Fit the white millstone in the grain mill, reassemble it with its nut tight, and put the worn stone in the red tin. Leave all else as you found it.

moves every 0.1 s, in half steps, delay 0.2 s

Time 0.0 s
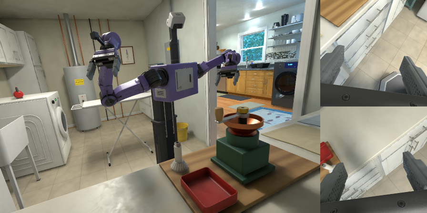C514 R443506407495567426401505511094e419540484 L593537486453563439423504564094e643495600

hold
R500494500 L500494500
R500480500e500480500 L500480500e500482500
R500464500e500464500 L500462500e500464500
R500452500e500452502 L500452500e500450500
R500454502e500454502 L500454502e500450500
R500466502e500466502 L500466500e500462500
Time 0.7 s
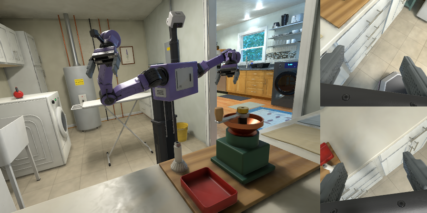C514 R443502407495567426401505511094e419535484 L593533486453563439423504564094e643490600

R500482500
L500496500
hold
hold
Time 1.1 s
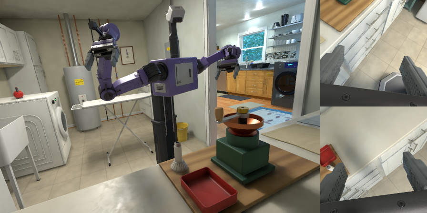C514 R443497407495567426401505511094e419531484 L593528486453563439423504564094e643485600

hold
hold
B503500495
B508500484
B514500471
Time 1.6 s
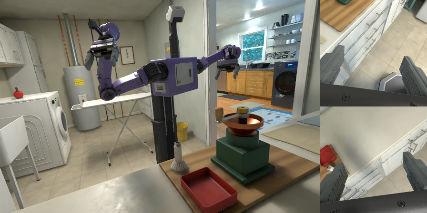C514 R443497407495567426401505511094e419531484 L593528486453563439423504564094e643485600

R500502496 L502502494 B520499459
B525499448
R498502498 B530498439
R498500500 L498500498 B534498432
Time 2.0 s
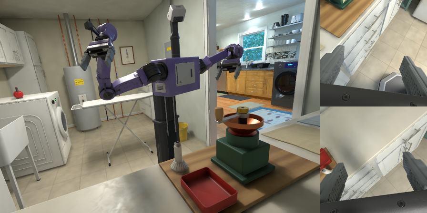C514 R434497410488567427402505521094e417531490 L591528475447563443429504571094e652485580

B537498427
L498500498 B538497423
B539497420
B539497421
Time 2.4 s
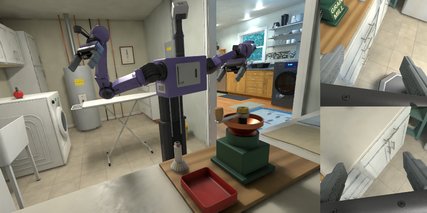C514 R415497419473567430408505540094e415531501 L582528451437563455445504583094e663485539

B538497425
B536497428
B533498435
B529498443
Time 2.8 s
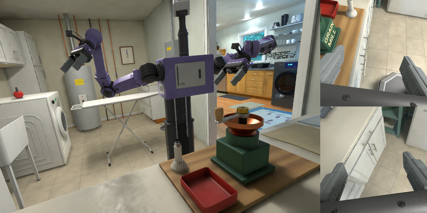C514 R396497434458567439420505560094e415531514 L566528426428563471466504594094e665485494

B524499452
B519499462
R502500502 B513499475
B507499486
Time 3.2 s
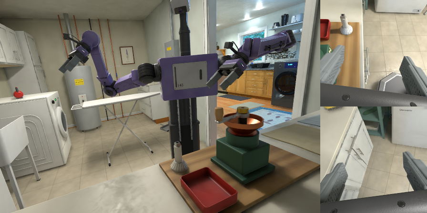C514 R385497446449567446431505572094e416531521 L551528411425564483481504598094e662485466

R504498500 L504498502
hold
hold
R500500500
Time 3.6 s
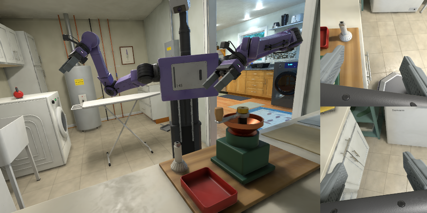C514 R383497448447567448433505574094e416531522 L548528408424564486485504599094e661485461

hold
hold
hold
hold
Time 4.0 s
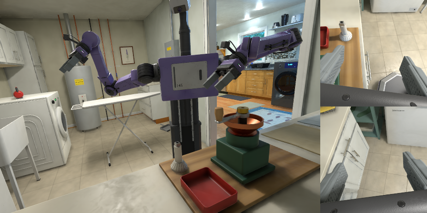C514 R383497449447567448433505574094e416531522 L548528408424564486485504599094e661485461

R521504489502496500500 L507494482499498488460 B500500500
R542508472504490500500 L514490463497494476460
R569514452506482498500 L521484443496492464460
R590520437508476498500 L526480433496490458489
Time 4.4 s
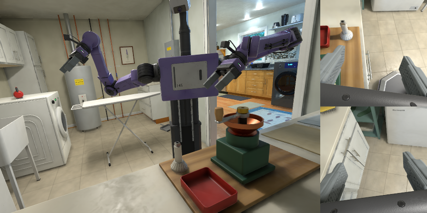C514 R386497447448567447432504573094e416530522 L549527406428568484484505599061e659483460

R604522428510474497500 L528478430495488454500
R612524426510472497500 L530478430495488454500
R615524425510470497500 L530476430495488454500
R615524425510470499500 L528476430495490454500
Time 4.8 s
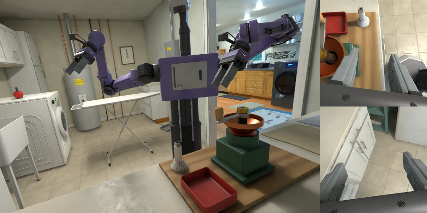C514 R403501436456571444422501562094e413528516 L554524394449583479480513597050e649471456

R615524425510470499500 L526478429497494452500
R615524425510470497500 L524482429499500454500
R617522425510470497500 L520490431503508456500
R617522425510470497500 L514498435508518460500
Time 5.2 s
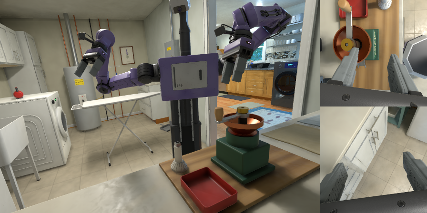C514 R423505423467575442412498548094e408522505 L559520382475594476481520596050e634462452

R617522425510470499500 L505508444514528469500
R616524427510470497500 L499516454517534475500
R616524427510470497500 L494522464519538481500
R616522427508470496500 L492524469521538485500
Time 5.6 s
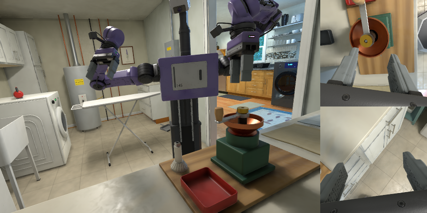C514 R443509410478579443405497532094e406513490 L560520372492599485499515599050e619462444

R616522427508470496500 L494522474519534487500
R617522425508470496500 L495518478517530489500
R617524425510470497500 L497510486
R616524427510470497500e540452400
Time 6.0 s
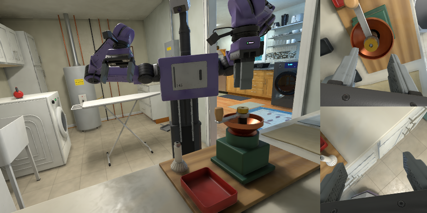C514 R463514397489583445401497514094e408501474 L559524367499600498520502598050e608468437

R616522427510470497500 L500500500500502500500
R616522429508470496500
R612520430508472496500
R604520434506474496500 L500500500
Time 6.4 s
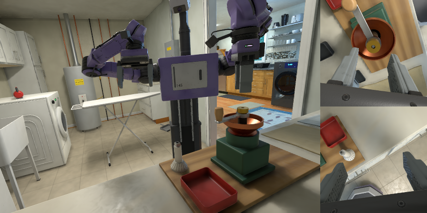C514 R483518385499586450400497497094e416493457 L559525366500600500524500597050e606469436

R585516445506478496500
R567512458504484496500
R540506474502490498500
hold
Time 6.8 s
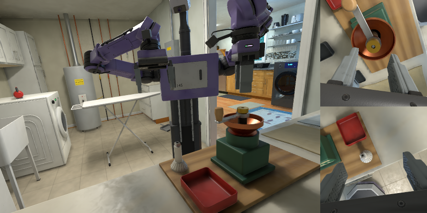C514 R499521375507589454401499483094e426490444 L559525366500600500524500597050e606469436

hold
hold
L500500500
L502504500
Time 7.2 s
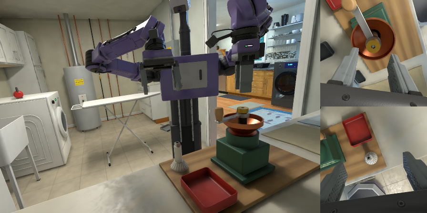C514 R501521373508589455402500481094e427490443 L559525366500600500524500597050e606469436

L502518500
L502534500
L502548500
L502554498
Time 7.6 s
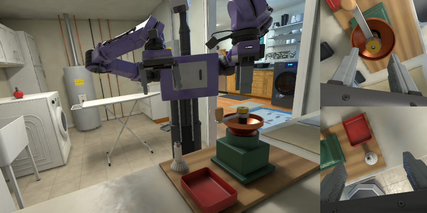C514 R501521373508589455402500481094e427490443 L559527366500600500524500597050e607469435

L502552498
L502544500e500510494
L502538500e500508496
L500532502500500500500
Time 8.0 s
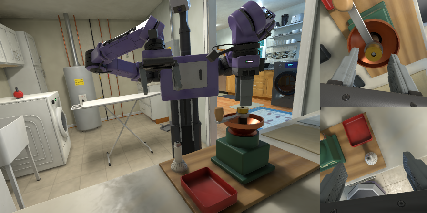C514 R501522373508589455402500481094e427490443 L559536366500600500524500597050e608472434

L500520502
hold
L500502500
L500500500500500500460
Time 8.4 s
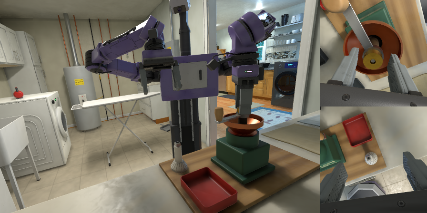C514 R501521373508589455402500481094e427490443 L559540366500600500524500597050e608473433

L500500500500500500460
L500500500500500500460
L500500502500500500490
L500500502500500500490
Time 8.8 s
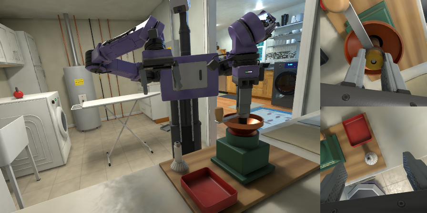C514 R501521373508589455402500481094e427490443 L559541366500600500524500597029e608473433

L500500502500500500490
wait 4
L500500502500454500500
L500500500500408500500
L500500500500374500500
L500500500500364500500
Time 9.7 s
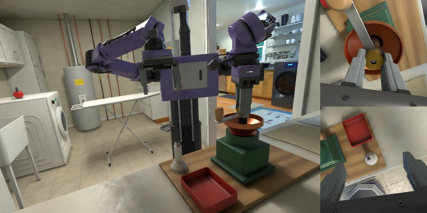C514 R501521373508589455402500481094e427490443 L559541366500600500503500600029e608473433

L500500500500364500500e490488507
L500500500500362500500
L500500500500364500500
L500500500500364500500
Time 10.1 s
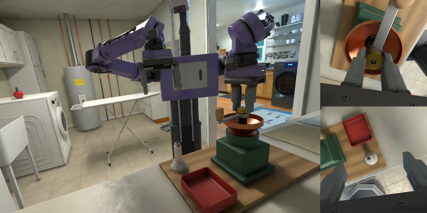C514 R501521373508589455402500481094e427490443 L559540366500600500430500571029e606471434

L500500500500364500500
L500500500500362500500e485486509
L500500500500362500500
L500500500500364500500
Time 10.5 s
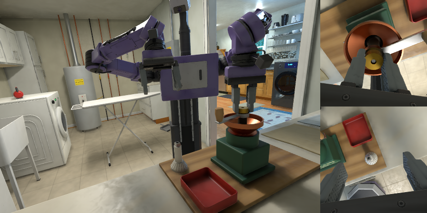C514 R501521373508589455402500481094e427490443 L559540366500600500400500497029e604470435

L500500500500364500500
L502500500500364500500e481488511
L502500500500364500500
L502500500500364500500
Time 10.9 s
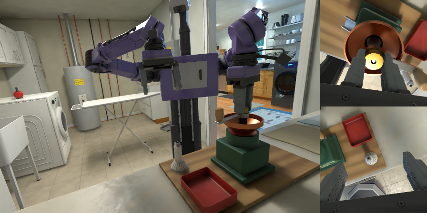C514 R501521373508589455402500481094e427490443 L559540366500600500434500425029e601468436

L502500500500364500500
L502500500500362500500
L502500500500362500500e471488512
L502500500500364500500
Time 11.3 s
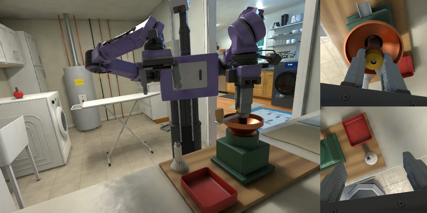C514 R501521373508589455402500481094e427490443 L559540366500600500510500401029e598466438

L502500500500364500500
L502500500500372498500
L502500500500408500500
hold
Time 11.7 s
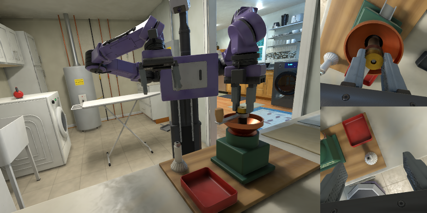C514 R501521373508589455402500481094e427490443 L559540366500600500579500439029e593464440

hold
hold
hold
L502500500500500500510
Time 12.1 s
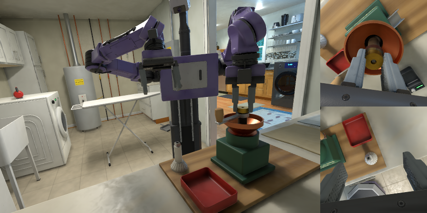C514 R501521373508589455402500481094e427490443 L559540366500600500590500456029e592464440

hold
hold
L500500502
L498500502500506500500
L498500502500544500500
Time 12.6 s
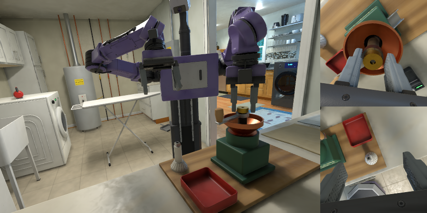C514 R501521373508589455402500481094e427490443 L560540366500600500590500457039e592464440

L500500500500586500500
L502500500500616500500e521506491
L502500500500626500500
L500500500500630500500
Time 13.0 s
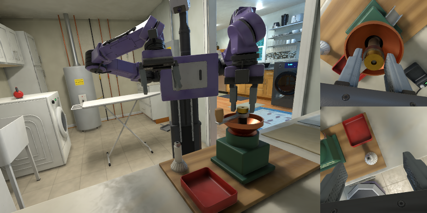C514 R501521373508589455402500481094e427490443 L559540366500600500573500431039e595465439

L498500500500630500500
L498500500500630500500
L500500500500630500500
L502500500500630500500e518508493
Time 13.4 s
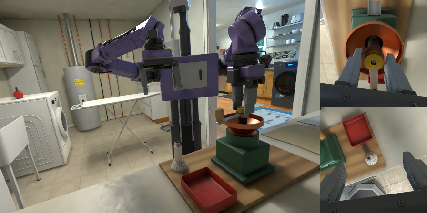C514 R501521373508589455402500481094e427490443 L559540366500600500504500400039e599466437

L502500500500632500500
L500500500500632500500
L500498500500630500500
L500500500500630500500
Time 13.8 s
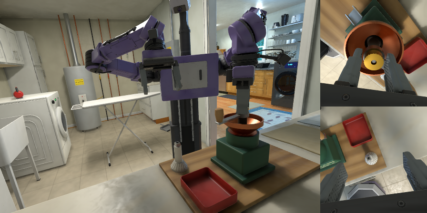C514 R501521373508589455402500481094e427490443 L560541366500600500432500427039e602468436

L500500500500630500500e514510495
L500500500500630500500
L500500502500630500500
L500500502500630502500
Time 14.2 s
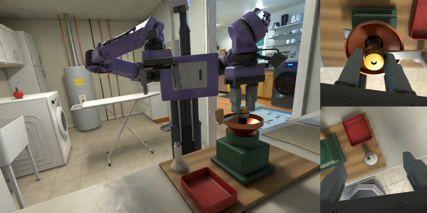C514 R501522373508589455402500481094e427490443 L560540366500600500400500497039e605470435

L500500500500630500500e510506497
L500498500500630500500
L500500500500630500500
L500500500500632500500
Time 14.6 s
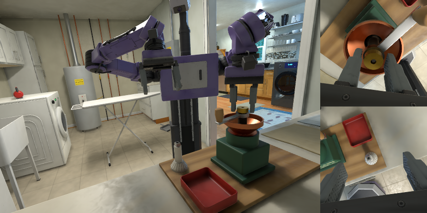C514 R501521373508589455402500481094e427490443 L560540366500600500427500568039e607472434

L500500500500632500500
L500498500500632500500
L500500500500630500500e502504498
L500500500500630500500
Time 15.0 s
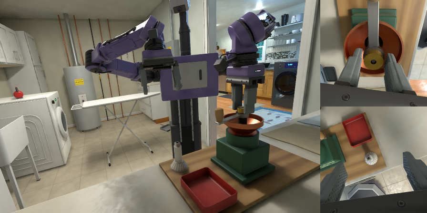C514 R501521373508589455402500481094e427490443 L559540366500600500497500600039e609473433

L500500500500630500500
L500500502502630500500
L502500500500622500500
L500500500500586500500
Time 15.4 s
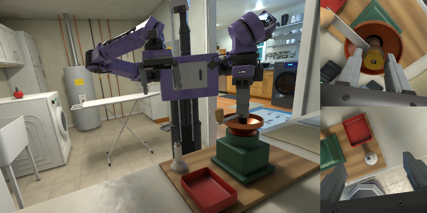C514 R501521373508589455402500481094e427490443 L559540366500600500568500573039e609474432

L500500500500546500500
hold
L500500502500502500461
hold
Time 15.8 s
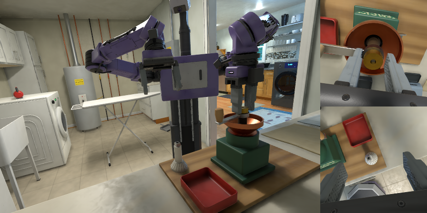C514 R501521373508589455402500481094e427490443 L560540366500600500594500533039e610475432

L500500500
L500500500500500500500
L500500500500492500500
L500500500500456500500
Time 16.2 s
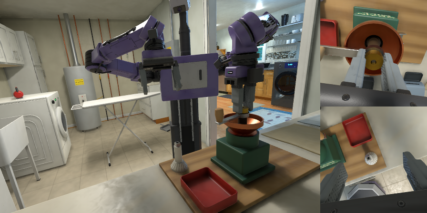C514 R501521373508589455402500481094e427490443 L559540366500600500594500533029e610475432

L500500500500412500500
L502500500500380500500e492490506
L502500500500368500500
L502500500500364500500
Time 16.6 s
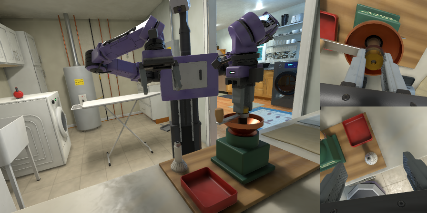C514 R501521373508589455402500481094e427490443 L559540366500600500580500561029e610475432

L502500500500364500500
L502500500500364500500
L502500500500364500500
L502500500500364500500e488488505
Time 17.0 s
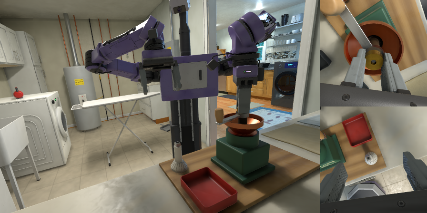C514 R501521373508589455402500481094e427490443 L559540366500600500511500599029e608473433

L502500500500364500500
L502500500500366500500
L502500502500364500500
L502500502500364500500
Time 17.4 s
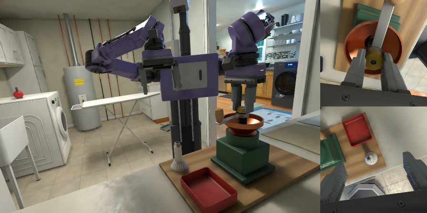C514 R501521373508589455402500481094e427490443 L559540366500600500435500576029e606471434

L502500502500364500500e486488507
L500500502500366500500
L500500502500364500500
L500500502500364500500
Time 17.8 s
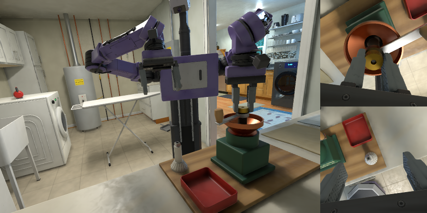C514 R501522373508589455402500481094e427490443 L559540366500600500400500505029e604470435

L500500502500364500500e482488507
L500500502500366500500
L500500502500364500500
L500500502500364500500e479488509
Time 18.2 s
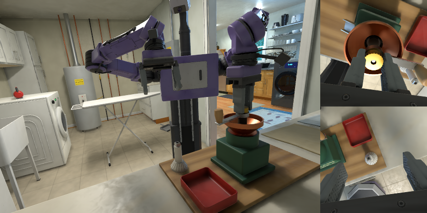C514 R501521373508589455402500481094e427490443 L559540366500600500428500431029e602468436

L500500502500364502500
L500500500500366502500
L500500500500364500500e473488512
L500500500500364500500
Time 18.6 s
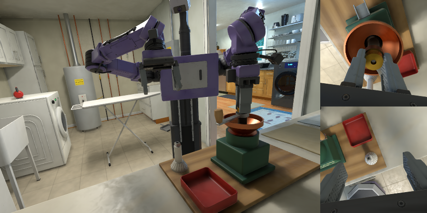C514 R501521373508589455402500481094e427490443 L559540366500600500501500400029e598466438

L500500500500364500500
L500500500500366500500
L500500500500372500500
L502500500500410500500
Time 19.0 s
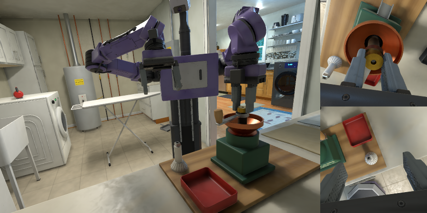C514 R501521373508589455402500481094e427490443 L559540366500600500573500432029e594464440

L502500500500452500500
hold
hold
hold
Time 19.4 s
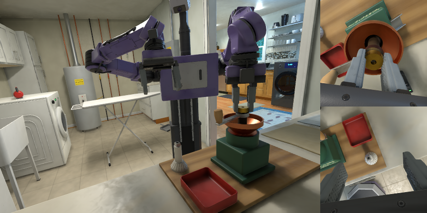C514 R501521373508589455402500481094e427490443 L559540366500600500597500475029e591463441

L500500500500500500510
hold
hold
hold
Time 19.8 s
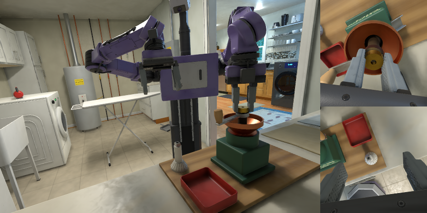C514 R501521373508589455402500481094e427490443 L559540366500600500597500476039e591464440

L500500502500508500500
L500500502500546500500e504502498
L500500500500590500500
L500500500500620500500
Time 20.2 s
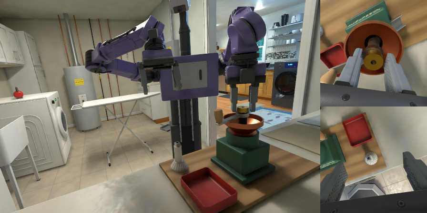C514 R501521373508589455402500481094e427490443 L559540366500600500595500469039e592464440

L502498498500632500500
L502500500500634500500
L502500500500636500500
L500500502500636500500e521508491
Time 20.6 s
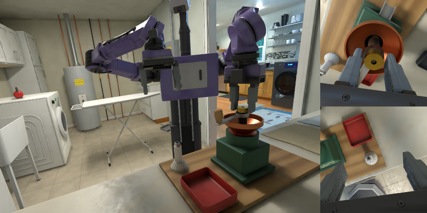C514 R501521373508589455402500481094e427490443 L559540366500600500548500412039e596465439

L500500500500636500500
L500498500500634500500
L500500500500634500500
L500500500500636500500
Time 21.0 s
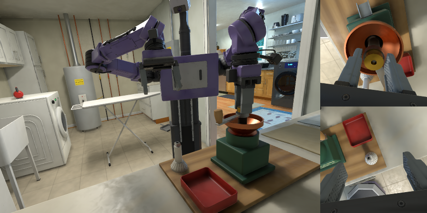C514 R501521373508589455402500481094e427490443 L559540366500600500469500405039e600467437

L500500500500636500500
L500500500500636500500e512508495
L500500500500634500500
L500500500500634500500
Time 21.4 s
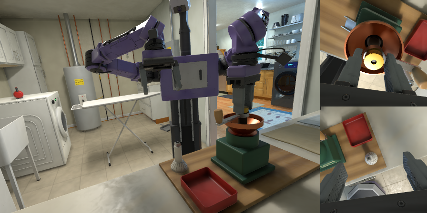C514 R501521373508589455402500481094e427490443 L559540366500600501410500457039e603469435

L500500500500636500500
L500500500500636502500
L500500500500636502500
L500498502500634500500e508506498
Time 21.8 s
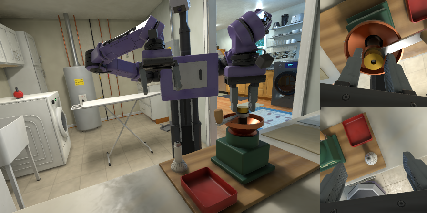C514 R501521373508589455402500481094e427490443 L559540366500600500407500536039e606471434

L500500502500634500500
L500500500500636500500
L500500500500636500500
L500500500500636500500
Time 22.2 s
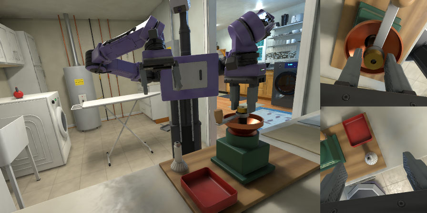C514 R501521373508589455402500481094e427490443 L559540366500600500462500593039e607473433

L502500500500636500500
L500500500500636500500e504504498
L500500500500634500500
L500498500500634500500
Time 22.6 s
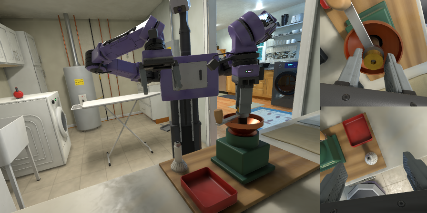C514 R501521373508589455402500481094e427490443 L560540366500600500542500591039e609474433

L500500500500628500500
L500500500500590500500
L500500500500548500500
L500500502
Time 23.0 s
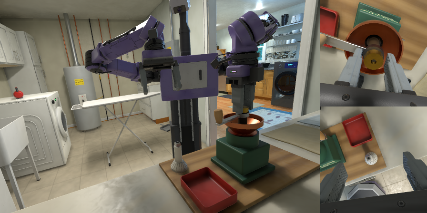C514 R501521373508589455402500481094e427490443 L559540366500600500592500539039e610475432

L500500502500502500461
hold
hold
hold
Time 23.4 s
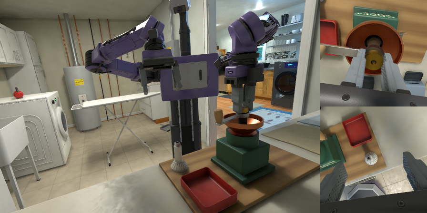C514 R501521373508589455402500481094e427490443 L559540366500600500595500533028e610475432

L500500500500492500500
L500500500500454500500
L500500500500412500500
L500498500500380500500e492490504
L502498500500368500500
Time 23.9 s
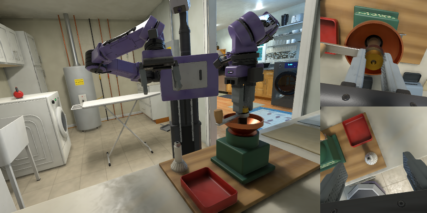C514 R501521373508589455402500481094e427490443 L559540366500600500589500546028e610475432

L502500500500366500500
L502500500500364500500
L502500500500364500500e490490505
L502500500500364500500
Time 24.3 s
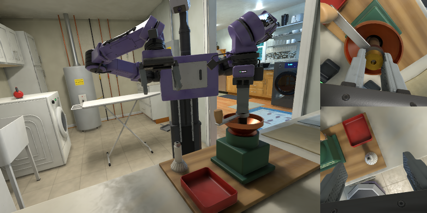C514 R501521373508589455402500481094e427490443 L559540366500600500531500595028e609474433

L502500500500364500500
L502500500500364500500
L502500500500364500500
L502500500500364500500e488488507
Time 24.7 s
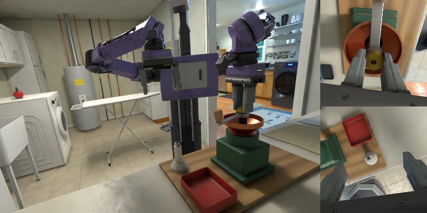C514 R501521373508589455402500481094e427490443 L559540366500600500452500588028e607472434

L502500502500364500500
L502500502500364500500
L500500502500366500500
L500500502500366500500
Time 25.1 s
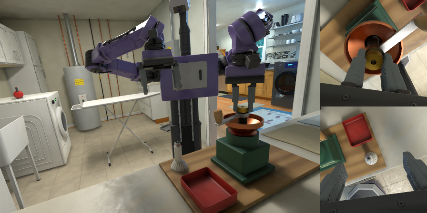C514 R501521373508589455402500481094e427490443 L559540366500600500403500525028e605470435

L500500502500364500500e482488507
L500500502500364500500
L500500502500364500500
L500500502500364500500
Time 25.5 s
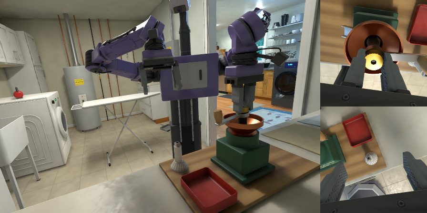C514 R501521373508589455402500481094e427490443 L559540366500600500415500447028e603468436

L500500502500364500500e477488509
L500500500500366500500
L500500500500366500500
L500500500500364500500
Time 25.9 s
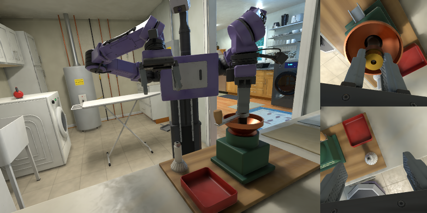C514 R501521373508589455402500481094e427490443 L559540366500600500480500402028e599466437

L500500500500364500500e473488512
L500500500500364500500
L500500500500364500500
L500500500500372500500
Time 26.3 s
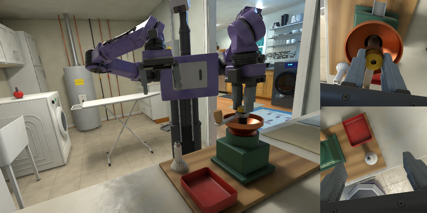C514 R501521373508589455402500481094e427490443 L559540366500600500558500418028e595465439

L500500500500410500500
hold
L502500500500486500500
hold
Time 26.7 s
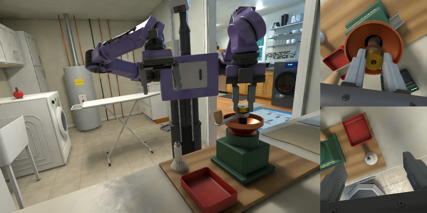C514 R501521373508589455402500481094e427490443 L559540366500600500596500472028e592464440

hold
hold
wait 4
L502500500500500500510
hold
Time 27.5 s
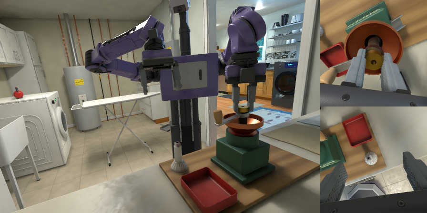C514 R501521373508589455402500481094e427490443 L559540366500600500597500475028e592464440

hold
hold
L500500502500524500500
L500500502500564500500
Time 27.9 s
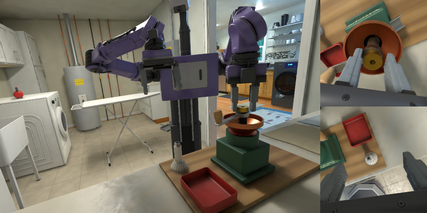C514 R501521373508589455402500481094e427490443 L560540366500600500597500475038e592464440

L500500500500602500500e518506495
L502500500500622500500
L502500500500628500500
L500500500500630500500
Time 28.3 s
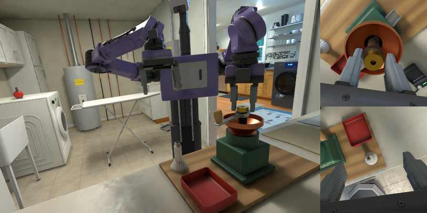C514 R501521373508589455402500481094e427490443 L560540366500600500574500432038e595464439

L500498500500630500500
L500500500500630500500
L500500500500628500500e516508493
L500500500500628500500
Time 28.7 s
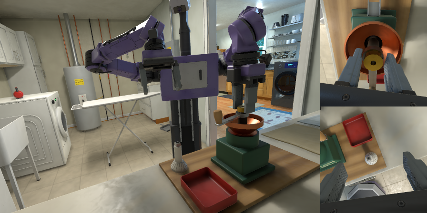C514 R501521373508589455402500481094e427490443 L560540366500600500504500400038e599466437

L500500500500628500500
L500500500500630500500
L500500500500630500500
L500500500500630500500
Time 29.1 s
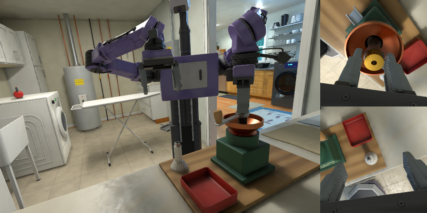C514 R501521373508589455402500481094e427490443 L560540366500600500433500425038e602468436

L500500500500630500500e512508495
L500498502500630500500
L500498502500628500500
L500500500500628500500
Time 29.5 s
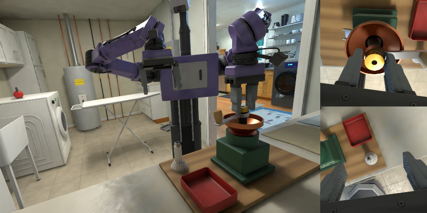C514 R501521373508589455402500481094e427490443 L560540366500600500400500494038e605470435

L500500500500630500500
L500500500500630500500
L500500500500630500500e506506496
L500500500500628500500
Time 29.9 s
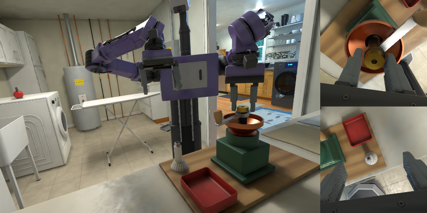C514 R501521373508589455402500481094e427490443 L560540366500600500425500566038e607472434

L500500500500606500500
L500500500500564500500
L500500500500528500500
hold
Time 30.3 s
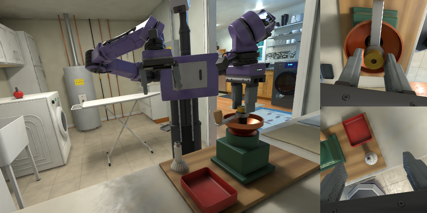C514 R501521373508589455402500481094e427490443 L560540366500600500480500598038e608473433

L500498500500500500462
hold
hold
hold
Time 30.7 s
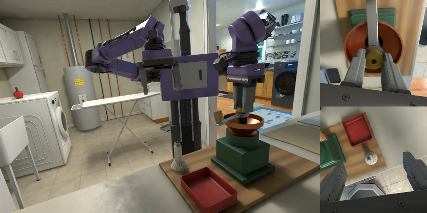C514 R501521373508589455402500481094e427490443 L560540366500600500482500598029e608473433

L500500500500476500500
L500498500500432500500
L500498500500392500500
L500498500500370500500e488488507
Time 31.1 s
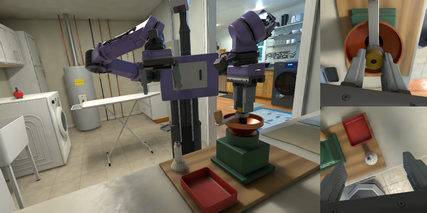C514 R501521373508589455402500481094e427490443 L560540366500600500469500595029e608473433

L500498500500366500500
L502498500500364500500
L502496500500364500500
L502496500500362500500
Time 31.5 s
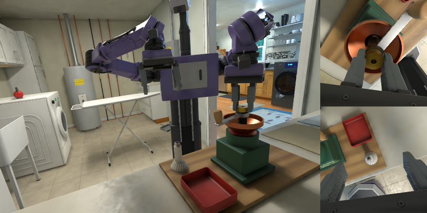C514 R501521373508589455402500481094e427490443 L559540366500600500411500545029e606471434

L502496498500362500500e486488507
L502496498500362500500
L502496498500364500500
L504496498500364500500e481486511
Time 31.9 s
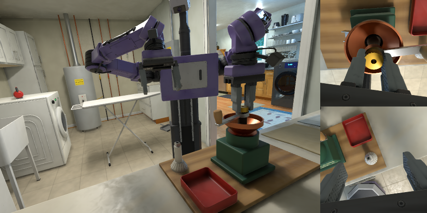C514 R501521373508589455402500481094e427490443 L559540366500600500406500465029e604469435

L504494500500364500500
L504494500498362500500
L504494500498362498500
L504494500500362498500
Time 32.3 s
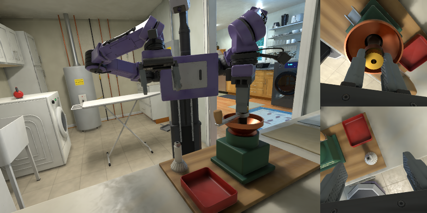C514 R501522373508589455402500481094e427490443 L559540366500600500462500408029e601467437

L504494500500388500500
L504494500500432500500
L504498502500472500500
hold
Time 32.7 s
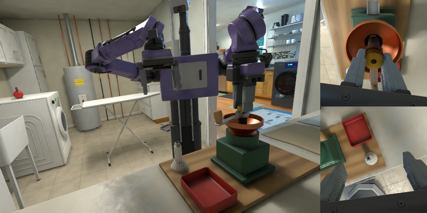C514 R501521373508589455402500481094e427490443 L559539366499600500529500404029e598466438

hold
hold
L506478504
L507460510500506498500
L516454527500520498500
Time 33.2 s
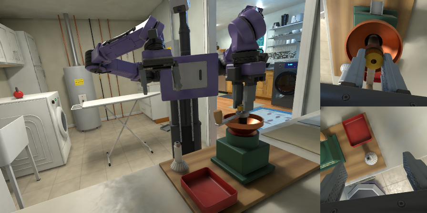C514 R501522373508589455402500481094e427490443 L559539366500600500532500405029e598465438

L523466545500534500500e530460536
L531484558500544500500
L532494562502548500500
L532502562502548500500
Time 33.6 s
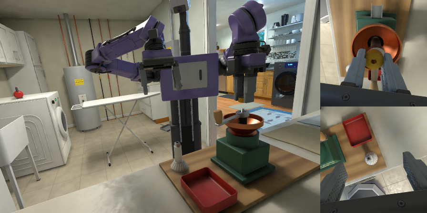C514 R501521373508589455402500481094e427490443 L562532371500600500520500402029e603459444

L533504560502548500500
L533504560500548500500
L532504562500548500500
L533506560500546500500
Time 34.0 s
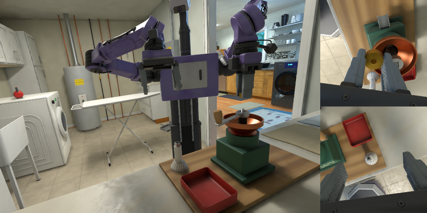C514 R501521373508589455402500481094e427490443 L568533381500600500491500400029e613454450

L531512558502546498500
L529520554502548498500
L527526552500548500500
L525534548500548500500
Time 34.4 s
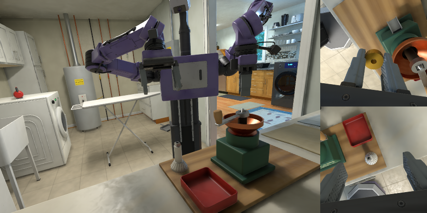C514 R501521373508589455402500481094e427490443 L573534391500600500463500407029e622453456

L523542545500546500500e535506516
L522556539500546500500e526510504
L518566533500546500500
L513582525500546500500
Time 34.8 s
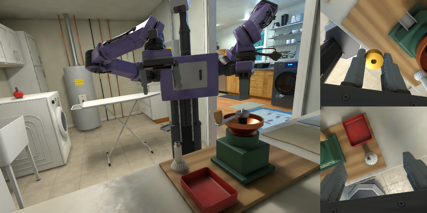C514 R501521373508589455402500481094e427490443 L578540400500600500438500421029e628454459

L509598519500546500500
L505614510500544500500
L504624504500544500500
L500628502500542500500
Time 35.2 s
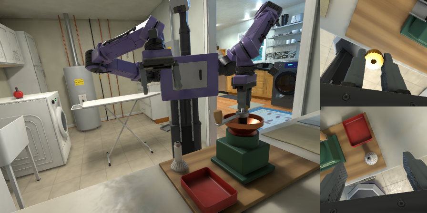C514 R501521373508589455402500481094e427490443 L580555404500600500419500442029e631458454

L500622502500540500500
L500600500500532500500e477542451
L500574500498522500500e480532463
L500552500498512500500e483522475
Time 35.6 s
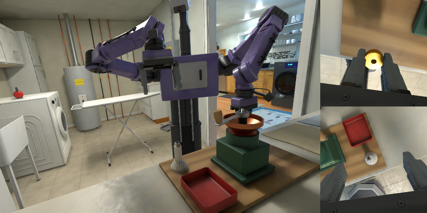C514 R501521373508589455402500481094e427490443 L580577404500600501407500464029e628467443

L500538502
L500522500
hold
hold
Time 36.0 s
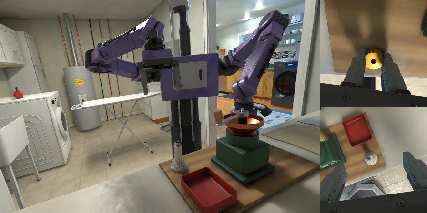C514 R501521373508589455402500481094e427490443 L580587405500600500404500471029e626471439

hold
L500502500500500500519
hold
hold
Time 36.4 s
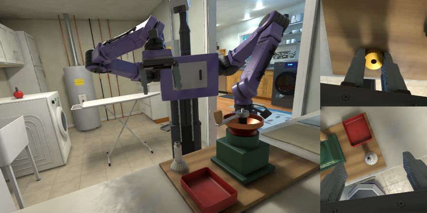C514 R501521373508589455402500481094e427490443 L580587405500600500404500471043e626471439

hold
L500488500
L500468500
L500438500498504500508
L500412498494512500500
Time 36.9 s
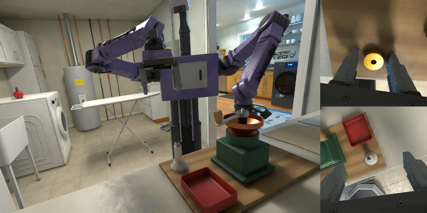C514 R501521373508589455402500481094e427490443 L580587404500600500404500471048e626470440

L500394498488522499500
L500382498484530501500
L500380496482536501500e532452576
L498378494482540499500
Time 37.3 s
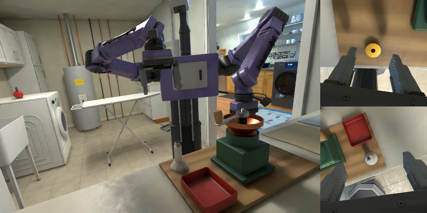C514 R501521373508589455402500481094e427490443 L580571404500600495402499479056e631462450

L495384490482540499500
L491390483482540499500
L484400471482538499500
L476412457480538499500
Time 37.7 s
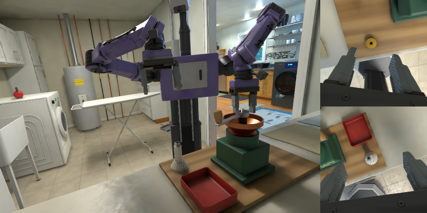C514 R501521373508589455402500481094e427490443 L580550403498599484400498502056e637456462

L467428440480538499500
L456446421480538499500
L447466405482538501500
L440484392484534501500
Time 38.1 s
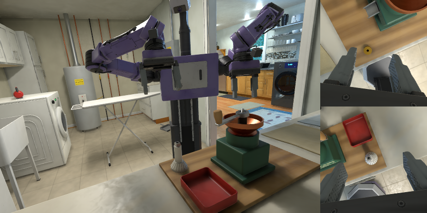C514 R501521373508589454402500481094e427490443 L575535395493596474403500526056e636456463

L438498388484532501500e446522431
L438504390484530501500
L445506405486526501500
L456504427488518501500
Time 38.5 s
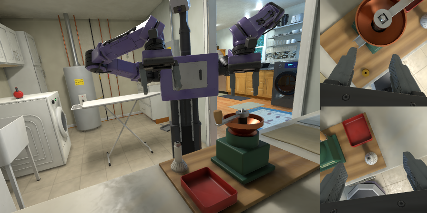C514 R501521373508589454402500481094e427490443 L566533377487594467411504545056e628459451

L471504452492512502500
L485502475
hold
hold
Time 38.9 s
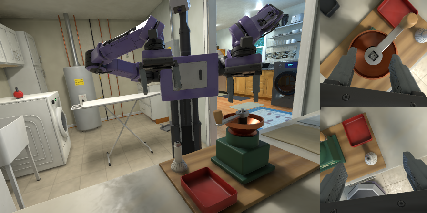C514 R501521373508589455402500481094e427490443 L558533364483591463416506554056e623463445

hold
hold
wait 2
L498500500
hold
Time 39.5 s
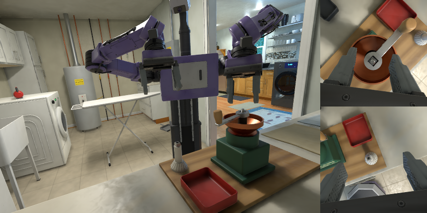C514 R501521373508589455402500481094e427490443 L558533364483591463417506555056e623463444

hold
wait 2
L500518502500498500500
L500536502
L500548502
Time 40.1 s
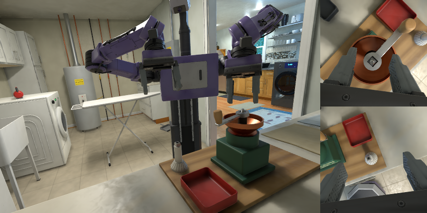C514 R501521373508589455402500481094e427490443 L558534364483591463416506554056e623463444

L502544500498498500500
L500530500
hold
hold
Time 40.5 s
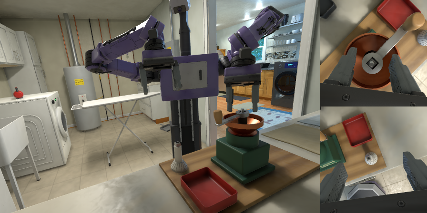C514 R501521373508589455402500481094e427490443 L558542364483591462416507554056e622465443

L502498500500500500460
L502498500500500500460
L502500500500500500460
L500500500500500500490
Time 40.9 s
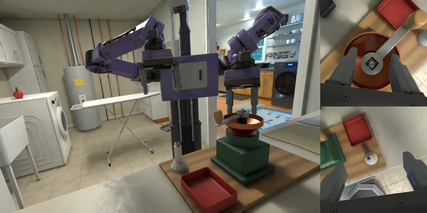C514 R501521373508589455402500481094e427490443 L558542364483591462416507553035e622465442

L500500500500500498490
L500500500500500498490
hold
L500500500500500500500
hold
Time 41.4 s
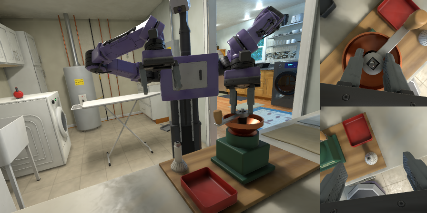C514 R501521373508589455402500481094e427490443 L558542364483591462416507553035e622465442

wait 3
L500496502495500510500
L502490502493500518500
L502472502491500520500
L504452502493500516500
L512438509496494508500
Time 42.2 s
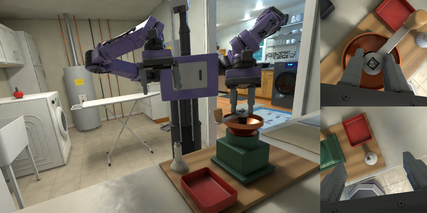C514 R501522373508589455402500481094e427490443 L558540364477588459415503553035e627466444

L523434517498486504500
L546452533500474502500e521460553
L569476548500462500500e526458566
L585494557500456500500e528460572
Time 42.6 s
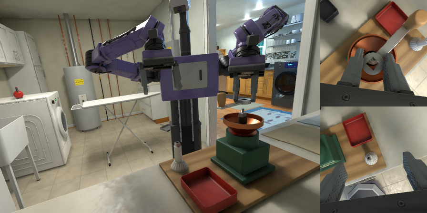C514 R501522373508589455402500481094e427490443 L562530367477587456412501547035e631462450

L589500559500454500500e526466572
L589506557500452500500
L585512557502452500500
L581524555502452500500e527492550
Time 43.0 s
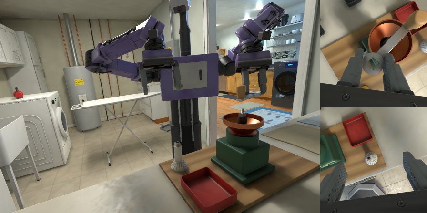C514 R501521373508589455402500481094e427490443 L577530376489586451402500522035e636455463

L577538553502452498500e536510530
L569562546500452498500e534518508
L560586540500454498500e515514489
L545610527502460500500e488510463
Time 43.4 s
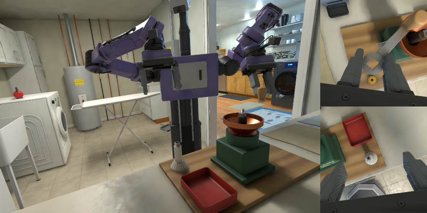C514 R501521373508589455402500481094e427490443 L590536386504587450400500493035e641456469

L527624518502466500500e469512440
L512632509502472500500
L504634504500476500500
L502632502500478500500
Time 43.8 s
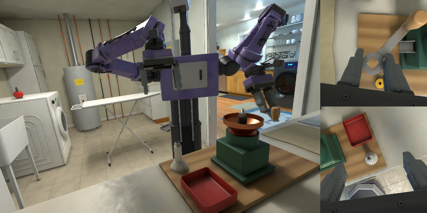C514 R501521373508589455402500481094e427490443 L596556389515587453404501471035e638458460

L502624502500480500500
L502600502500484500500
L500574502500490500500
L498550502
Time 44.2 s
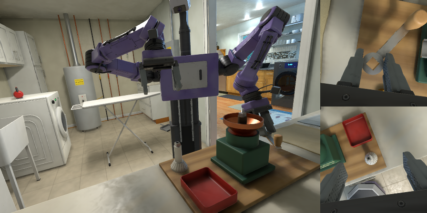C514 R501521373508589455402500481094e427490443 L596578389521587456409502459035e631467445

L498536502500498500500
L500520502
L500510500
hold
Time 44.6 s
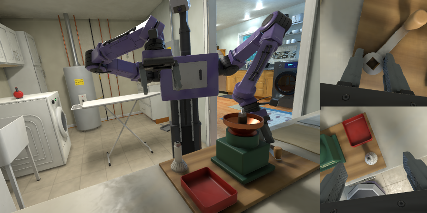C514 R501521373508589455402500481094e427490443 L596585390522587457410502457035e629472440

hold
hold
L500502500500500500519
hold
hold
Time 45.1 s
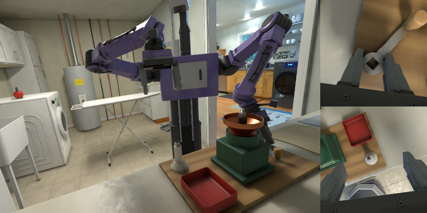C514 R501521373508589455402500481094e427490443 L596586390522587457410502457049e629472440

hold
L500494500
L500476500
L500452500500502500470e506468528
L500420500500508500500e515450551
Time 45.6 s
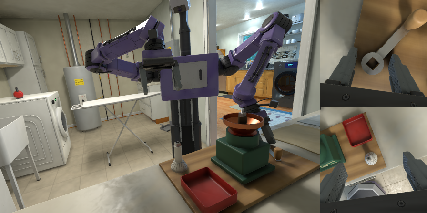C514 R501521373508589455402500481094e427490443 L596585390522587457410502457054e629471441

L498396500500516500500e526440572
L496378500500526500500e539442588
L496370500500534500500e546450597
L492368496500538500500
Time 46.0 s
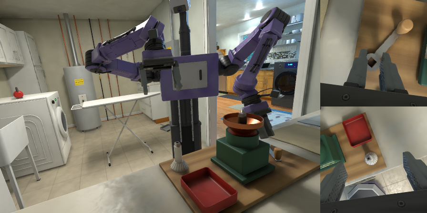C514 R501522373508589455402500481094e427490443 L596571389519587455407501463024e633462452

L487370487500540502500
L472382470498542502500
L457398449498544500500
L438432428498542500500
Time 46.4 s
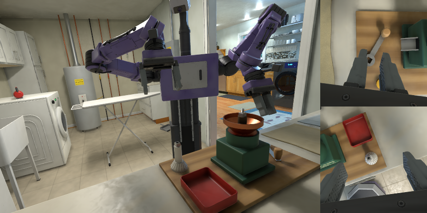C514 R501521373508589455402500481094e427490443 L594548388508587452401501484024e642457466

L423464409500540500500
L418490401500534500500
L419504403500530500500
L433510420498524502500
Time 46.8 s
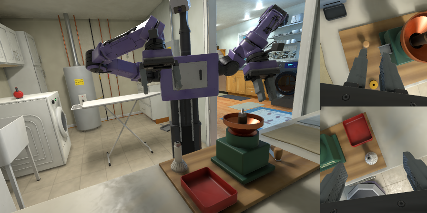C514 R501521373508589454402500481094e427490443 L584537376496587451400501509024e638460458

L449510443498518502500
L472506468
hold
hold
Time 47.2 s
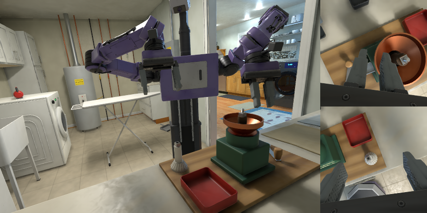C514 R501522373508589455402500481094e427490443 L573538362489587452403500523024e631464448

hold
L500514498
L500526498500502500500
L500536498
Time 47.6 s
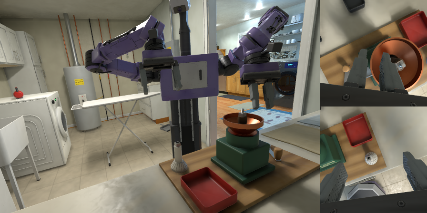C514 R501521373508589455402500481094e427490443 L572539361488587452403500523024e631464448

L500536498
L500534500e492504492
L500528502
L500518502
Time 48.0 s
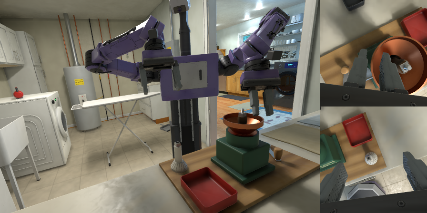C514 R501521373508589455402500481094e427490443 L572545361488587452403500524024e631466446

hold
hold
L500500500498500500476
hold
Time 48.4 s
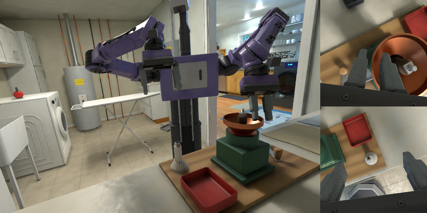C514 R501521373508589455402500481094e427490443 L572547361488587452403500524024e630466445

hold
L500500500
hold
hold
L500486500
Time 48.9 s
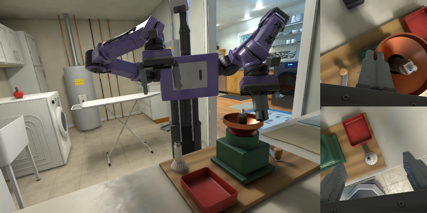C514 R501521373508589455402500481094e427490443 L572547361488586451403500524004e630466445

L500470500
L500444500
L500422500
L500402502
R504498502500498500462 L502390504
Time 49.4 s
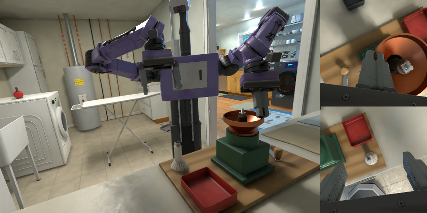C514 R501522373508589455402500481094e427490443 L572542361488586451403501524003e631464447

R522500497500496500500 L513392515500498502500
R547504493498492498500 L528406530500496502500
R581508487498486498500 L553442553500494500500
R609510484498480500500 L574478572500490500500e562488576
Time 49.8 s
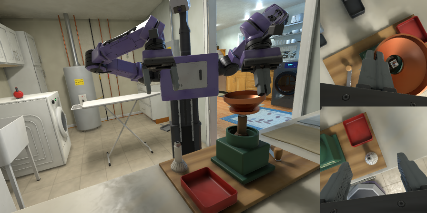C514 R503521373509589455402500480056e429490441 L573524362488586451403501524003e633460454

R627510481498476500500 L589502587502490500500
R633510482496476500500 L593510592502488502500e591528583
R635510480496474498500 L593514594502490502500e606560578
R633512480496474498500 L589514593502488500500e612590573
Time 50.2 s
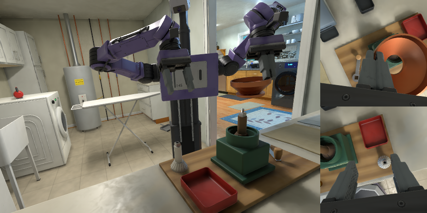C514 R521523370515588455405500469056e441488432 L585519375491586450402501519003e646460468

R633512480496474498500 L585512589500490500500e606610566
R631512480496476498500 L581512585500490500500e592622563
R621518483496478498500 L566510568500492500500e569612550
R601528486498480498500 L547508551502492500500e546588535
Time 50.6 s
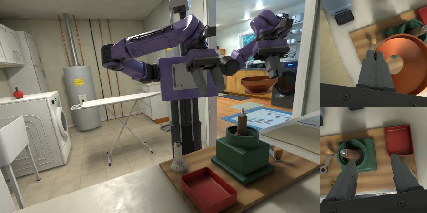C514 R544525366522587457411500455056e458489424 L601521390493586450401500513003e664477480

R565540490 L526504530
R528544494498494498500
R504534498
hold
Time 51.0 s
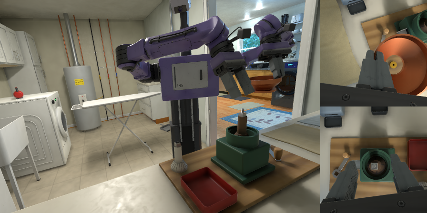C514 R561531364527587459416500446056e469492420 L609522399495587450400500510003e670489484

hold
hold
hold
R500500500
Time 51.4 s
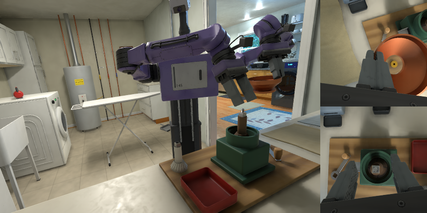C514 R560534364527586458416500446056e469493420 L609522399496587450400500509003e670489484

hold
hold
R498500500
hold
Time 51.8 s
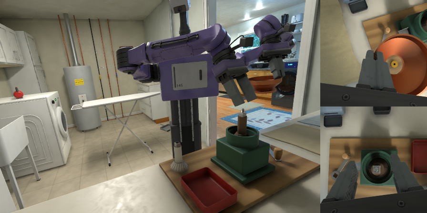C514 R561534364527586458416500446056e469493420 L609523399496587450400500509003e670489484

hold
R498522502
R498544502
R498562504
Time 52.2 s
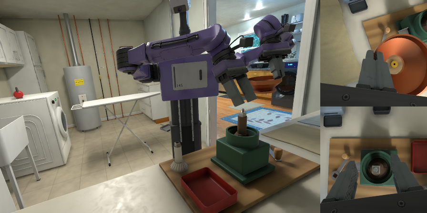C514 R561534364527586458416500446056e468494420 L609523399496587450400500509003e670489484

R498564502
R500560502e496538494
R500552500e496532496
R500532500e502520496
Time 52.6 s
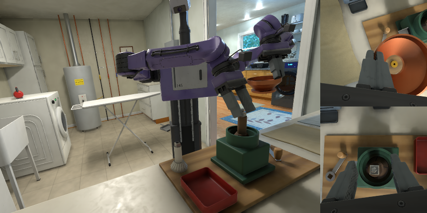C514 R560545364527587458416500446056e468499419 L609522399496587450400500509003e670489484

R498516500
hold
R498500502500500500460
R500500502500500500460
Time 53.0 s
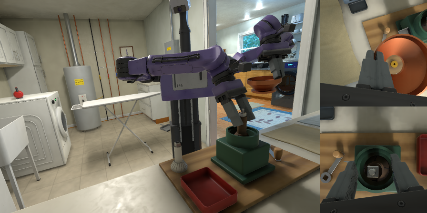C514 R560550364527586458416500446056e467502419 L609523399496587450400500509003e670489484

R500500500500500500465
hold
hold
L500498500500500502500
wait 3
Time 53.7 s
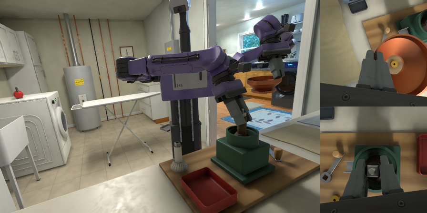C514 R560550364527586458416500446024e467502419 L609522399495587450400500509003e670489484

hold
hold
hold
R502500500
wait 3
R500476502
R500450502
R500416500 L498498502
R500396502
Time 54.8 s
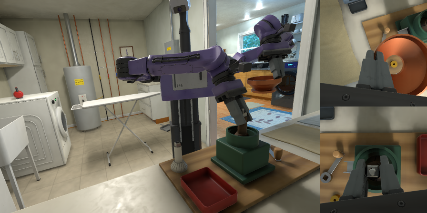C514 R560548364527587458416500446024e468500419 L609523399495587450400500509003e670489484

R500384502
R498382502
R488390493500502500500
R473402480500506500500
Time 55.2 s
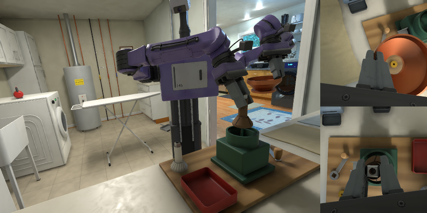C514 R560531364527587458416500446024e469491421 L609522399495587450400500509003e670489484

R440434458500514500500
R410468437500520500500
R388496423498524500500
R384508419498526500500
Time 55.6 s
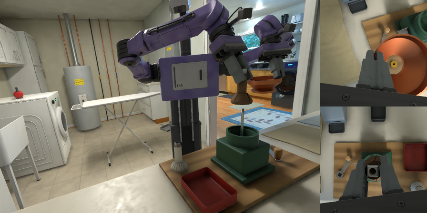C514 R555516360525587457414500450024e467485423 L609523399495587450400500509003e670489484

R388526421500526500500
R398546428500524500500
R415576441500520500500
R436602458500514500500
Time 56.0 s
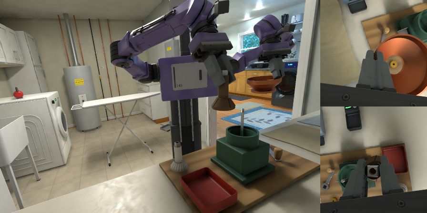C514 R535518345518587454407500463024e461488423 L608522399495587450400500509003e670489484

R461622476500508500500
R481630489e480568491
R494632498
R500626500
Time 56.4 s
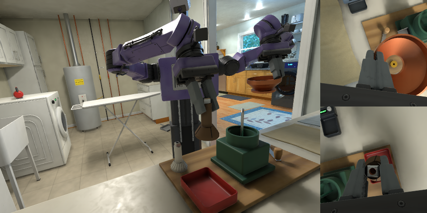C514 R525536338515587452404500471024e456498422 L608522399495587450400500509003e670489484

R502602502
R500576502
R500542504 L500498502
hold
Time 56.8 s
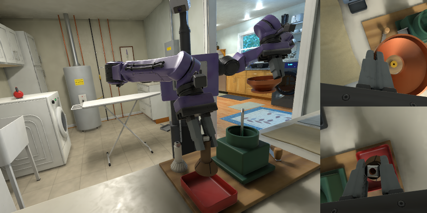C514 R524557338515587452404500471024e455507421 L609523399495587450400500509003e670489484

hold
hold
hold
hold
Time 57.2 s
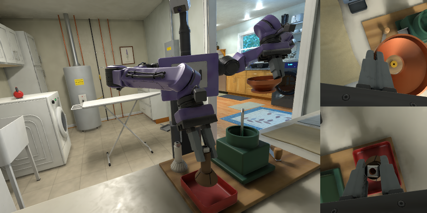C514 R524561338515587452404500471024e455508421 L609523399495587450400500509003e670489484

hold
hold
R500496502
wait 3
R500516502
R502532502
R502544502498500502500
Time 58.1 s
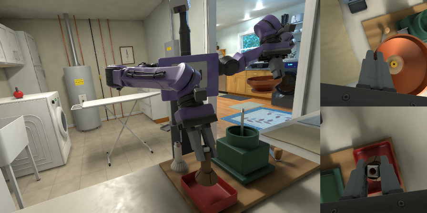C514 R524561338515587452404500471024e455508421 L609522399495587450400500509003e670489484

R502544502
R502538502
R500530504
R500516502
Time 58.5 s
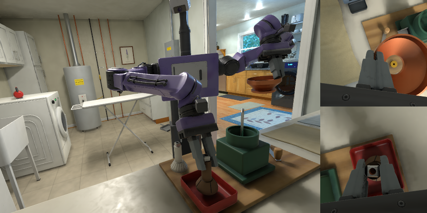C514 R525569338514586451404499471024e455512421 L609523399495587450400500509003e670489484

hold
hold
hold
R500500502500500500526
hold
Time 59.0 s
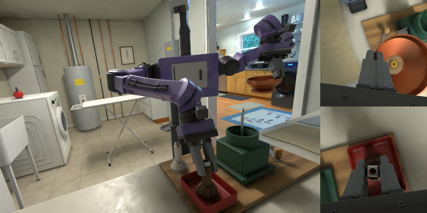C514 R525571338514586451404499471024e455513421 L609522399495587450400500509003e670489484

hold
hold
R498490504
R497470510
R493442524500500500506
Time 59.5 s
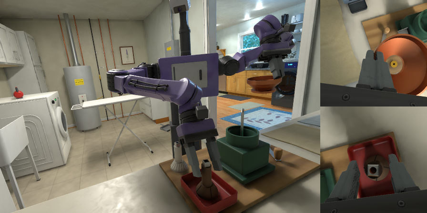C514 R525571339514586451404499471050e455513421 L609522399495587450400500509003e670489484

R484418539500498500500
R470422562502494500500
R455448586502490500500
R444478603502486500500
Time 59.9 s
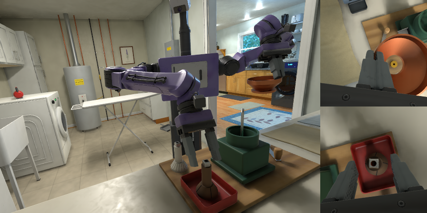C514 R523561343514586451404499470056e449507424 L609523399495587450400500509003e670489484

R440498609502484500500e404504563
R446504597502486500500
R458506576502488500500
R473504551
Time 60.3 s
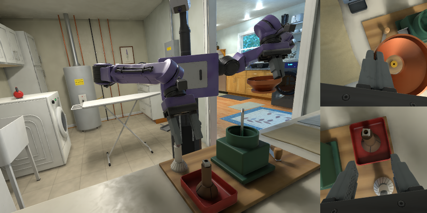C514 R514557360518586453407499463056e433506434 L609523399495587450400500509003e670489484

R486502527502496500500
R495502510
hold
hold
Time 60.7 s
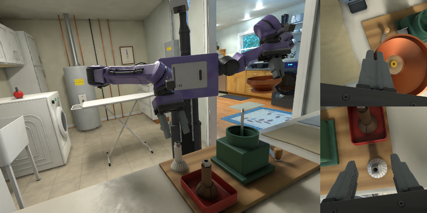C514 R509557368520587454409500459056e427506438 L609522399495587450400500509003e670489484

hold
hold
R502520502
R502542502
R502558502
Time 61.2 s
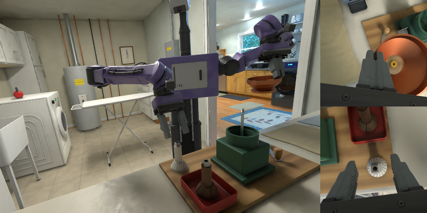C514 R509557368520587455409500459056e428506438 L609522399495587450400500509003e670489484

R500562500
R500556500
R500550502
R500532502
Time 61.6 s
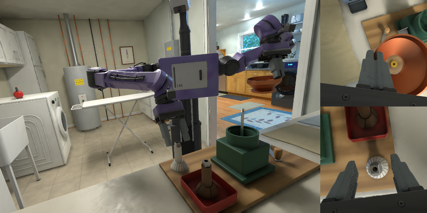C514 R510567368520587455409500459056e428510437 L609522399495587450400500509003e670489484

hold
hold
R500500500500500500460
R500500500500500500460
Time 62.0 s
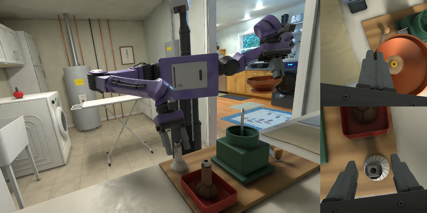C514 R510572368520587455409500459056e428512437 L609522399495587450400500509003e670489484

R500498500500500500460
R500500502500500500490
R500500500500500500490
R500500500500500500490
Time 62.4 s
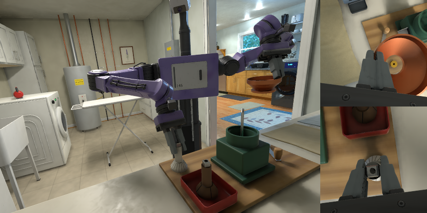C514 R510572368520587455409500459024e428512437 L609522399495587450400500509003e670489484

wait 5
R500478502
R500452502
R500416500
R500392502
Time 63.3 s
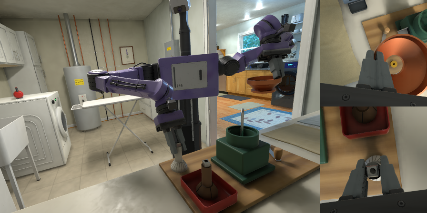C514 R510571368520587455409500459024e428510437 L609523399495587450400500509003e670489484

R500376502
R500370502e500456506
R500368502e502460504
R502368500e508458500
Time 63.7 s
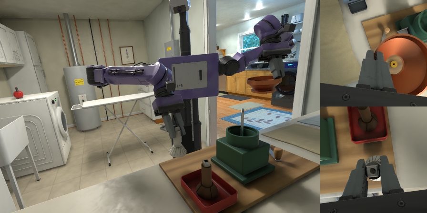C514 R510553368520587455409500459024e428503438 L609522399495587450400500509003e670489484

R512370501e518448495
R528374500
R554388497
R581408493
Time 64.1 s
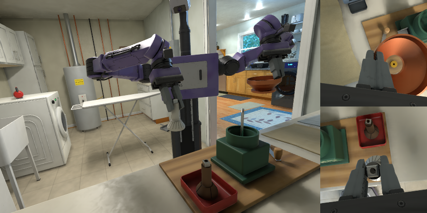C514 R511530368520587455409500459024e431494438 L609522399495587450400500509003e670489484

R607440490
R621466489
R629486489
R629496489
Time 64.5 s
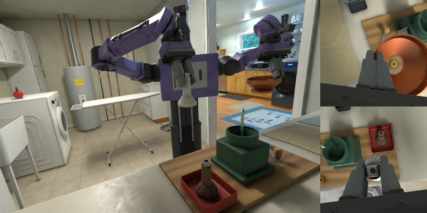C514 R525516367520587455409500459024e445486431 L609522399495587450400500509003e670489484

R627500491
R621504491498500498500
R601512492
R577520492
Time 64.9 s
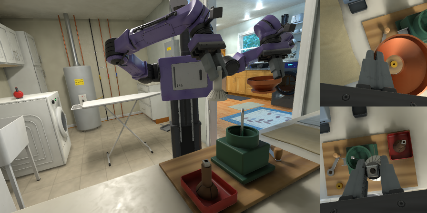C514 R547515365520587455409500459024e464483424 L609522399495587450400500509003e670489484

R542530496
R518534499
R502528500
hold
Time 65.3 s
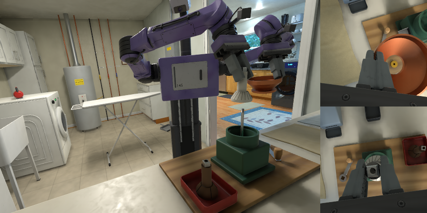C514 R560518364520587455409500459024e473485422 L609523399495587450400500509003e670489484

hold
hold
hold
R500508502
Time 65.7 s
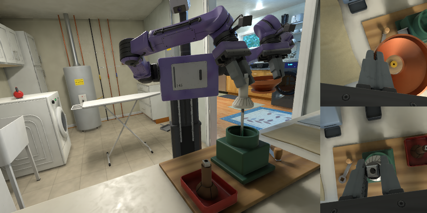C514 R560521364521587455409500459024e472486422 L609522399495587450400500509003e670489484

R498516502
R498526502
R500530500
R500544500
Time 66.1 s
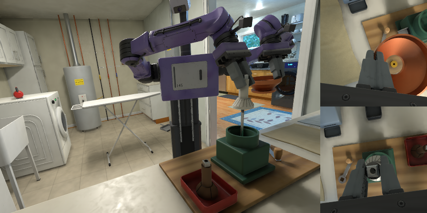C514 R560523364521587455409500459024e472487422 L609522399495587450400500509003e670489484

R500560500
R498576502
R498586502
R498584502
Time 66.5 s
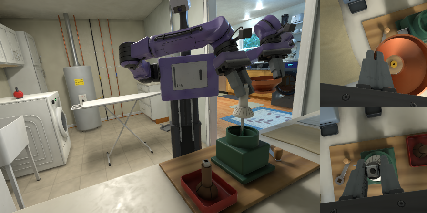C514 R560532364521587455409500459024e471491420 L609522399495587450400500509003e670489484

R500576502e494544492
R500558502
R500540502
hold
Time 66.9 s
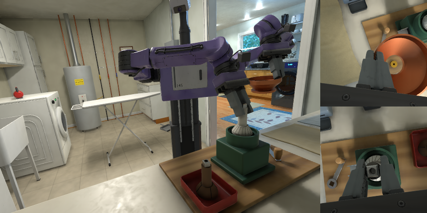C514 R560546364521587455409500459024e470498419 L609523399495587450400500509003e670489484

hold
R500500502
hold
hold
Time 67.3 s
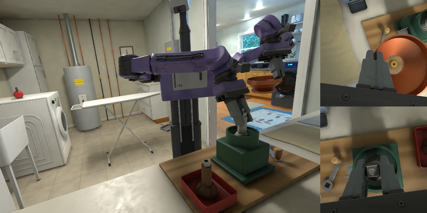C514 R560550364521587455409500459024e470500419 L609522399495587450400500509003e670489484

hold
R500500500500500500526
hold
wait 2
R498496502
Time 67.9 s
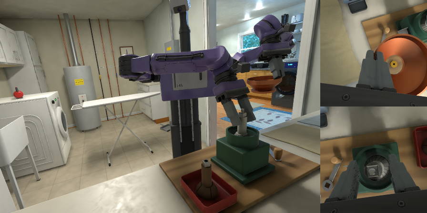C514 R560550364521587455409500459050e470500419 L609522399495587450400500509003e670489484

R496480506
R491458510
R485430517
R473410522500502500500 L496498500
R446412525500506500500 L485496485498502502500
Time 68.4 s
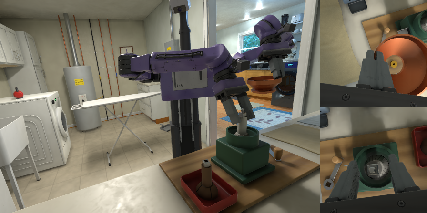C514 R559546365521587454409500459050e469497419 L609523399495587450400500509003e670489484

R419424523502508500500 L466494468498504502500e482472463
R393446518502512502500 L441492443498506504500e466452438
R379462511504514502500 L420490423498510504500
R373470509504514502500 L407490410498512506500
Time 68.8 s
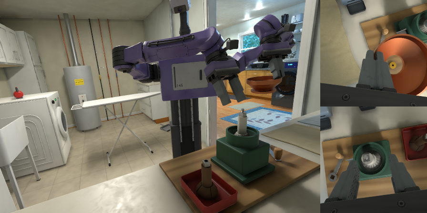C514 R550531369519587454408500462050e458490423 L606522396494586450401499510003e667484479

R373472511504514500500 L401488406498512506500
R375472513504514500500 L401488404498512506500
R377472513504516502500 L403488406498512506500
R379474513504516502500 L405494408496510506500
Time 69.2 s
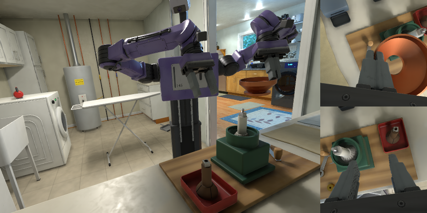C514 R528525370515587454405500470050e442488431 L590521380489586450401497517003e655474463

R387474511504514502500 L413508415496510506500
R407480509502510502500 L437536438e445504443
R432484506502508502500 L464566464
R462492504 L489588485
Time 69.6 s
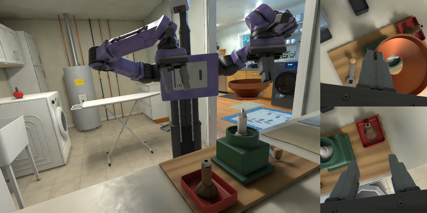C514 R508521372511588454402500478050e430488440 L575521364484585450403495523003e643472449

L500594496500502502500
L504584502
L502566502
L500538502
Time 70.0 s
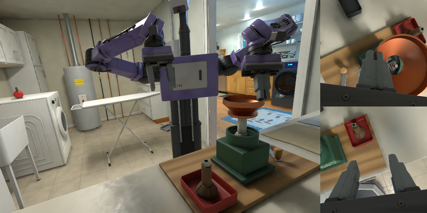C514 R501519373509588454402500480050e428488443 L572536361483585450403495524003e642476445

L498516502
hold
hold
hold
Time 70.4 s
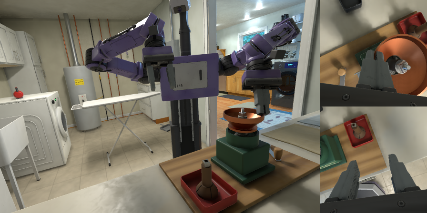C514 R501519373509589454402500481050e428488443 L572543361483585450403495524003e642478444

L500506500498500502500
L500516500
L500522502
L500520502
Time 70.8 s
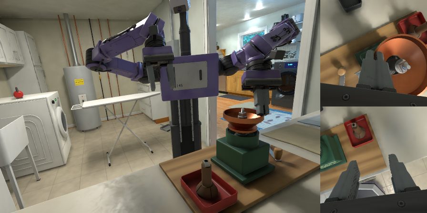C514 R501519373509589454402500481050e428488443 L572544361483585449403495524003e642478444

hold
L500506500
hold
hold
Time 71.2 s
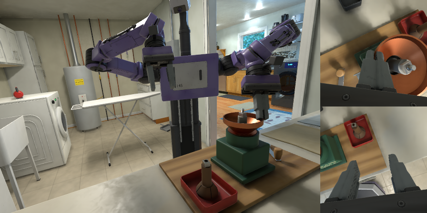C514 R501519373509589454402500481050e428488443 L572547361483584449403495524003e642479443

hold
L500500502500500500517
hold
hold
hold
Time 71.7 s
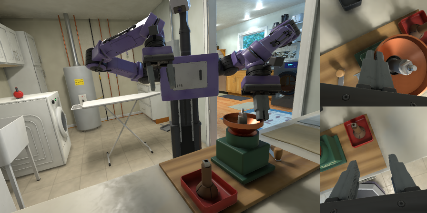C514 R501519373509589454402500481050e428488443 L572547361483584449403495524020e642479443

L500488500
L500466500
L509446511500494498536
L526438530500486498500
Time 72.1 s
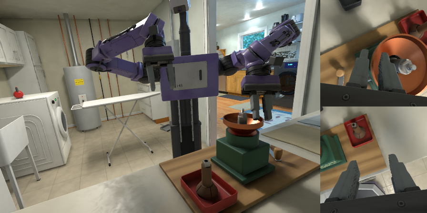C514 R501519373509589454402500481050e428488443 L572545361483584449403495524020e642479444

L547450553502474498500
L564472574504464498500
L573496584506458496500
L575512588506454496500
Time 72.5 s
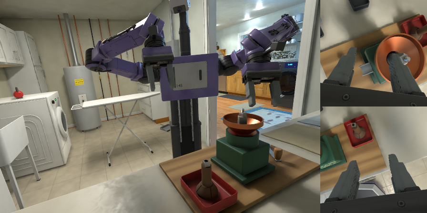C514 R501519373509589454402500480050e428488443 L578536369490585448401495512056e646474451

L571530584506454494500
L566550578506454494500
L554576563506456494500
L539602544506460496500
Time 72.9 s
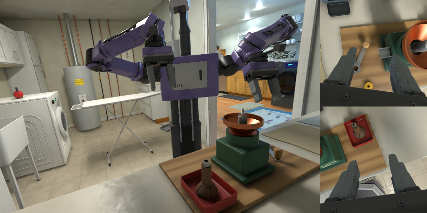C514 R501519373509589454402500480050e428488443 L590540383506586450401498485056e652472460

L525620525504466496500
L511626513504472498500
L504612506502480498500
L502588504502484498500
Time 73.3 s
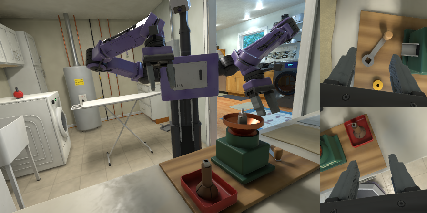C514 R501519373509589454402500481050e428488443 L596559389518588455407500464056e651476454

L502558502
hold
L500510502
hold
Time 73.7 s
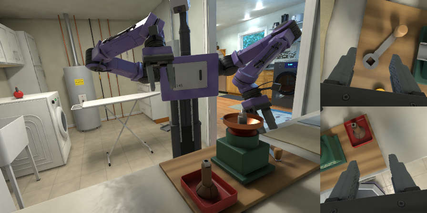C514 R501519373509589454402500481050e428488443 L596572389522588457410501457056e647480448

hold
hold
L500520500
L500540500
L500558500
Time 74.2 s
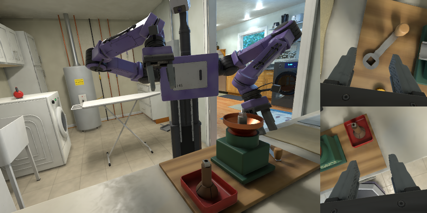C514 R501519373509589454402500481050e428488443 L596572390522588457410501457056e647480447

L500558500
L500552500
L500542500
L500526500
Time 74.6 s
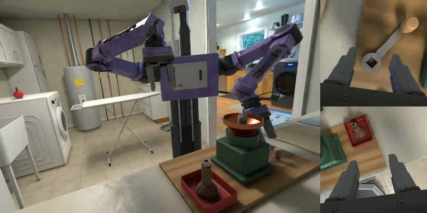C514 R501519373509589454402500481050e428488443 L596582390522588457410502457056e645485443

hold
hold
L500500502500500500460
L500500502500500500460
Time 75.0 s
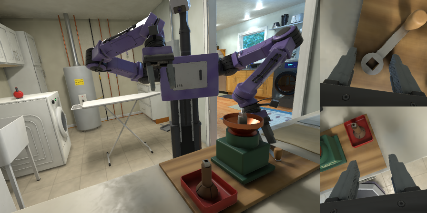C514 R501519373509589454402500481050e428488443 L596586389522588457410501457056e645486442

L500500502500500500461
hold
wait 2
L500476500
L500450500
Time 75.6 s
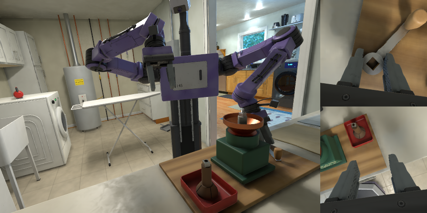C514 R501519373509589454402500481050e428488443 L596586390522588457410501457035e645486442

L498412498500506500500
L498386500498514500500
L498368500498522500500
L498362500498526500500e536450576
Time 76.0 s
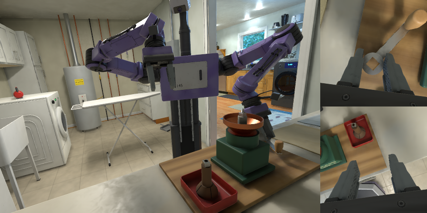C514 R501519373509589454402500480050e428488443 L596573389520588457408501460035e648481447

L496362498498530500500e532460574
L490364493498534502500e526468568
L479374485498538502500e517478551
L465388476498542500500
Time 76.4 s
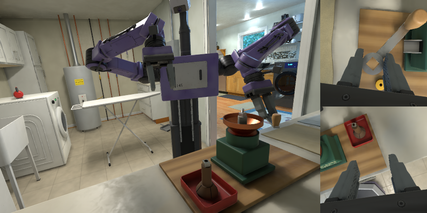C514 R501519373509589454402500480050e428488443 L595550389512588453403501477035e653473460

L450412465498546500500
L436434456498546500500
L427456450498546502500
L419474445498546502500
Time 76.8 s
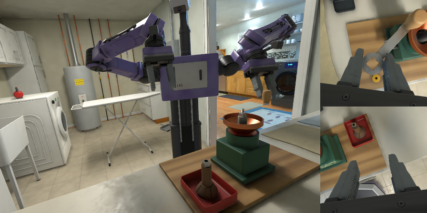C514 R501519373509589454402500481050e428488443 L588533384499587451400501503035e653470463

L415488441498548502500
L411496439498548502500
L409500439498548502500
L411504441498546504500
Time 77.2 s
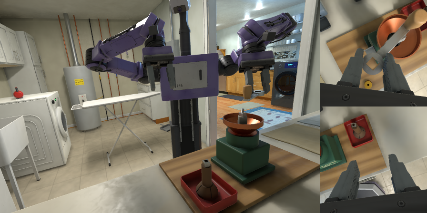C514 R501519373509589454402499481050e428488443 L574530374485587454405500531035e645470453

L427514450498538502500
L446526463498528502500
L469538480498516502500
L486542491
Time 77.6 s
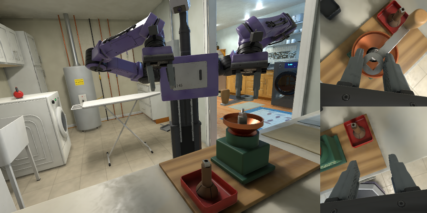C514 R501519373509589454402500481050e428488443 L560532365474587458415500553035e637474443

L496530498
L500516502
hold
hold
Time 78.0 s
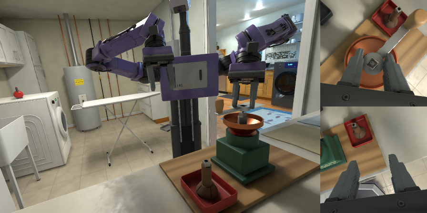C514 R501519373509589454402500481050e428488443 L558537364472587459417499555035e636477441

hold
L502508500
L502518500
L502524500
L500524500
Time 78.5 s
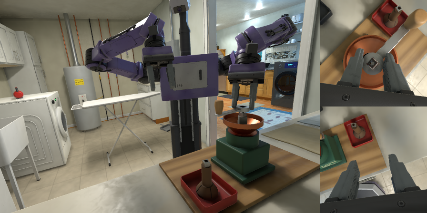C514 R501519373509589454402500481050e428488443 L558538364472587459417499555035e636477441

hold
hold
L500500500
hold
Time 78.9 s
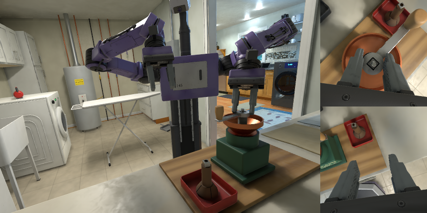C514 R501519373509589454402500481050e428488443 L558542364472587459417499555035e636478440

hold
L500500500498500500519
hold
hold
L500500500500500500500
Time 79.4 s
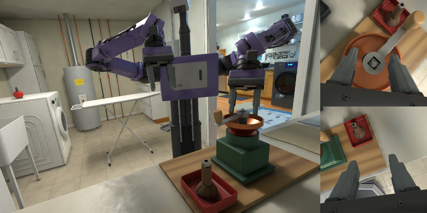C514 R501519373509589454402500481050e428488443 L558542364472586458417500555054e636478440

L500488500
L500466502
L505448512502494500500
L518446531508482500500
L529460550512468503500
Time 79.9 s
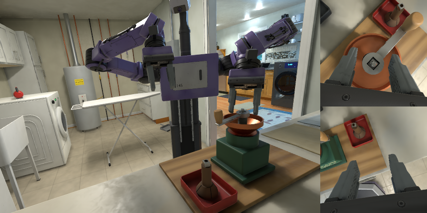C514 R501519373509589454402500481050e428488443 L558539364472586458417500555054e637477441

L536480562516460503500
L540494566516456503500
L540502568518456503500
L540506568518456503500
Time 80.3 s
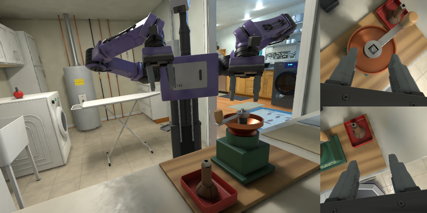C514 R501519373509589454402500480050e428488443 L563533372478589459408495539054e640472447

L540508568518456503500
L538510568516456503500
L536512564516456503500
L535518560518456503500
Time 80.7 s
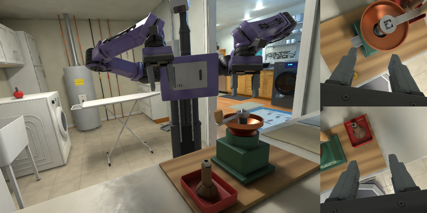C514 R501519373509589454402500480050e428488443 L570533384486592464401490513054e645470454

L531524556518456503500
L527530550518456503500
L523536545518456503500
L522542539518454503500
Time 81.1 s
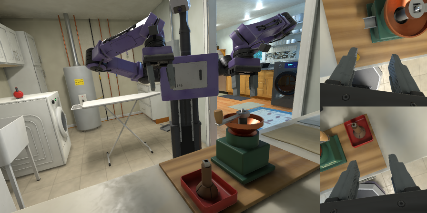C514 R501519373509589454402500481050e428488443 L576536394493595470402488485054e648469458

L518548533518456503500
L514558527518456503500e493506486
L509566521518456503500
L505572514518456503500
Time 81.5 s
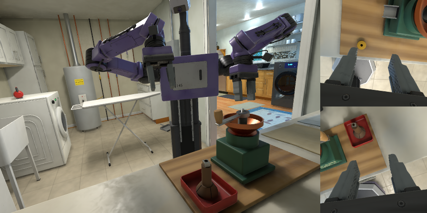C514 R501519373509589454402500481050e428488443 L579544401498598479410489458054e649471457

L504578508516456503500
L502580506516456503500
L500582504516456503500
L500576504516460503500
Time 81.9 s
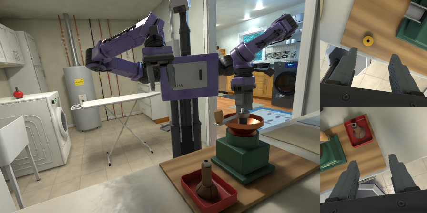C514 R501519373509589454402500481050e428488443 L580557403500599489424493435054e646474451

L500568504514464503500
L500550504510474503500
L500528502
hold
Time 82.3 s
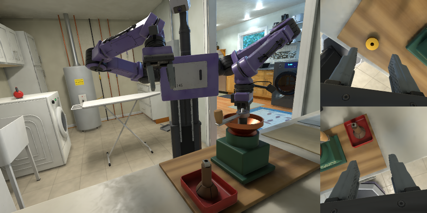C514 R501519373509589454402500481050e428488443 L580570404500600499442499418054e644479445

L500502500500498500500
hold
hold
hold
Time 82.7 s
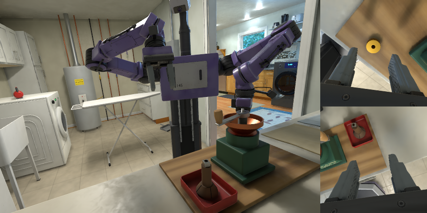C514 R501519373509589454402500481050e428488443 L580572404500600500446500416054e644480444

L500522500
L500544502
L500562502
L498562500
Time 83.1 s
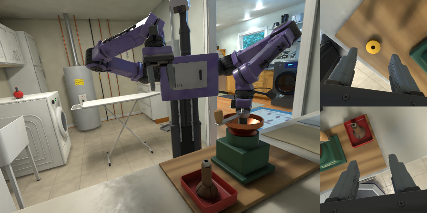C514 R501519373509589454402500481050e428488443 L580575404500600500446500416054e644482443

L500556500
L500546500
L500528500
hold
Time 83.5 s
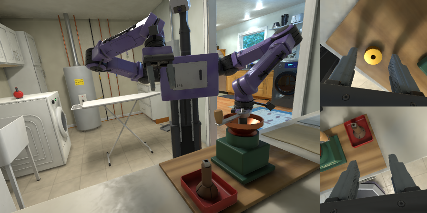C514 R501519373509589454402500481050e428488443 L580586404500600500446500416054e642486440

hold
L500500502500500500460
L500500502500500500460
L500500500500500500461
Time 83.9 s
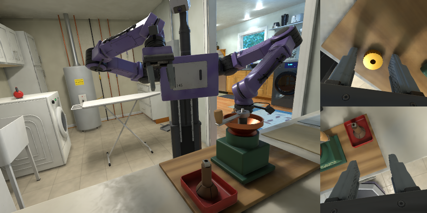C514 R501519373509589454402500481050e428488443 L580587404500600500446500416039e642487439

hold
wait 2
L500478500500494500500
L500452500500486500500
L500416500500476500500
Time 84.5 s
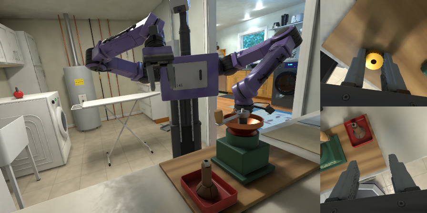C514 R501519373509589454402500481050e428488443 L580587404500600500446500416028e642487439

L500390502500468500500
L500374502500464500500
L500368502500462500500
L500366502500460500500
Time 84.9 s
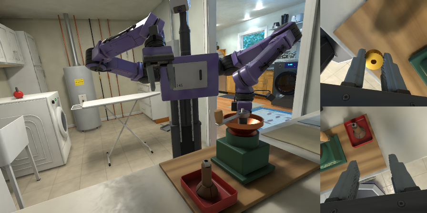C514 R501519373509589454402500481050e428488443 L580570404500600500461500408028e645480445

L498368500500460500500
L494376492502458500500
L489390481502456500500
L482410469502456500500
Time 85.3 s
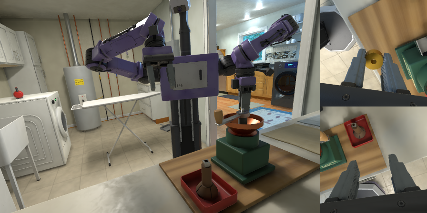C514 R501519373509589454402500481050e428488443 L580547404500600499485499401028e646472453

L476430457500454500500
L471448446500454500500
L468464438500454500500
L462478432500454500500
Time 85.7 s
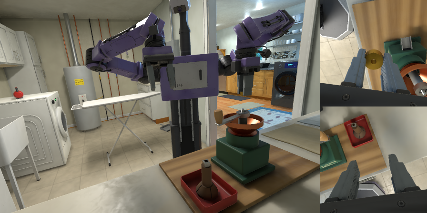C514 R501519373509589454402500481050e428488443 L576533397500600500512500401028e640467451

L460490428498454500500
L456496423498456500500
L457500419498456500500
L455502417498454500500
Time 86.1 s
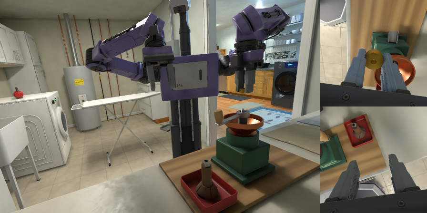C514 R501519373509589454402500481050e428488443 L570530385500600500539500408028e628466444

L457504419498454502500
L460510428498454502500
L466516438498456502500
L478528459498460500500
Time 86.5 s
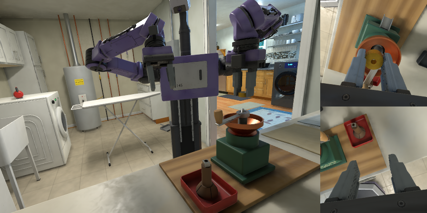C514 R501519373509589454402500481050e428488443 L562531371500600500563500422028e615470436

L489534477498468500500
L498528492500480500500
hold
hold
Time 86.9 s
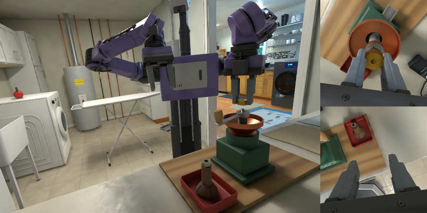C514 R501519373509589454402500481050e428488443 L559536366500600500577500437028e610474433

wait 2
L500506502
L502514502
L502518502498500500500
L502518500
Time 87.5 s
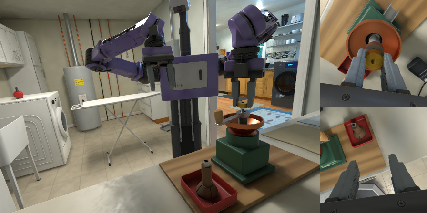C514 R501519373509589454402500481050e428488443 L559537366500600500578500437028e610475432

L500512500
L500506500
hold
hold
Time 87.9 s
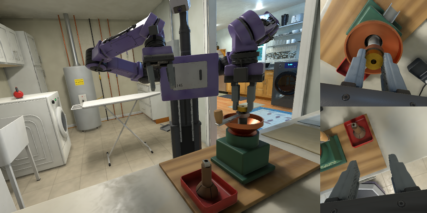C514 R501519373509589454402500481050e428488443 L559540366500600500578500437028e611475432

hold
L500502500500544500500
L500502500500588498500
L500502500500622498500
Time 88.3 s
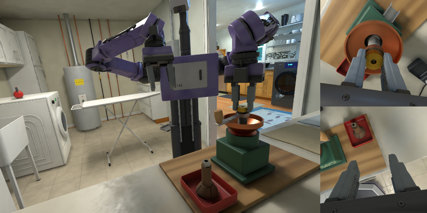C514 R501519373509589454402500481050e428488443 L559540366500600499575500433028e611475432

L500502500500632498500
L500502500500634498500
L500502500500634498500
L500502500500634500500e500500500
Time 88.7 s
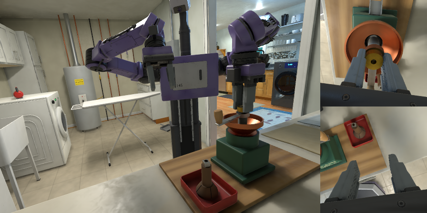C514 R501519373509589454402500481050e428488443 L559540366500600500509500400028e611477431

L500502500500634500500
L500502500500634500500
L500500500500632500500
L500500500500632500500
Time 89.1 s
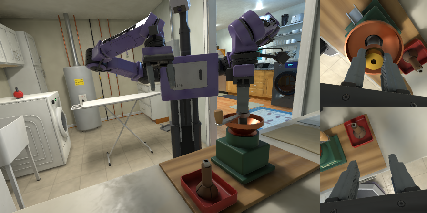C514 R501519373509588454402500481050e428488443 L559540366500600500435500424028e611477431

L500500500498634500500
L500500500498634500500
L500500500498632500500
L500500500500632500500
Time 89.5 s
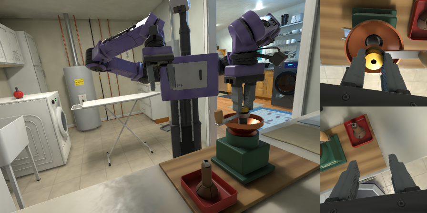C514 R501519373509589454402500481050e428488443 L559540366500600500400500494028e612478431

L500500500500632498500
L500500500500634498500
L500500500500634500500
L500500500500632500500
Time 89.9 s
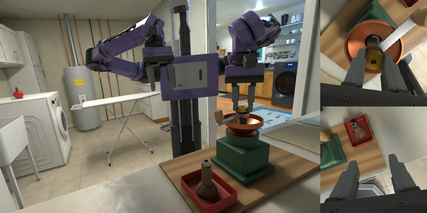C514 R501519373509589454402500481050e428488443 L559540366500600500426500567028e612478431

L500500500498632500500
L500500500498632500500
L500500500498634500500
L500500500498634498500
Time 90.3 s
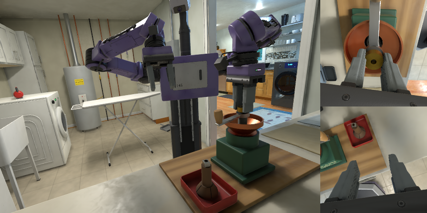C514 R501519373509589454402500481050e428488443 L559540366500600500496500600028e613479430

L500500500498632498500
L500500500498632500500
L500500500500632500500
L500500500500634500500
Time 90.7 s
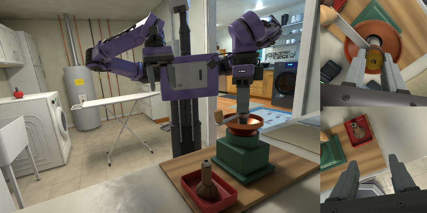C514 R501519373509589454402500481050e428488443 L559540366500600500568500573028e613479430

L500500500500626500500
L500500500500588500500
L500500500500546500500
hold
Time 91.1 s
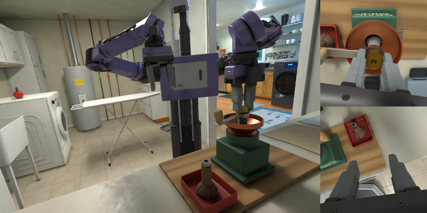C514 R501519373509589454402500481050e428488443 L559540366500600500600500509028e613480430

hold
hold
L500500500500500500510
hold
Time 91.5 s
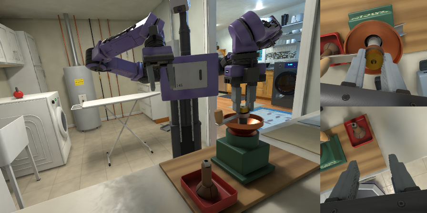C514 R501519373509589454402500481050e428488443 L559540366500600500600500502028e613480430

hold
hold
L500500502500492500500
L500500502500454500500e496494502
L500500500500412500500
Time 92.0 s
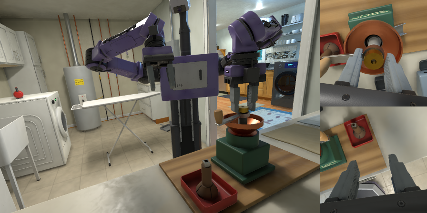C514 R501519373509589454402500481050e428488443 L559540366500600500600500502038e613480430

L500498500500380500500
L500498500500368500500
L500498500500364500500
L500500500500364500500
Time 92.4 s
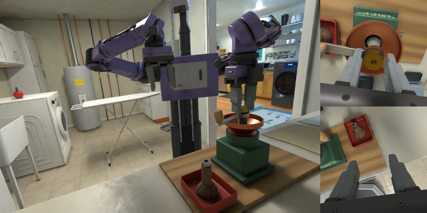C514 R501519373509589454402500481050e428488443 L559540366500600500586500551038e613479430

L502500500500364502500
L500500500500366502500
L500500500500366500500
L500500500500366500500
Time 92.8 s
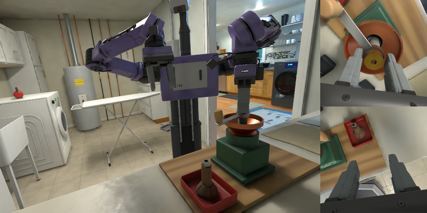C514 R501519373509589454402500481050e428488443 L559540366500600500521500598038e613479430

L500500500500364500500e498492504
L500500500498364500500
L500500502500364500500
L500500502500364500500
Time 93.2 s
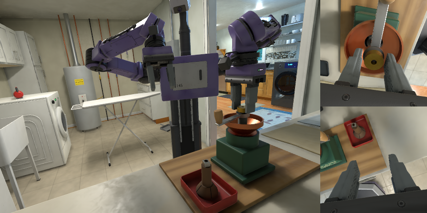C514 R501519373509589454402500481050e428488443 L559540366500600500444500583038e612478431

L500498502500366500500
L500498500500366500500
L500500500500366500500
L500500500500364500500
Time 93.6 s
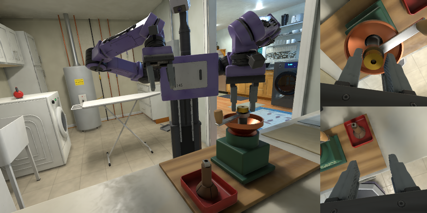C514 R501519373509589454402500481050e428488443 L559540366500600500401500516038e612478431

L500500500500364500500
L500498500500364500500
L502500500498364500500e496490506
L502500500498364500500
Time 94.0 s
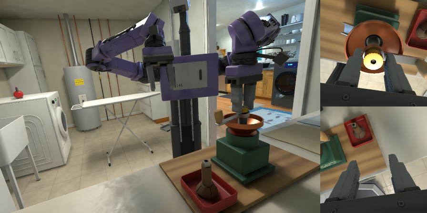C514 R501519373509589454402500481050e428488443 L559540366500600500420500439038e612478431

L500500500500366500500
L500498500500366502500
L500498500500364502500
L500500500500364502500
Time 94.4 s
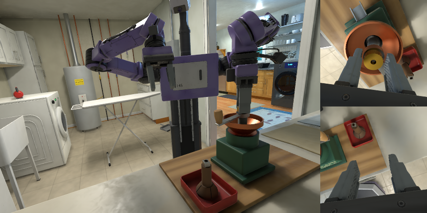C514 R501519373509589454402500481050e428488443 L559540366500600500489500401038e611476432

L500500502500364500500
L500500502500372500500
L500500500500410500500
L500500500
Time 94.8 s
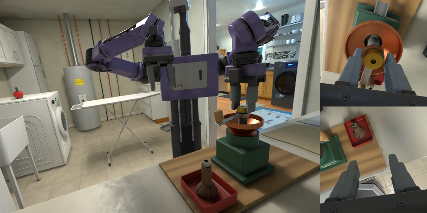C514 R501519373509589454402500481050e428488443 L559540366500600499565500424038e610475432

L500500500500486500500
L500500500500498500462
hold
hold
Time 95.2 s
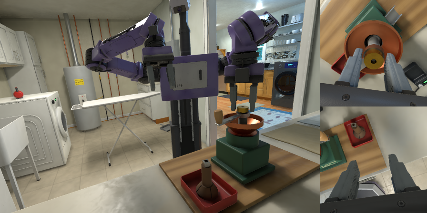C514 R501519373509589454402500481050e428488443 L559540366500600500584500446038e610475432

hold
L500500500500508500500
L500500500500546500500
L500500500500588500500
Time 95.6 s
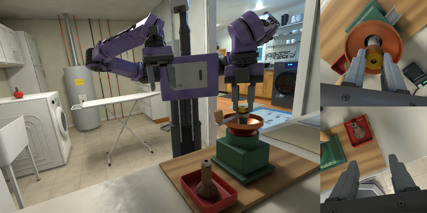C514 R501519373509589454402500481050e428488443 L559540366500600500584500446028e610475432

L500500500500620500500
L500500500500632500500
L500500500500634500500
L500500500500636500500
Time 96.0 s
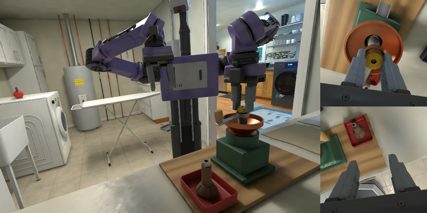C514 R501519373509589454402500481050e428488443 L559540366500600500538500407028e611476432

L502500500500636498500
L502500500500636498500
L500500500500636498500
L500500500500636500500
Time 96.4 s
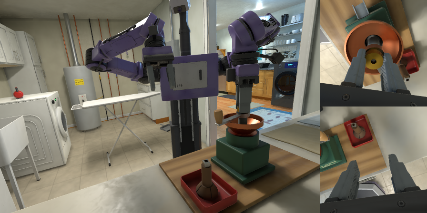C514 R501519373509589454402500481050e428488443 L559540366500600500458500409028e612477431

L500500500500636500500e498498500
L500500500500634498500
L500500500500634498500
L500500500500636498500
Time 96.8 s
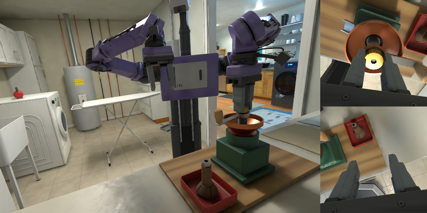C514 R501519373509589454402500481050e428488443 L559540366500600500405500468028e612477431

L500500500500636500500
L500500500500636500500
L500500500500636500500
L500500500498636500500
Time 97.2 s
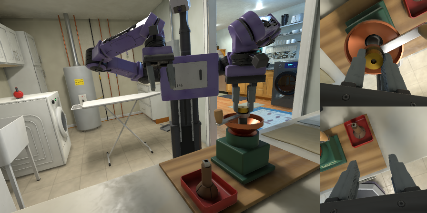C514 R501519373509589454402500481050e428488443 L559540366500600500411500546028e612478431

L500500500498636500500
L500500500498636500500
L500500500500636498500
L500500500498636498500
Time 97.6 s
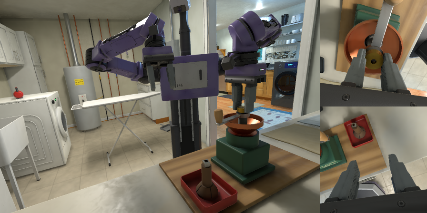C514 R501519373509589454402500481050e428488443 L559540366500600500473500596028e613479431

L500500500498636500500
L500500500500636500500
L500500500500636500500
L500500500500634500500
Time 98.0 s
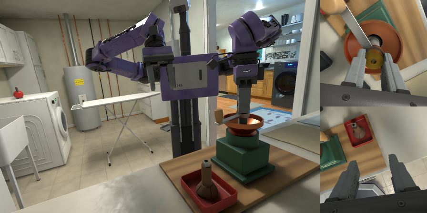C514 R501519373509589454402500481050e428488443 L559540366500600500552500586028e613479430

L500500500500634500500
L500500500500628500500
L500500500500592500500
hold
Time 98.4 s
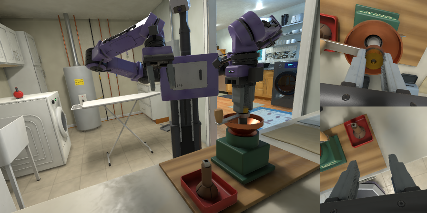C514 R501519373509589454402500481050e428488443 L559540366500600500597500522028e613480430

hold
hold
hold
L500500500500500500510
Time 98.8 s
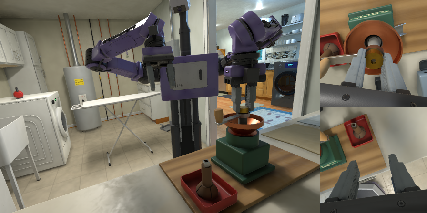C514 R501519373509589454402500481050e428488443 L559540366500600500600500502028e613480430

hold
hold
hold
L500500502500492500500
L500498502500456500500
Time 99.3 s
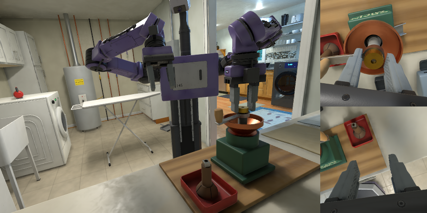C514 R501519373509589454402500481050e428488443 L559540366500600500600500502038e613480430

L500498500500412500500
L500498500500380500500e496492504
L500500500500368500500
L500500500500364500500
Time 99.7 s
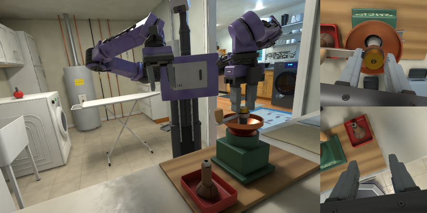C514 R501519373509589454402500481050e428488443 L559540366500600500591500542038e613480430

L500500500500364500500
L500500500498364500500
L502500500498366500500
L500500500498366502500
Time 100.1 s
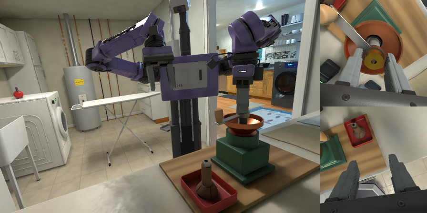C514 R501519373509589454402500481050e428488443 L559540366500600500532500595038e612479430

L500500500500364502500
L500500500500364502500
L500500500500364500500
L500500500500364500500
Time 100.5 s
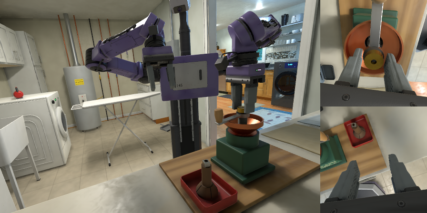C514 R501519373509589454402500481050e428488443 L559540366500600500453500588038e612479431

L500500502500364500500e496492504
L500500502500364502500
L500500502500366500500
L500498500500366500500
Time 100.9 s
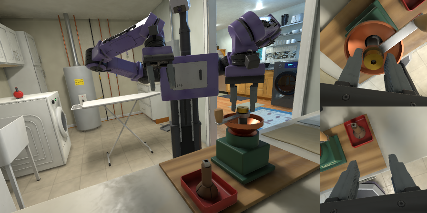C514 R501519373509589454402500481050e428488443 L559540366500600500403500526038e612478431

L502498500500366500500
L500500500500364500500
L500500500500364500500
L500500500500364500500
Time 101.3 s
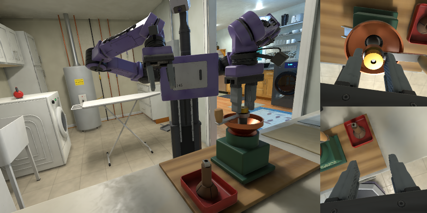C514 R501519373509589454402500481050e428488443 L559540366500600500414500448038e612477431

L500500500500364500500
L500500500500364500500
L500500500500366500500e494490506
L500500500500366502500
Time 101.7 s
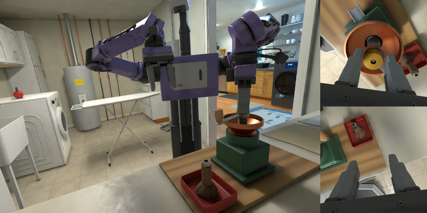C514 R501519373509589454402500481050e428488443 L559540366500600500479500402038e611477431

L500500500500366500500
L500498502500364500500
L500498500500372500500
L500500500500410500500
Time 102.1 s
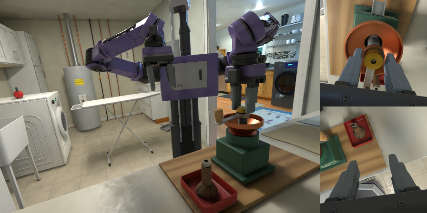C514 R501519373509589454402500481050e428488443 L559540366500600500556500417038e610476432

L500500500500452500500
hold
L500500500500498500462
hold
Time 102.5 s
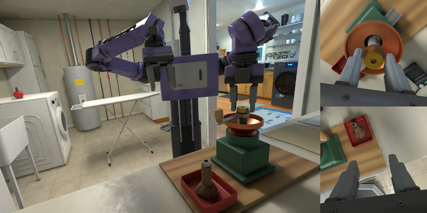C514 R501519373509589454402500481050e428488443 L559540366500600500585500447038e610475432

hold
hold
L502500500500508500500
L502500502500544500500
L502500500500588500500
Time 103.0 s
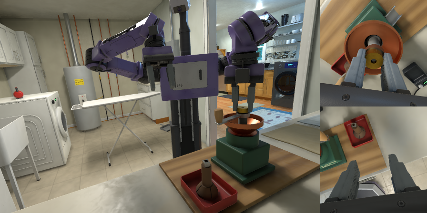C514 R501519373509589454402500481050e428488443 L559540366500600500584500446028e610475432

L502500500500620500500
L502500500500632500500
L502500500500634500500
L502500500500636500500
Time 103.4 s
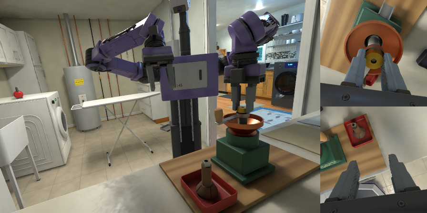C514 R501519373509589454402500481050e428488443 L559540366500600500547500412028e611476432

L502500500500636500500
L502500500500636500500
L502500500500636500500
L502500500500636500500
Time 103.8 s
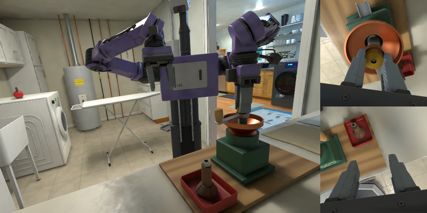C514 R501519373509589454402500481050e428488443 L559540366500600500468500405028e612477431

L502500500498636498500
L500500498498636498500
L500500498498636500500
L500500498500636500500
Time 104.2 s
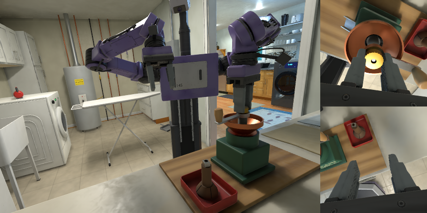C514 R501519373509589454402500481050e428488443 L559540366500600500409500458028e612478431

L500500498500634500500
L500500498500634498500
L500500498500636500500
L500500498500636500500
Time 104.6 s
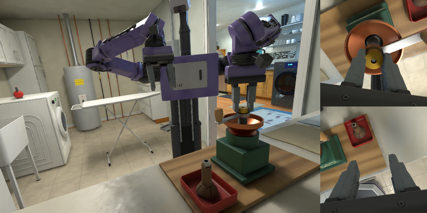C514 R501519373509589454402500480050e428488443 L559540366500600500407500537028e613479431

L500500500500636500500
L500500500500636500500e498496502
L500500500500636500500
L500500500500636500500
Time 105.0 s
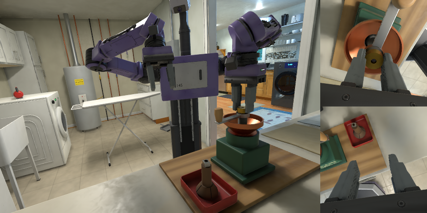C514 R501519373509589454402500480050e428488443 L559540366500600500463500593028e613479430

L500500500500636500500
L500500500500636500500
L500500500500636500500
L500500500500636500500
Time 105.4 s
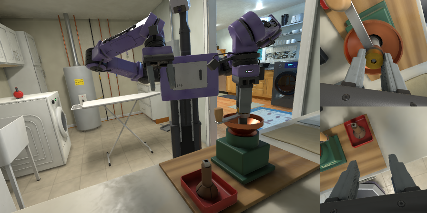C514 R501519373509589454402500481050e428488443 L559540366500600500543500590028e613479430

L500500500500636500500
L500500500498628500500
L500500500498590500500
hold
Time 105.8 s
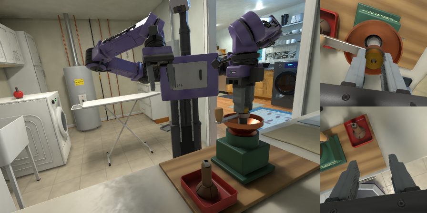C514 R501519373509589454402500481050e428488443 L559540366500600500595500531028e613480430

L500500500500514500500
hold
hold
L500500502500500500510
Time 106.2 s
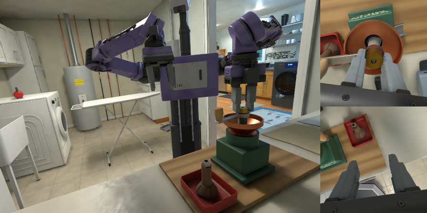C514 R501519373509589454402500481050e428488443 L559540366500600500600500502028e613480430

hold
hold
hold
L500500500500494500500
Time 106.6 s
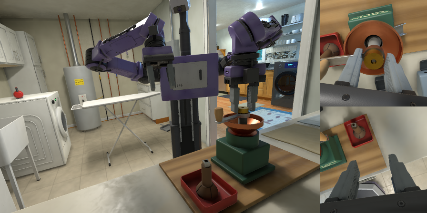C514 R501519373509589454402500481050e428488443 L559540366500600500600500502038e613480430

L500500500500458500500
L500500500500416500500
L500500500500384500500
L500500500500372500500
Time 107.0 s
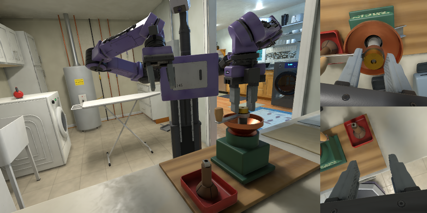C514 R501519373509589454402500481050e428488443 L559540366500600500597500523038e613480430

L500500500500370500500
L500500500500370502500e496494502
L500500500500370502500
L502498500500370502500
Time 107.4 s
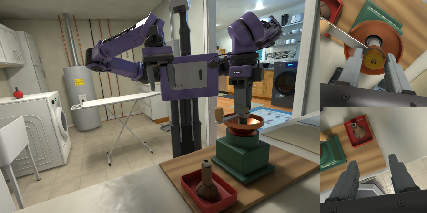C514 R501519373509589454402500481050e428488443 L559540366500600500554500584038e613480430

L500498500500370500500
L502500500500372500500
L500500500500372500500
L500500500500370500500
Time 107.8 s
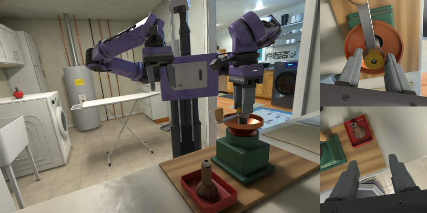C514 R501519373509589454402500481050e428488443 L559540366500600500479500598038e612479431

L500500502500370500500
L500500502500378500500
L500500500500414500500
hold
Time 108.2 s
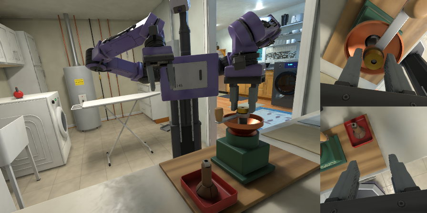C514 R501519373509589454402500481050e428488443 L559540366500600500417500556038e612479431

L500500500500486500500
L500500502500498500462
hold
hold
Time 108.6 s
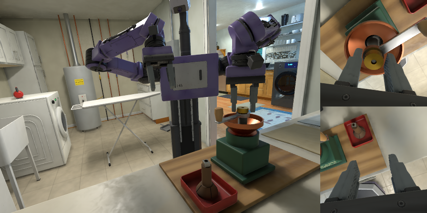C514 R501519373509589454402500481050e428488443 L559540366500600500408500538037e612479431

hold
L500500500500506500500
L500500500500542500500
L500500500500584500500
L500500500500614500500
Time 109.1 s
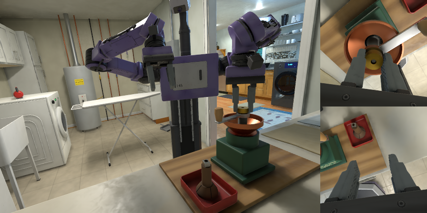C514 R501519373509589454402500481050e428488443 L559540366500600500409500541028e612479431

L500500500500626500500
L500500500500628500500
L500500500500628500500
L500500500500628500500
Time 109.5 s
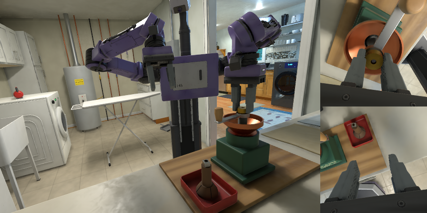C514 R501519373509589454402500481050e428488443 L559540366500600500453500588028e612479430

L500500500500628500500
L500500500500630500500
L500500500500630500500
L500500500500630500500
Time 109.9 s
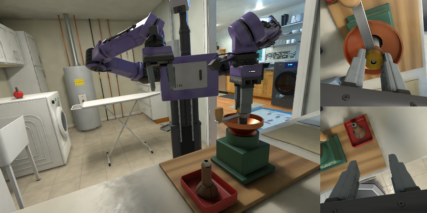C514 R501519373509589454402500481050e428488443 L559540366500600500527500596028e613480430

L500500500500622500500
L500500500500588500500
hold
hold
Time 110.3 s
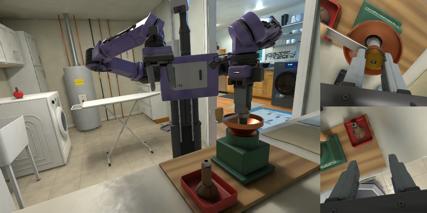C514 R501519373509589454402500481050e428488443 L559540366500600500585500553030e613480430

hold
hold
L500500500500546500500
L500500500500582500500
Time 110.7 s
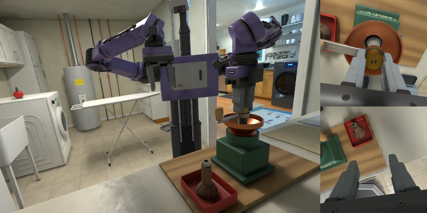C514 R501519373509589454402500481050e428488443 L559540366500600500591500542029e613480430

L500500500500578500500
L500500500498546500500
hold
L500500500500506500500
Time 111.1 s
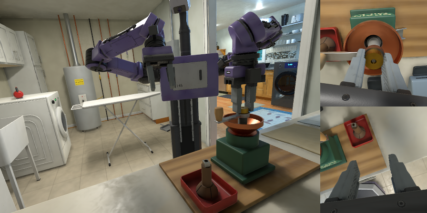C514 R501519373509589454402500481050e428488443 L559540366500600500600500507029e613480430

hold
hold
hold
L500500500500502500521
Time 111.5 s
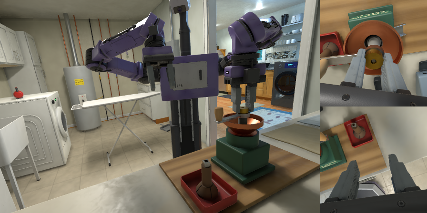C514 R501519373509589454402500481050e428488443 L559540366500600500600500504029e613480430

hold
hold
hold
L500496502
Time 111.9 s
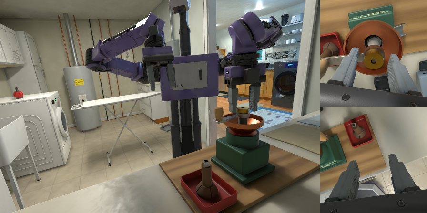C514 R501519373509589454402500481050e428488443 L559540366500600500600500503050e613480430

L500476502
L502454504500498500530
L505428512498492502500e505460522
L510418529496486504500
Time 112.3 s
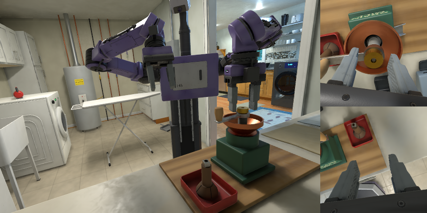C514 R501519373509589454402500481050e428488443 L559537366500600500600500503064e613479431

L517432549492474506500
L524454568489466509500
L530472578487460511500
L531480582487458511500
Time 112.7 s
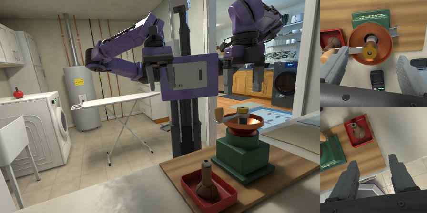C514 R501519373509589454402500480050e428488443 L562526373497600495599503516080e620471437

L531484582489456511500
L529484582489456511500
L529482582489456511500
L531482582487456511500
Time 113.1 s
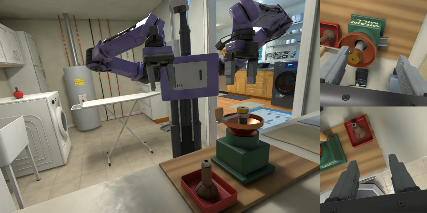C514 R501519373509589454402500480050e428488443 L567522387493599486591512540080e637469447

L531482582487456511500
L531484580489458511500
L528486572491462510500
L523488557494470508500
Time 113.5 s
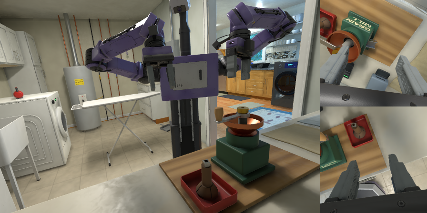C514 R501519373509589454402500480050e428488443 L572519401491597476576522560080e649469458

L514494535496480504500
hold
hold
hold
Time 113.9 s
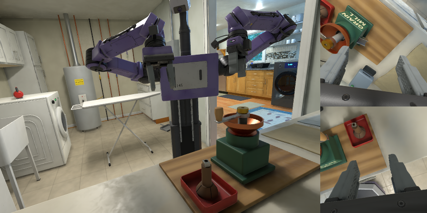C514 R501519373509589454402500481050e428488443 L575517409491595471566527570080e654470464

L500500500
hold
hold
hold
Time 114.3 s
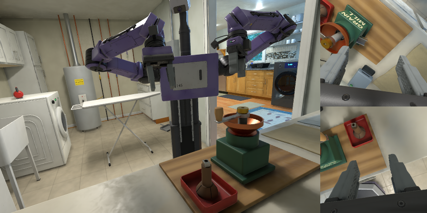C514 R501519373509589454402500481050e428488443 L575518408491595472566527570080e654470464

hold
hold
hold
hold
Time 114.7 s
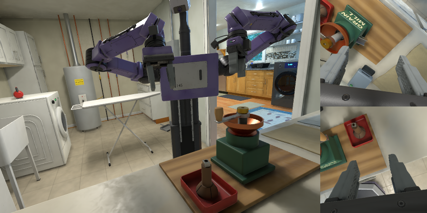C514 R501519373509589454402500481050e428488443 L575518409491595472566527570080e654470464

hold
hold
hold
hold
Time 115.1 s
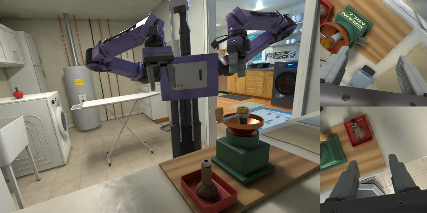C514 R501519373509589454402500481050e428488443 L575518409491595472566527570080e654470464

done
